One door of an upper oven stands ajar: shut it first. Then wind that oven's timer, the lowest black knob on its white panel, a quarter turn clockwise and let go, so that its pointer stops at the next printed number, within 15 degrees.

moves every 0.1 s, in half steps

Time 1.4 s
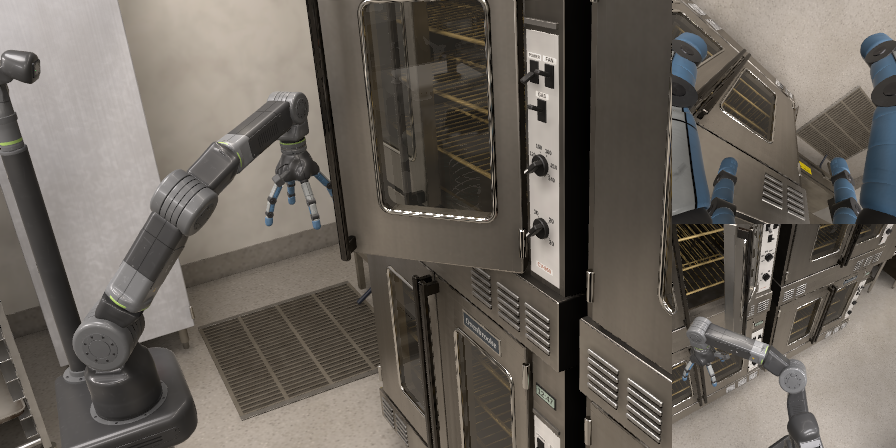C524 R455674664500600500463500593150t500414647i586500647m500586647r414500647e406631589

hold
R496500485503500497500t500506500i494500500m500494500r506500500
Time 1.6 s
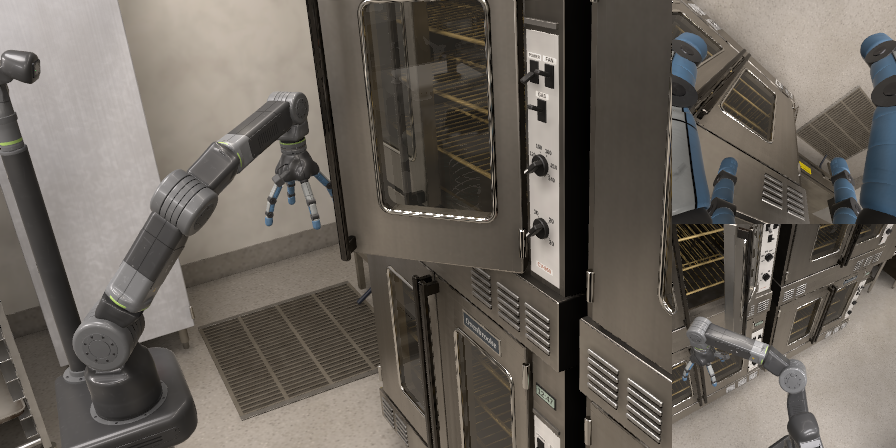C524 R455674664500600500463500593150t500414647i586500647m500586647r414500647e406631589

R488502460507498496500t500512500i489500500m500489500r511500500
R479502437512498493500t500511500i489500500m500489500r511500500
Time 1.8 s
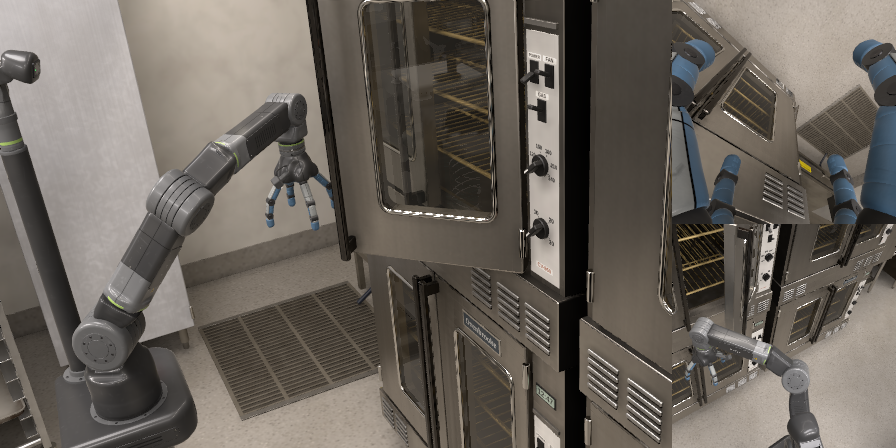C524 R454674661501600502462499593139t500423647i577500647m500577647r423500647e405629587

R475504425514498491500t500509499i490500499m500490499r510500499e415448415
R474506421514498491500t500506500i489500500m500489500r511500500
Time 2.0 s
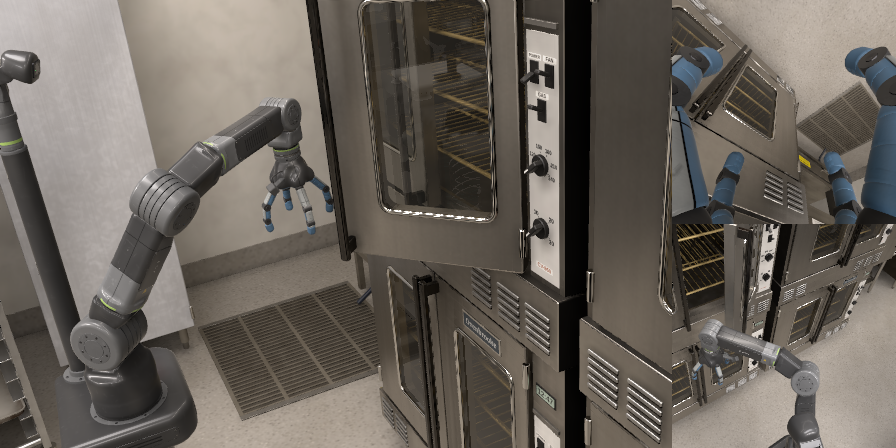C524 R452674656504600506462496592128t500428647i572500647m500572647r428500647e400626580

R474508421514498491500t500505500i489500500m500489500r511500500e408460420
R473510419514498491500t500505500i488500500m500488500r512500500e426480410
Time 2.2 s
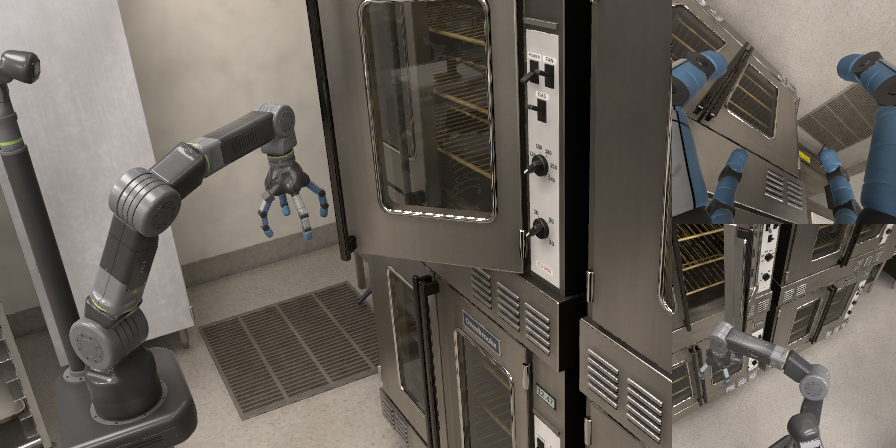C524 R451675650506599509461494592118t500431647i565500647m500565647r435500647e392622574

R473510416514496491500t500507500i489500500m500489500r511500500e447500391
R475508412514496491500t500508500i489500500m500489500r511500500e469522373
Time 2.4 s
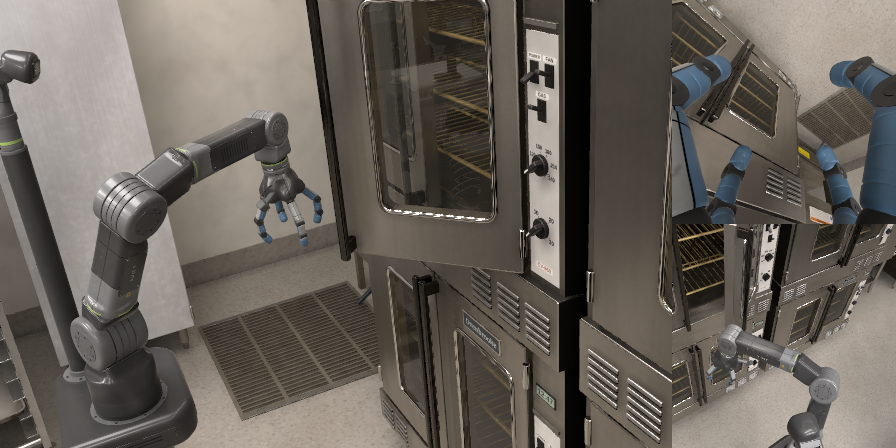C524 R449676644508599513460491591107t500435647i558500647m500558647r442500647e388621567

R475506404515496490500t500508500i488500500m500488500r512500500e476542357
R476506383521496488500t500508500i488500500m500488500r512500500e465560337
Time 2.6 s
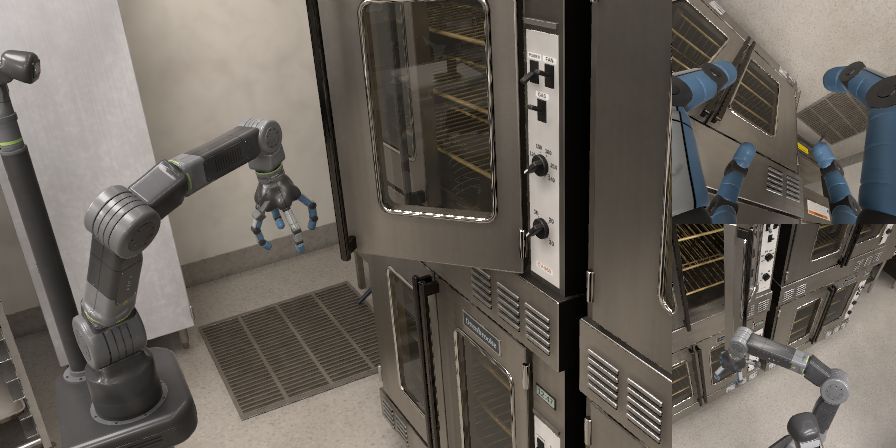C524 R447677637510598517459489590095t500440647i551500647m500551647r449500647e386623557

R481508363524496485500t500509500i488500500m500488500r512500500e446576327
R492510349527496483500t500509500i488500500m500488500r512500500
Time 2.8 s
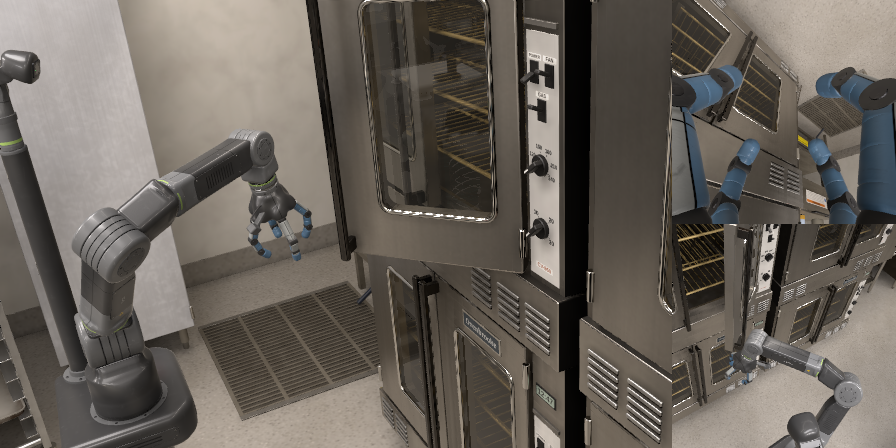C524 R446677628514596523457484589083t500446647i545500647m500545647r455500647e383628544

R508510343527496483500t500510500i488500500m500488500r512500500
R534512348526496481500t500512500i493500500m500493500r507500500
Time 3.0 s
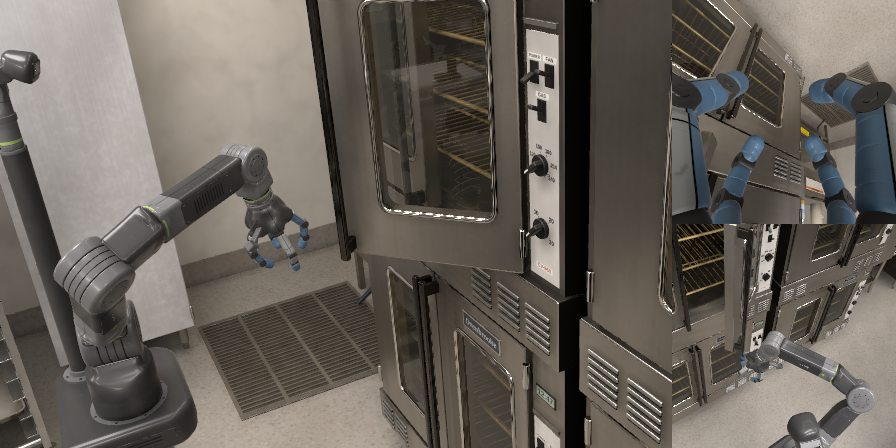C524 R446678616518594530456480587070t500452647i538500647m500538647r462500647e378635532

R558514357527496483500t500512500i494500500m500494500r506500500
R586516375527496483500t500512500i496500500m500496500r504500500
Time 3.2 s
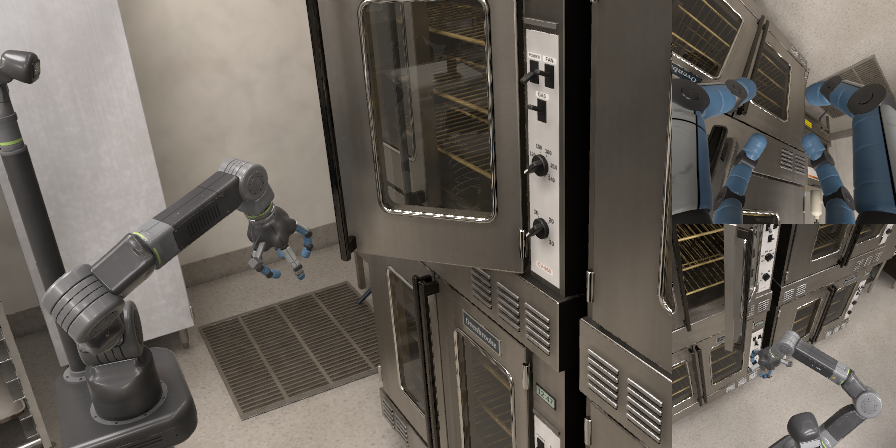C524 R449678608521591535454477586062t500458647i536500647m500536647r464500647e374643523

R610516394527494483500t500502499i495500499m500495499r505500499
R630514419526494481500t500510497i483500494m500483494r517500494
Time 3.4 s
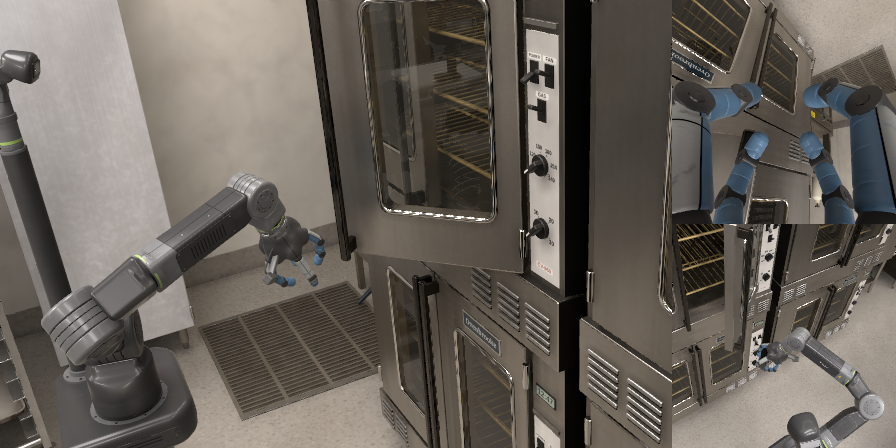C524 R459680598525586544451472583054t500462646i532500646m500532646r468500646e373650518

R644514442526494481500t500504500i499500500m500499500r501500500
R653514463526496481500t500506499i494500498m500494498r506500498
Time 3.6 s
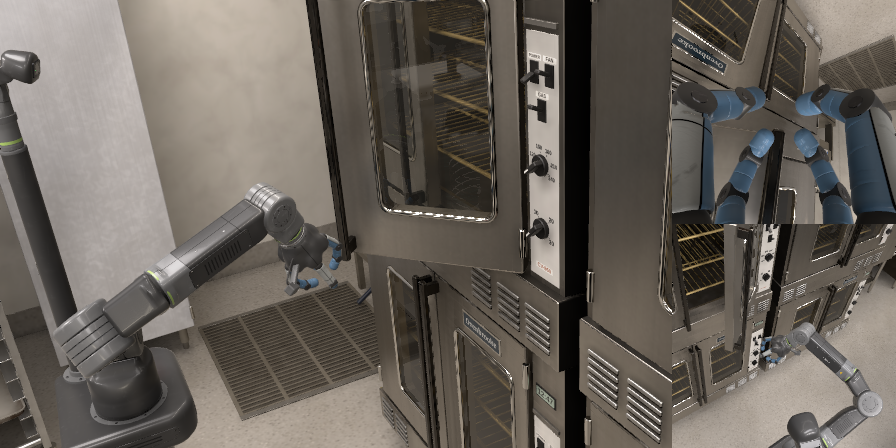C524 R469680594528582550448469580043t500468646i526500645m500526645r474500645e377655515

R657514480527496483500t500500502i508500503m500508503r492500503
R655514497527496483500t500500501
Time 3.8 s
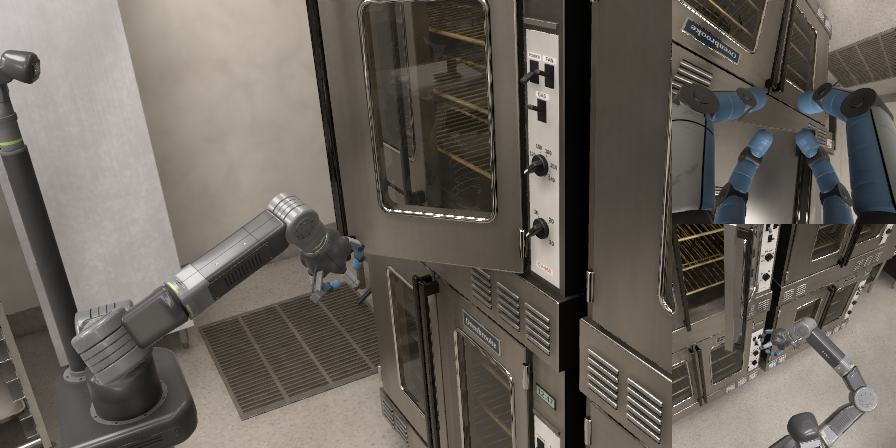C524 R478681593530578555447466578043t500468646i527500645m500527645r473500645e383660515

R648512510527496483500
R636510521524498483500
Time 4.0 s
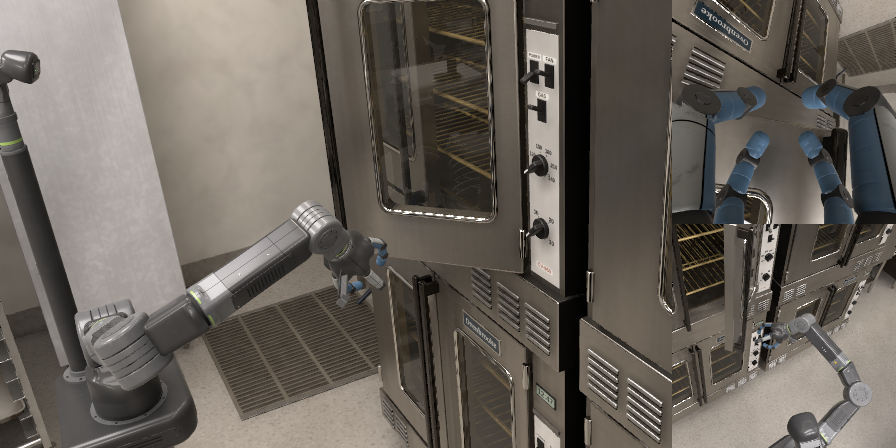C524 R492682593533572562443462573048t500468647i532500647m500532647r468500647e391664517

R621508530523498484500i501500500m500501500r499500500
R600506543519500485500
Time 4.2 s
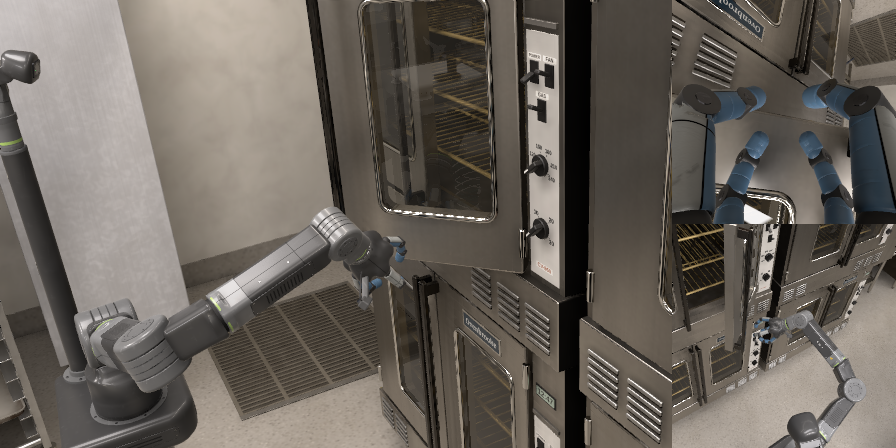C524 R501682596535566566441461571049t500468647i532500647m500532647r468500647e398668519

R579504552515500487500
R556502562511504485500e540520524
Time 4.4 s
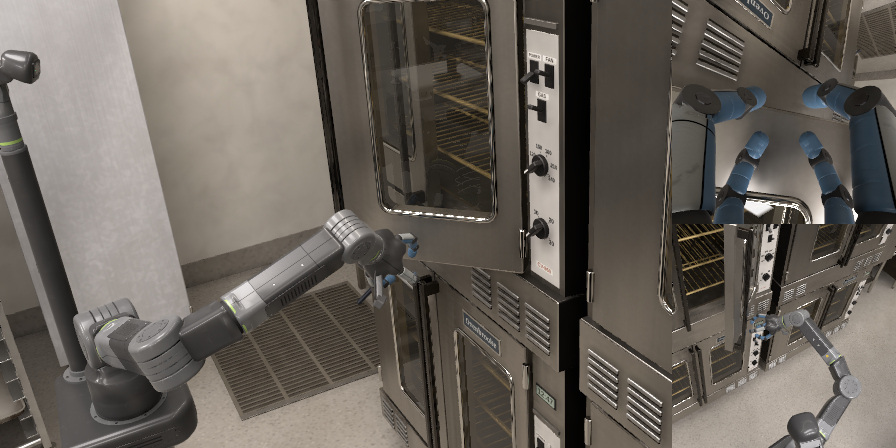C524 R507682599537563569440460569049t500468647i533500647m500532647r467500647e403670522

R541500569509508485500e527512517
R535498575507512484500
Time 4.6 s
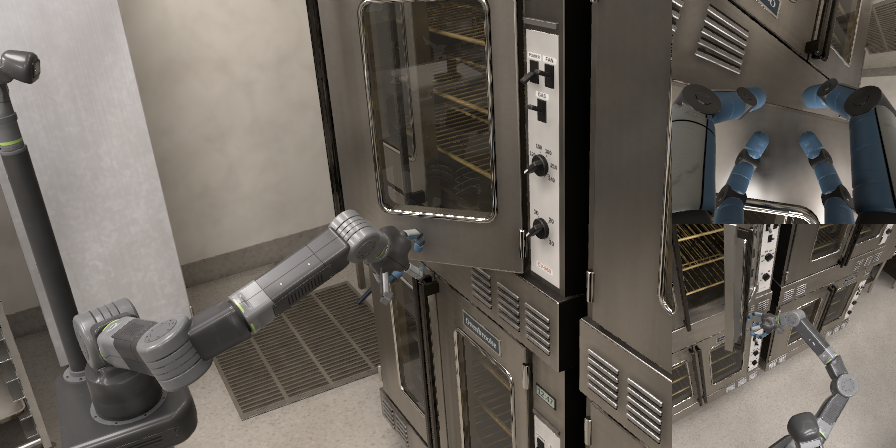C524 R510682605540560569440460569049t500468647i533500647m500533647r467500647e405672523

R533498579506514482500
R540498584505514481500
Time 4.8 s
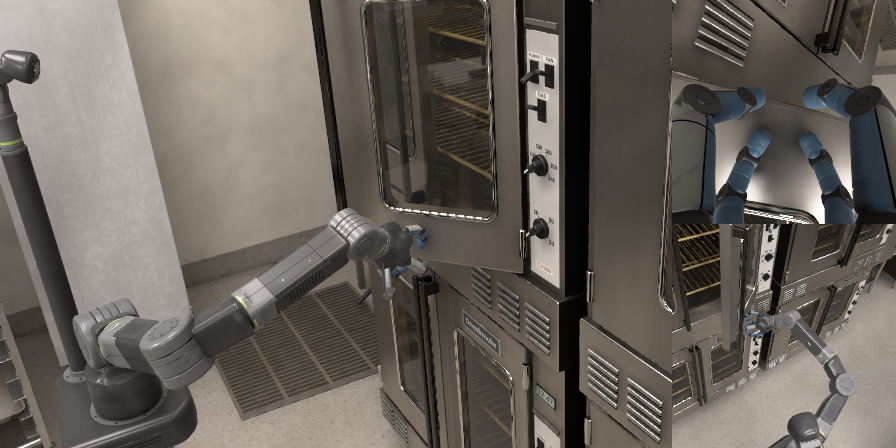C524 R513682610546557568441462571049t500468647i533500647m500533647r472498645e406672524

R546498591504514479500r494502502
R555496589504516479500r494503502
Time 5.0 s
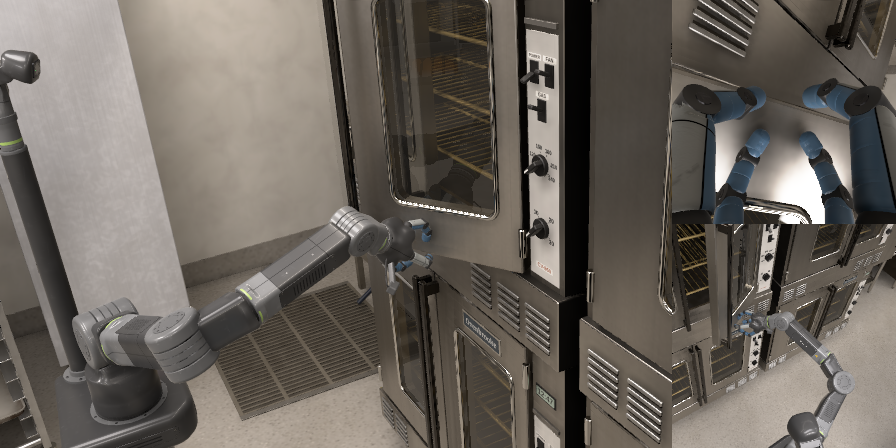C524 R517682616551554567441464573049t500468647i533500647m500533647r471499646e408670527

R558496584502516477500r494503502
R561496574504516479500r494503502
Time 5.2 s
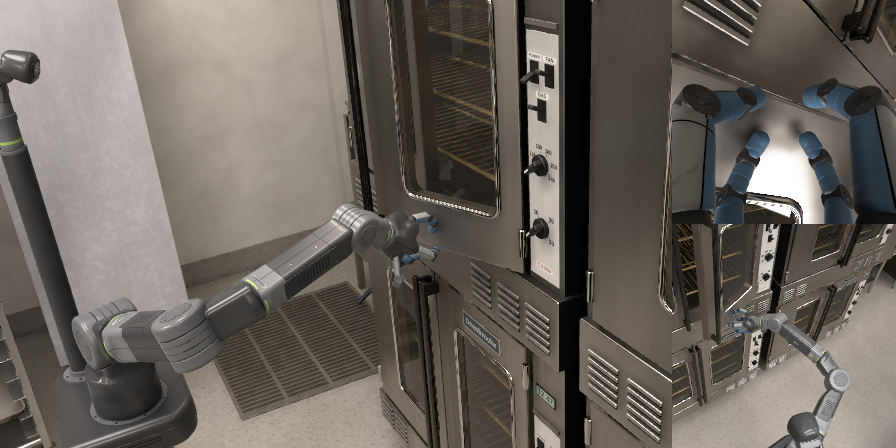C524 R521682622557550565443467575049t500468647i533500647m500533647r468500646e411668530

R558496564502514480500
R554496554502514483500r496501501
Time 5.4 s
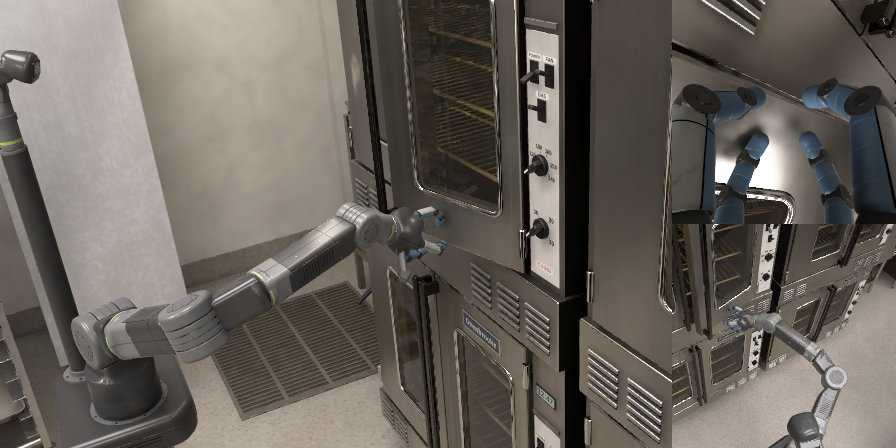C524 R526681627561547564444469577049t500468647i533500647m500533647r466501647e413666534

R550496545500512484500
R545496536500510487500r500499500
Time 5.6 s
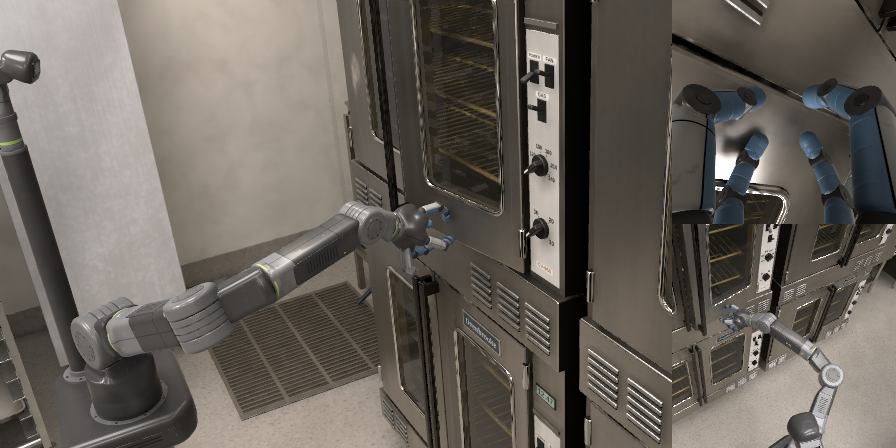C524 R529681630564545562445471578049t500468647i533500647m500533647r465501647e415664537

R540498530500510487500
R536498525500508490500r501499500
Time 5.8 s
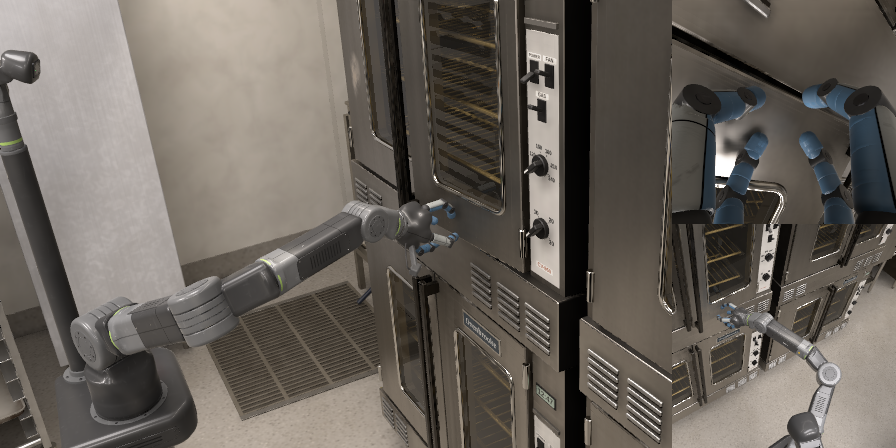C524 R533681633568543560446473580049t500468647i533500647m500533647r466501647e417663540

R529500520501506492500r502499499
R519500513501504494500
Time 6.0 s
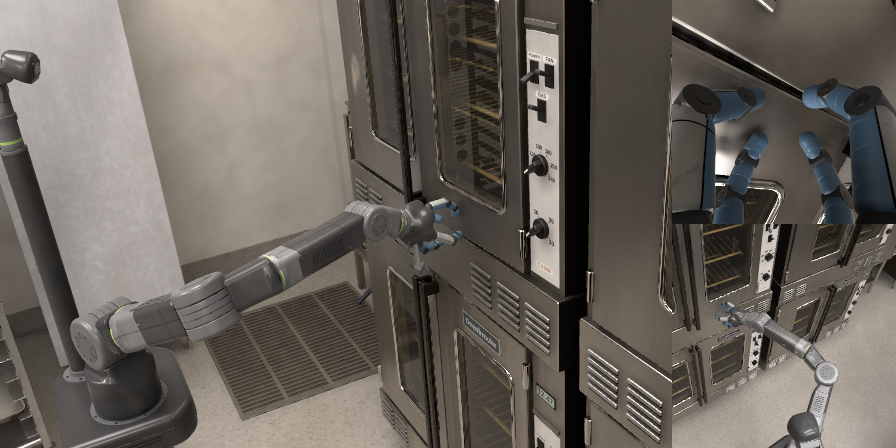C524 R535681634569541559447474581049t500468647i533500647m500533647r467500647e418662542

hold
hold
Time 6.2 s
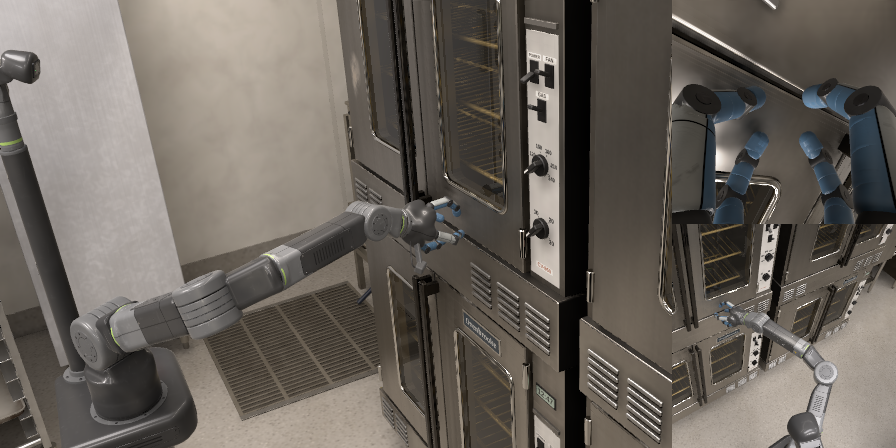C524 R536681634570540559447475581049t500468647i533500647m500533647r467500646e418662543

hold
hold
R494496479499502496500
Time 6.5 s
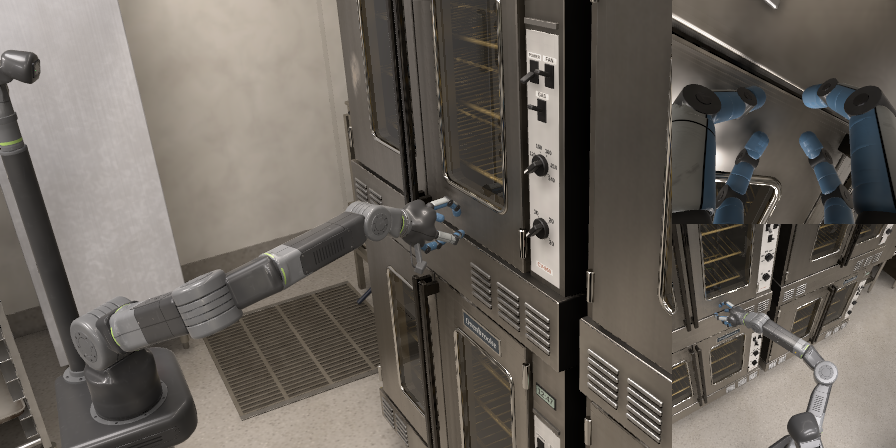C524 R536681635570540559447475581049t500468647i533500647m500533647r468500646e418661543

R490490456498504491500
R492480421499508486500
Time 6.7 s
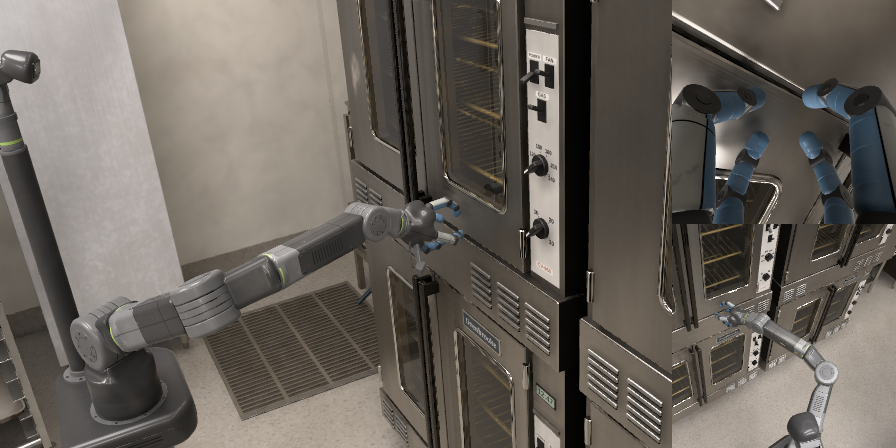C524 R535680633571539558447476581049t500468647i533500647m500533647r468500646e417661542

R499472395498510481500
R511464377498512478500
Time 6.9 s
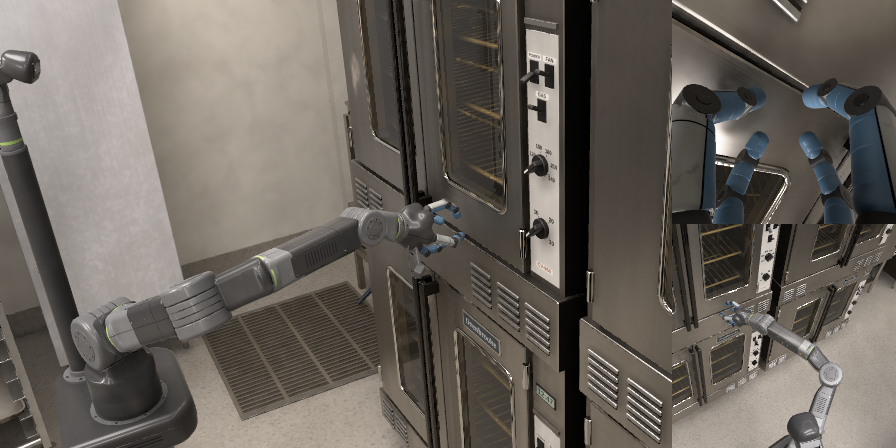C524 R535678626574537556448478583049t500468647i533500647m500533647r468500646e413659538

R520460370497514477500
R530458369498514476500
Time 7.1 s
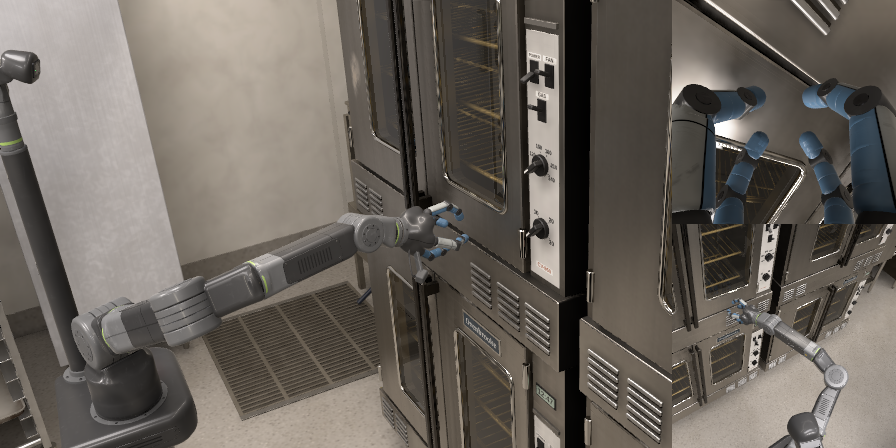C524 R536676616578533553450482585049t500468647i533500647m500533647r468500646e410659534

R537458372497514474500
R544458371497514474500
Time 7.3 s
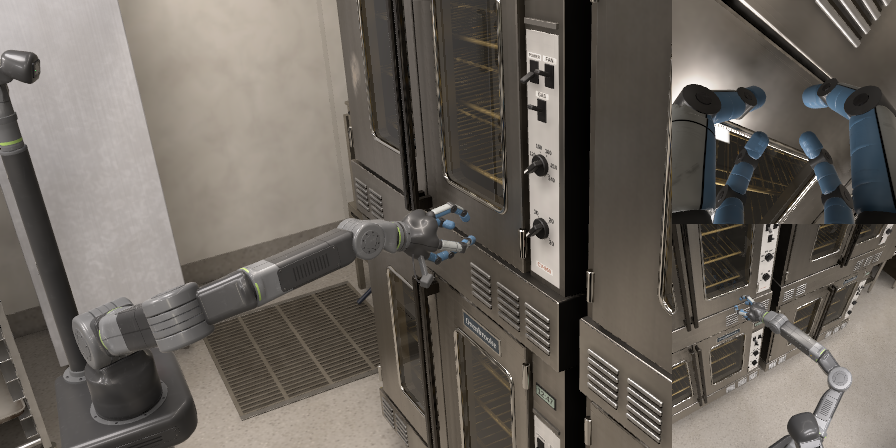C524 R539672607582528550452485586049t500468647i533500647m500533647r468500646e407660531

R548458373497514474500
R553458372498514476500
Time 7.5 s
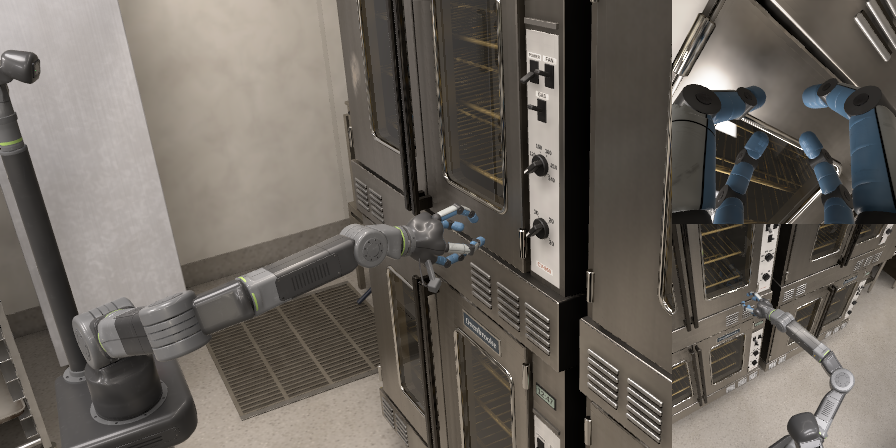C524 R542669597585523547454489588049t500468647i533500647m500533647r468500646e406663529

R554458376497514474500
R558460375498514476500
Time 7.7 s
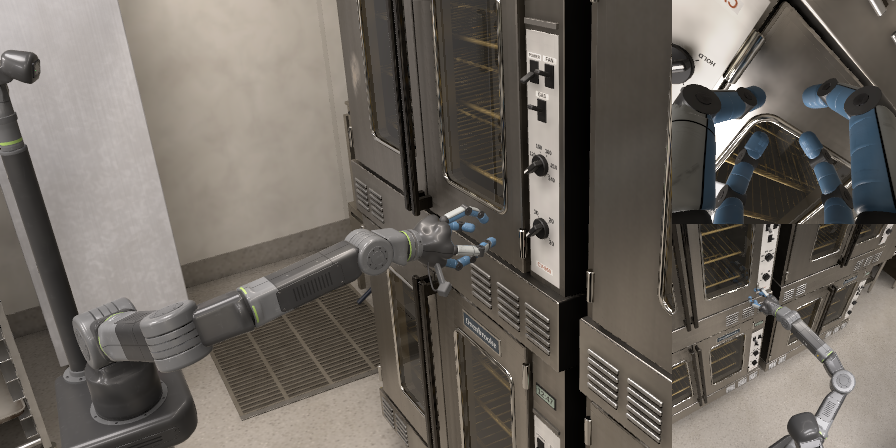C524 R546666588588518544456493590049t500468647i533500647m500533647r468500646e407667527

R560460381497514474500
R556466398498512478500
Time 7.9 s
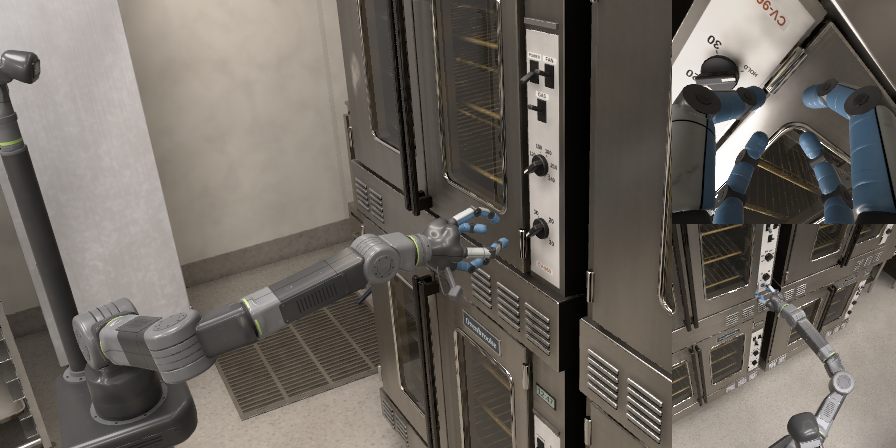C524 R550662579590512541459496591049t500468647i533500647m500533647r468500646e408672526

R548472417498510481500
R531484446
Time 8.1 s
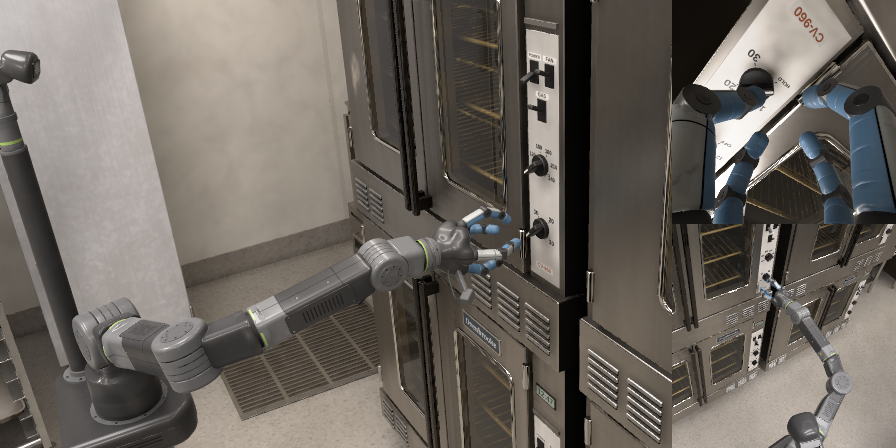C524 R554660572592508539461499592049t500468647i533500647m500533647r468500646e410676526

R519492469
hold
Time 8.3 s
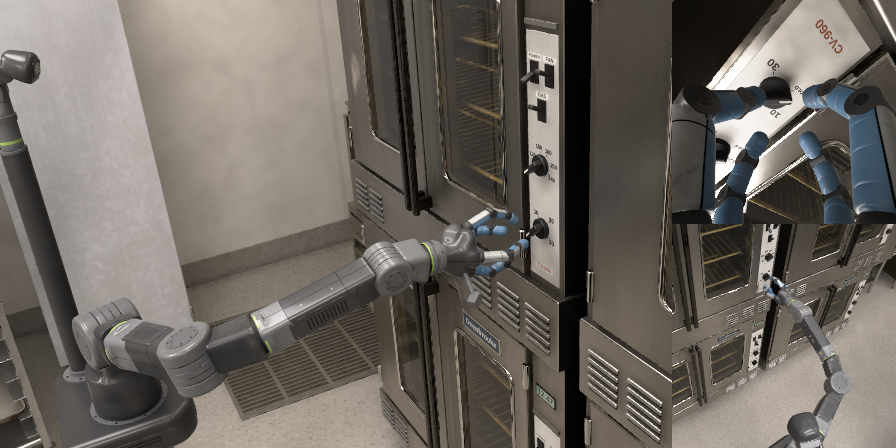C524 R556659568593506537463500593049t500468647i533500647m500533647r468500646e412678527

hold
hold
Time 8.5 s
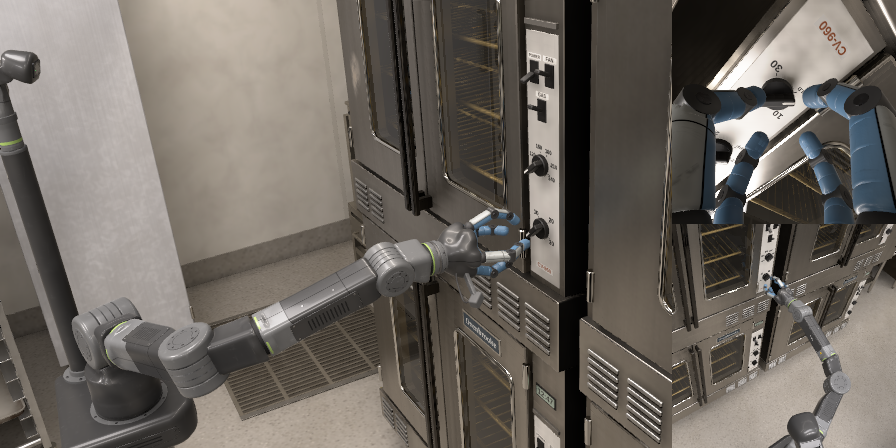C524 R557659568593505537463500593049t500468647i533500647m500533647r468500646e412679527

hold
R524498507503500495500
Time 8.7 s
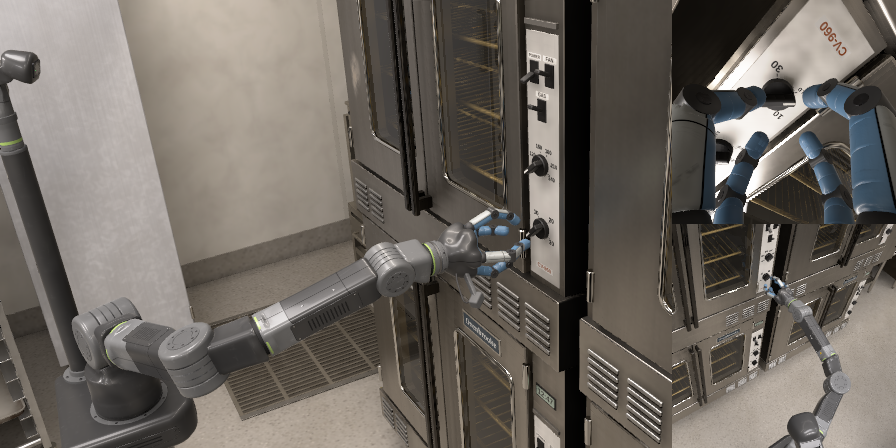C524 R557659568593505537463500593049t500468647i533500647m500533647r468500646e412679527

R547496513504500492500
R566496521505500491500
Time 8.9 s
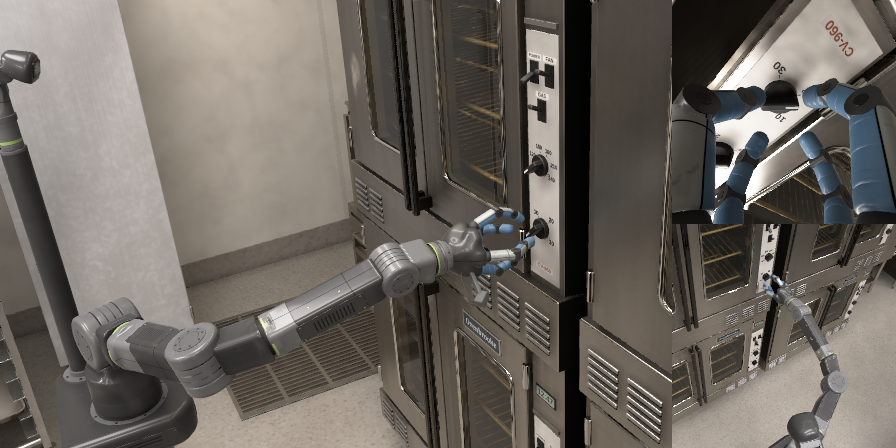C524 R560658569593503537463500593049t500468647i533500647m500533647r468500646e414680529

R567498522
R554502518
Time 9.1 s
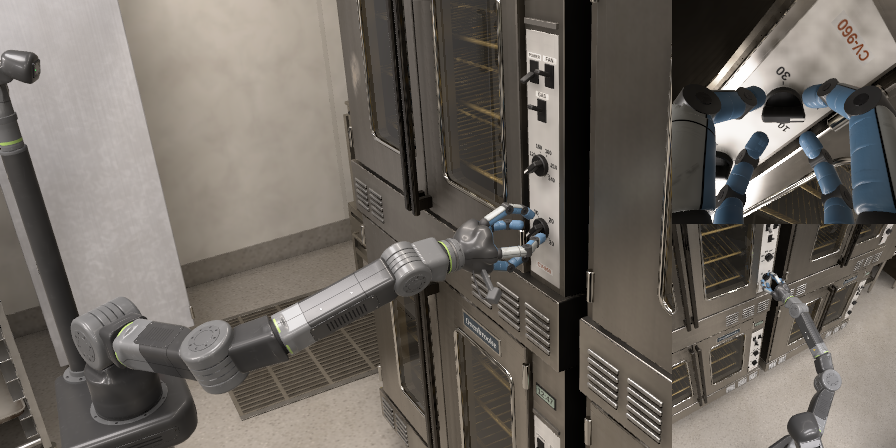C524 R564658570593501537463500593049t500468647i533500647m500533647r468500646e419683534

R537504514
R520502509
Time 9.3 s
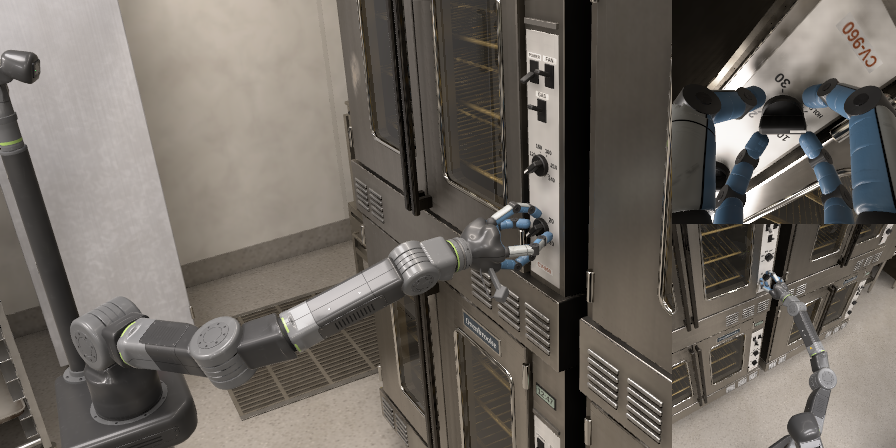C524 R568658572593501537463500593049t500468647i533500647m500533647r468500646e422684538

hold
hold
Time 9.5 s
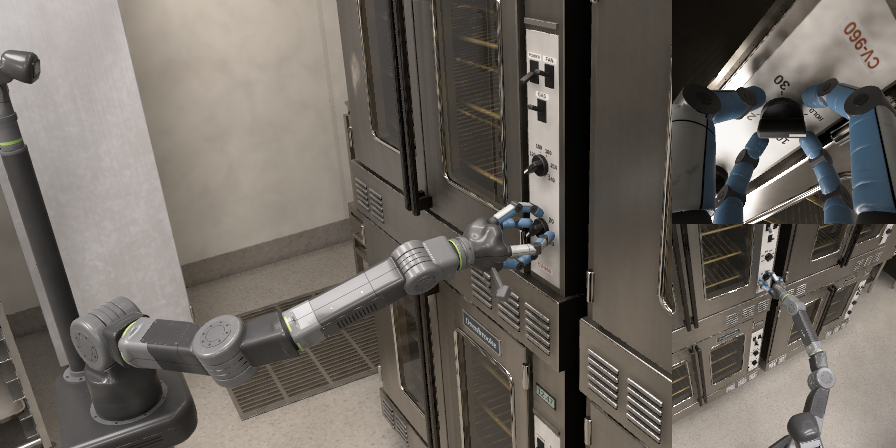C524 R569658572593500537463500593049t500468647i533500647m500533647r468500646e423684540

hold
hold
Rt500505500i495500500m500495500r504500500
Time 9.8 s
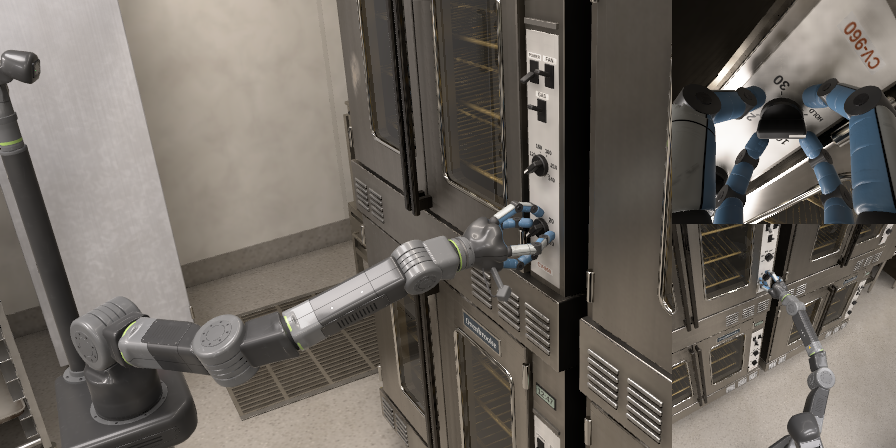C524 R569658572593500537463500593049t500468647i533500647m500533647r468500646e424684540

hold
Rt500505500i495500500m500495500r504500500
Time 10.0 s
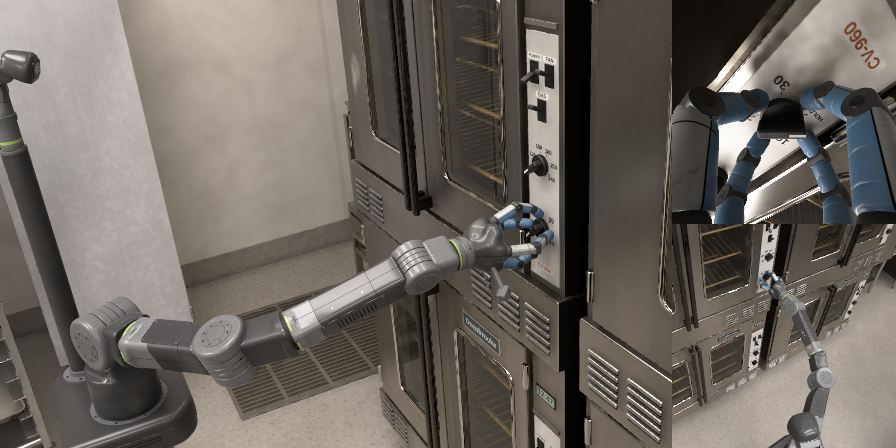C524 R569658572593500537463500593041t500472647i529500647m500529647r470500646e424684540

Rt500506500i495500500m500495500r504500500
Rt500500499i495500500m500495500r504500500
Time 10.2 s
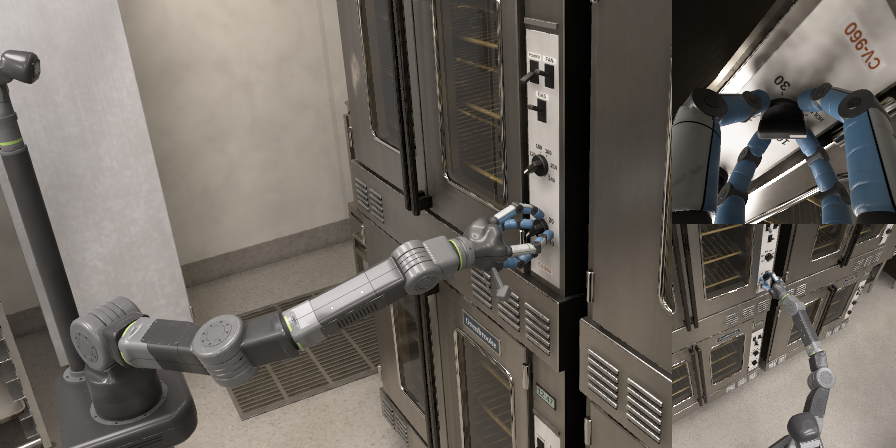C524 R569658572593500537463500593038t500473647i527500647m500527647r472500647e423684540

Rt500500499i495500500m500495500r505500500
Rt500503499i499500499m500498499r501500499
Rt500510497i491500496m500491496r509500496
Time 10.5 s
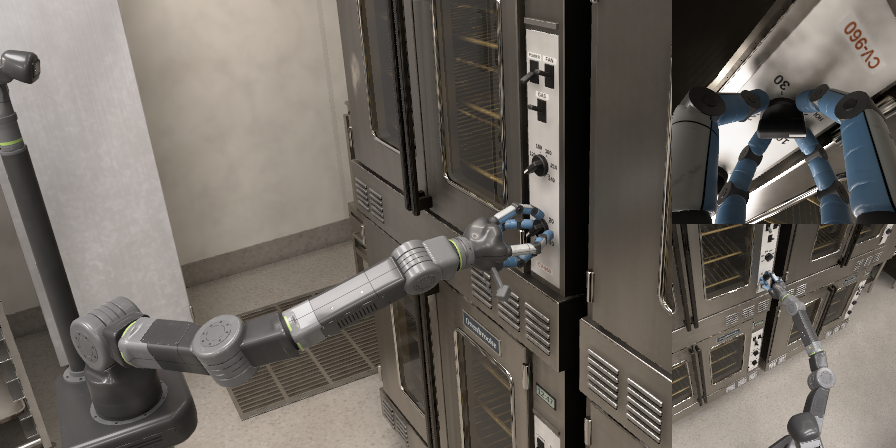C524 R569658572593500537463500593037t500472647i526500647m500525647r472500647e423684540

Rt500516494i482500491m500483492r518500492
Rt500519492i476500488m500477488r524500489
R500500500522500508500i478500489
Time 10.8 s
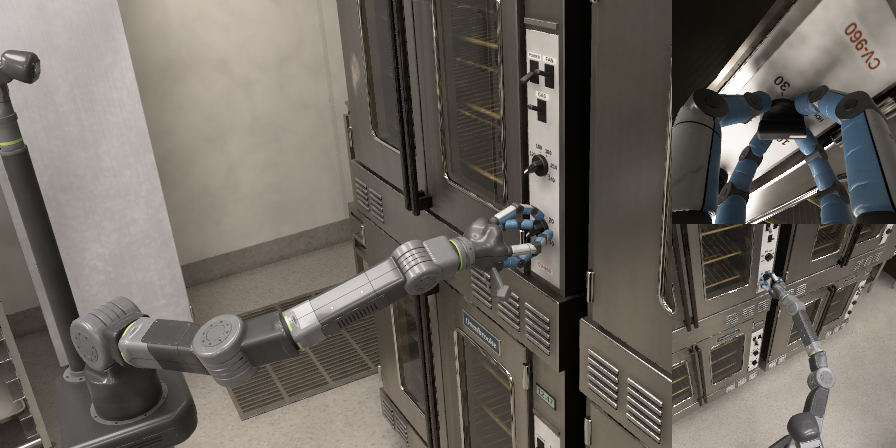C524 R569658572593500537463500593034t500474647i524500646m500524646r474500646e424684540

R500500500563500523500
R500500500603500540500m499478489
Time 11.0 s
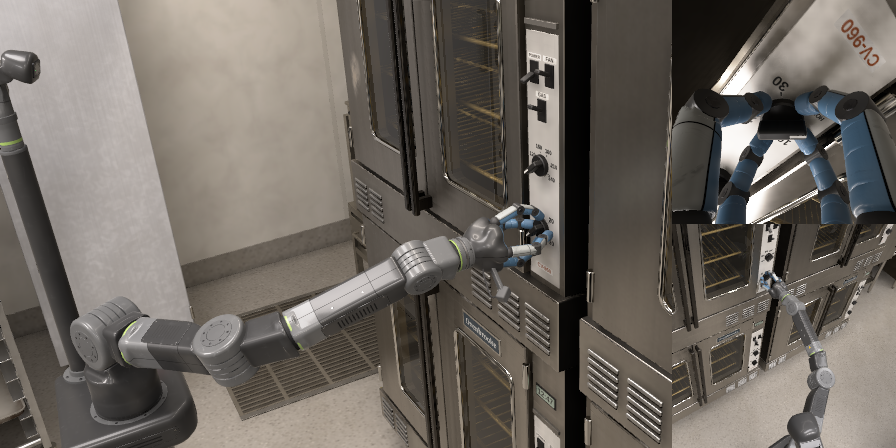C524 R569658572593500537463491593034t500474647i524500646m501524646r474501646e424684540

R500500500630500551500r522498489
R500500500642500557500
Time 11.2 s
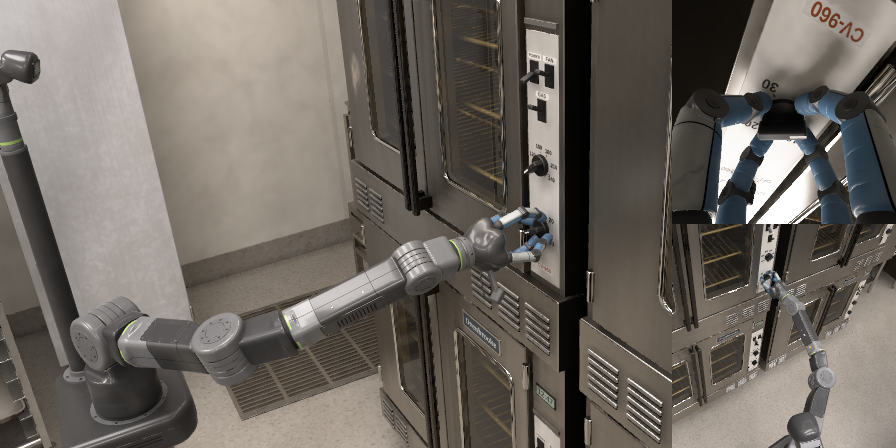C524 R569658572593500537465468588034t500475647i524500646m501524646r474501646e423683540

R500500500646500559500
R499500498648500560500
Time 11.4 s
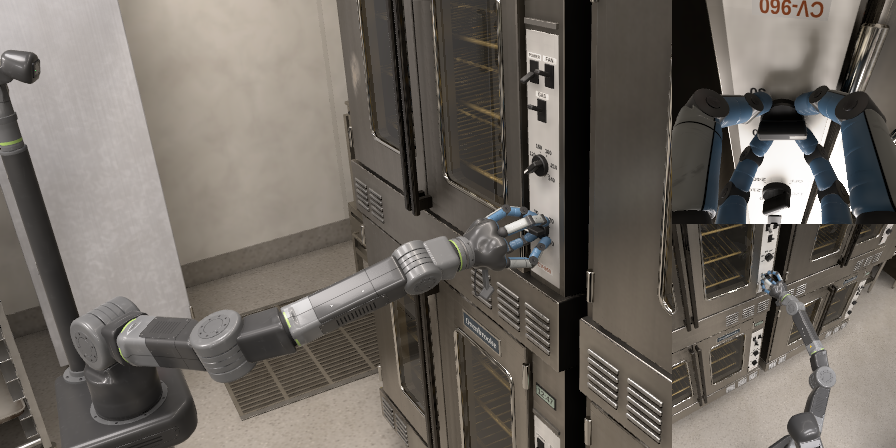C524 R569658572593500537475427564034t500475647i524500646m501524646r474501646e423681540

R499500498649500559500
R499500498627500551500
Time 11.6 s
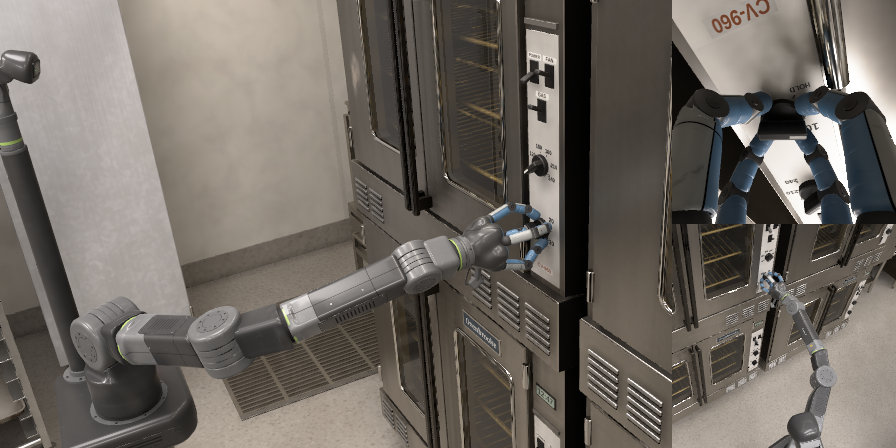C524 R569658572593500537484410540034t500475647i524500646m500524646r474501646e422679540

R499502498588500534500
hold
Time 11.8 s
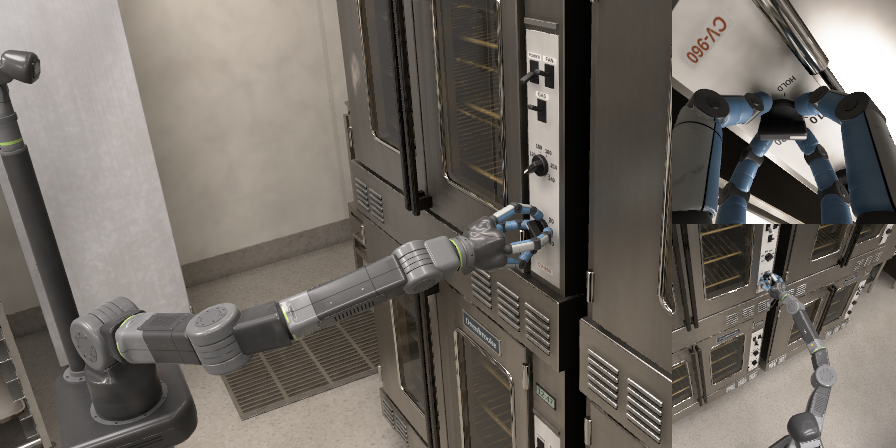C524 R569658572593500537499400502034t500475647i524501646m500524646r474501646e422677540

hold
hold
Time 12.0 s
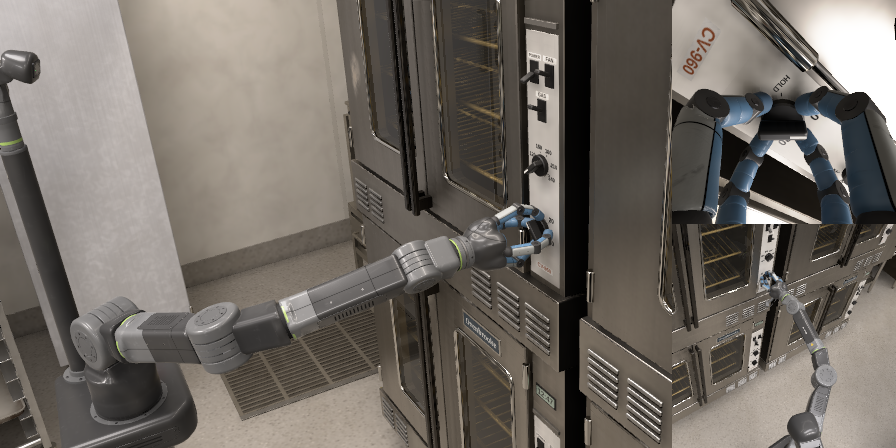C524 R569658572593500537502400495034t500475647i524501646m500524646r474501646e422677540

Ri479498490m498477489r523497489
hold
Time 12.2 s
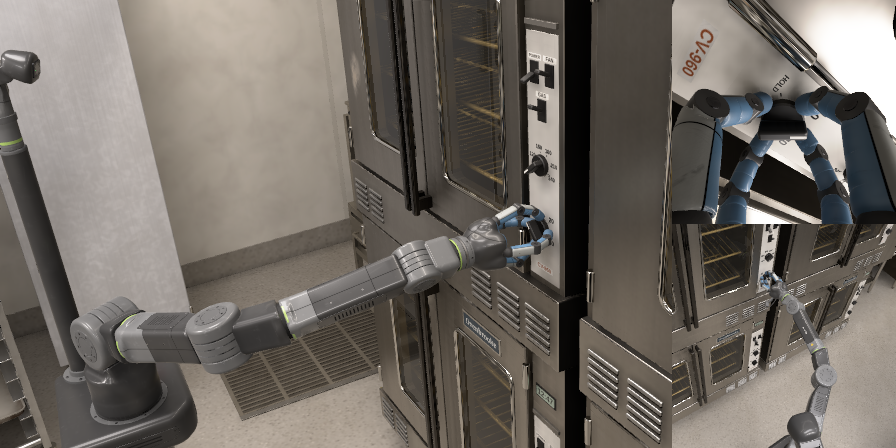C524 R569658572593500537502400494034t500475647i524501646m500525646r474501646e422677540

Rt500509496i489499495m499488495r512498495
R497502497t500501500i499500500m501500500r501500500
R486502493t500499500i501500500m500501500r499500500
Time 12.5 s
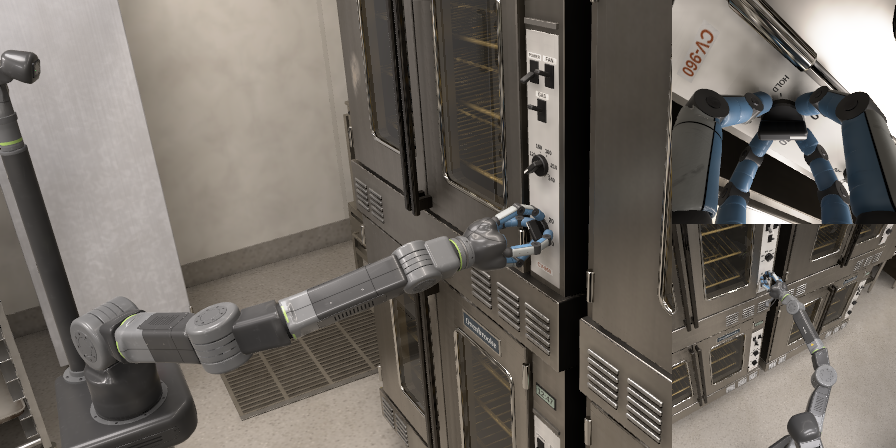C524 R569658572593500537502400494035t500474647i524501646m500526646r473501646e422677539

R467500485t500498500i501500500m500501500r499500500
R438498475497504503500t500498499i502500499m500501499r498500499
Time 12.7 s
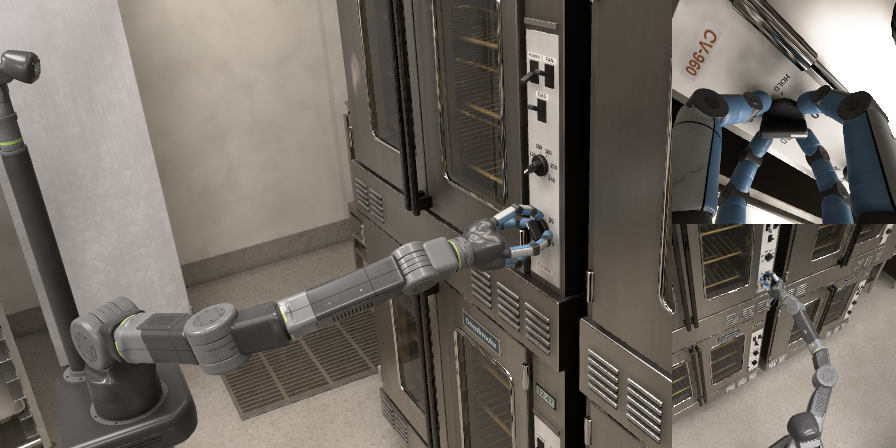C524 R568658572593500537502400494038t500473647i526501646m500527647r472501646e420677538

R410496465495506507500t500497500i502500500m500501500r497500500
R390496461495510509500t500492500i509499500m500508500r491499500
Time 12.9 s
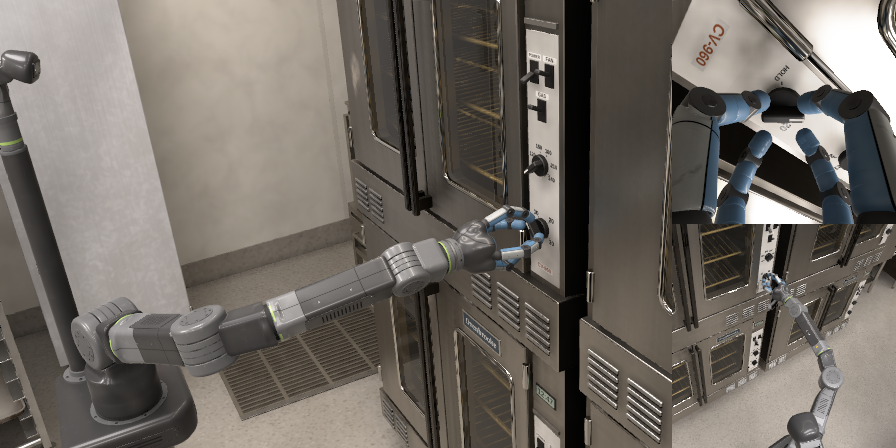C524 R562657569593501536503400495039t500472646i526501646m500527646r471501646e415672532

R382502454496512514500t500487500i515499500m500514500r486499500
R392506457496512514500t500484500i517499500m500517500r484499500
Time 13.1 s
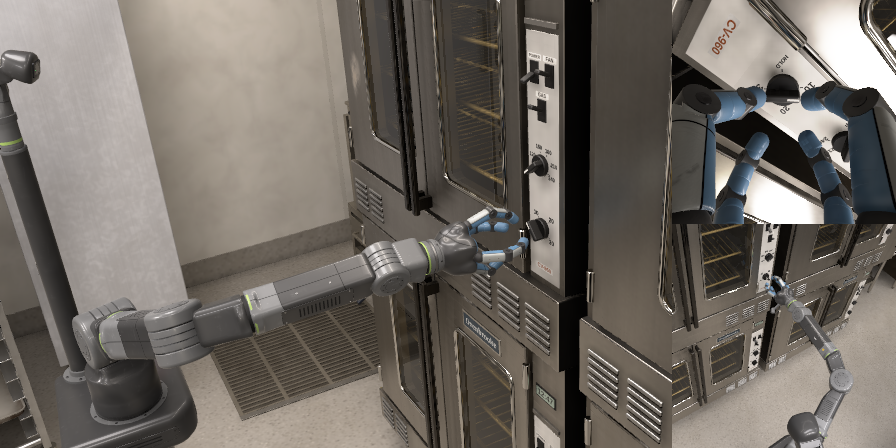C524 R554657566594503533505400496051t500466647i532500646m500533647r465500646e405663527

R410508463496510514500t500489500r490500500
R434506474498508510500
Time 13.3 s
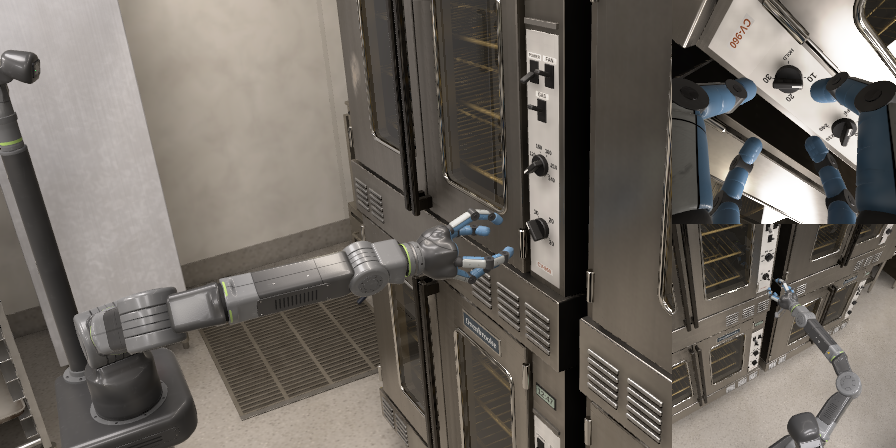C524 R546657563595507530508400497071t500456647i542500646m500543647r456500646e397655526

hold
R481502492
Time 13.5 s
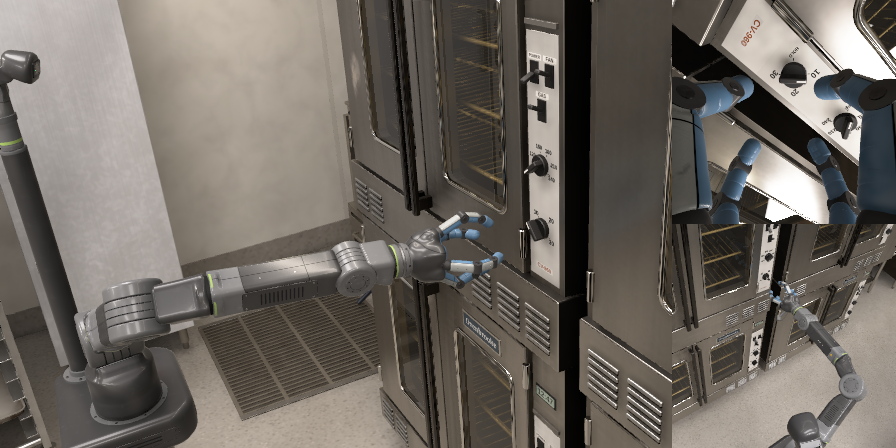C524 R542658561596509528510401497074t500455647i545500646m500545647r455500646e392650526

R493502498498500501500
hold
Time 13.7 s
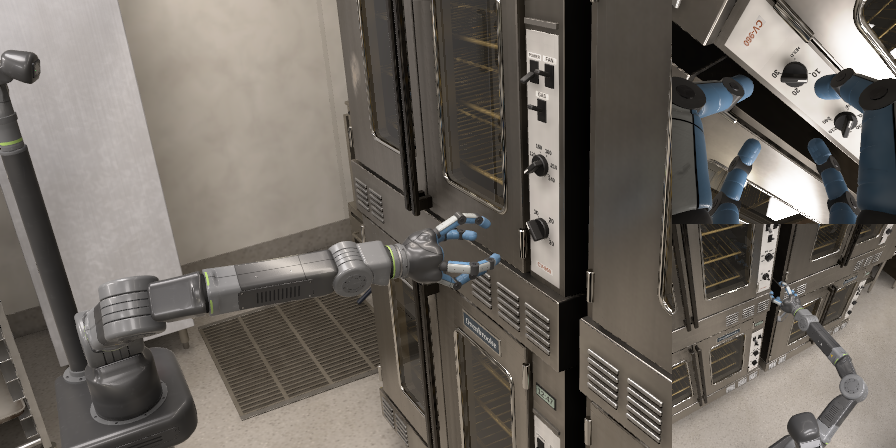C524 R541658561596510528511401497075t500455647i545500646m500545647r455500646e391650526

hold
hold
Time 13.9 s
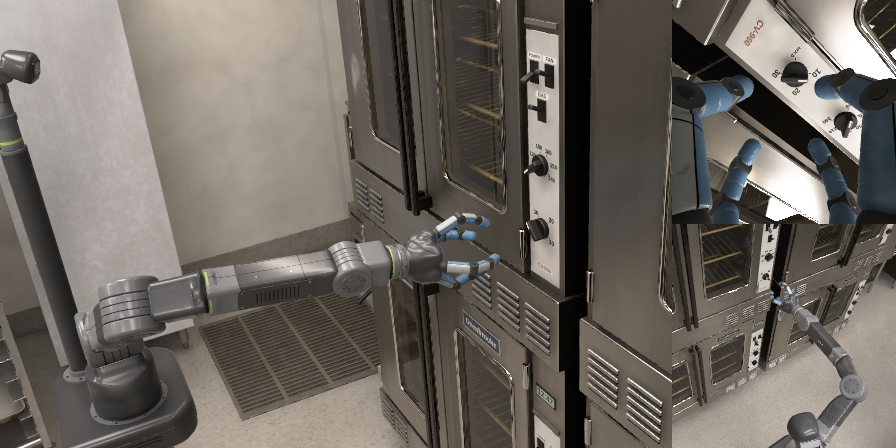C524 R541658561596510528511401497075t500455647i545500646m500545647r455500646e391650526

hold
hold
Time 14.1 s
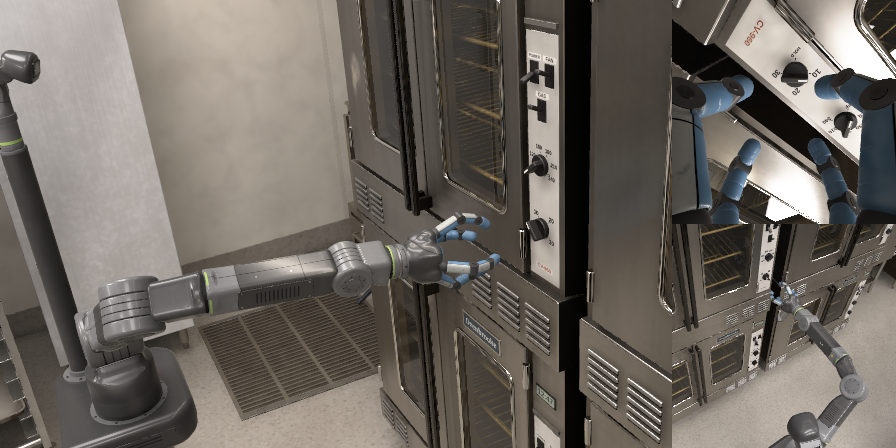C524 R541658561596510528511401497075t500455647i545500646m500545647r455500646e391650526

hold
hold
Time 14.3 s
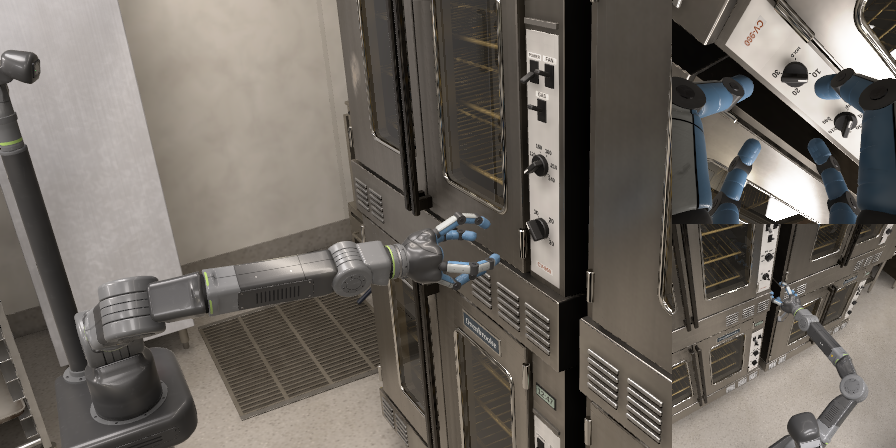C524 R541658561596510528511401497075t500455647i545500646m500545647r455500646e391650526

hold
hold
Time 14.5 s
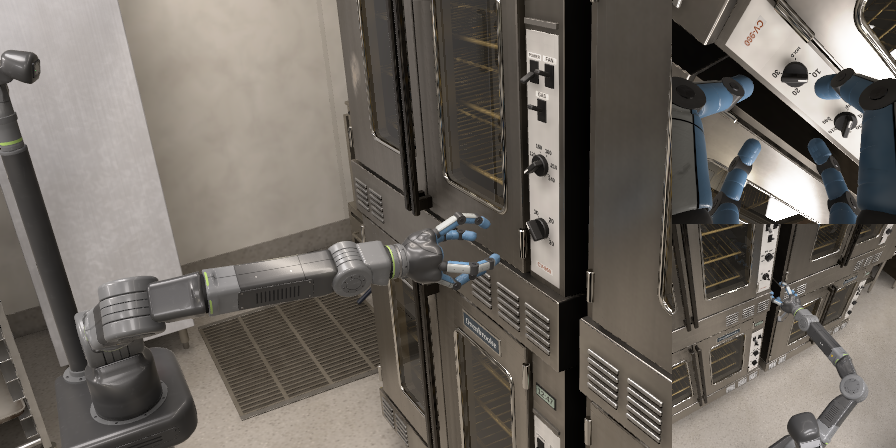C524 R541658561596510528511401497075t500455647i545500646m500545647r455500646e391650526

done
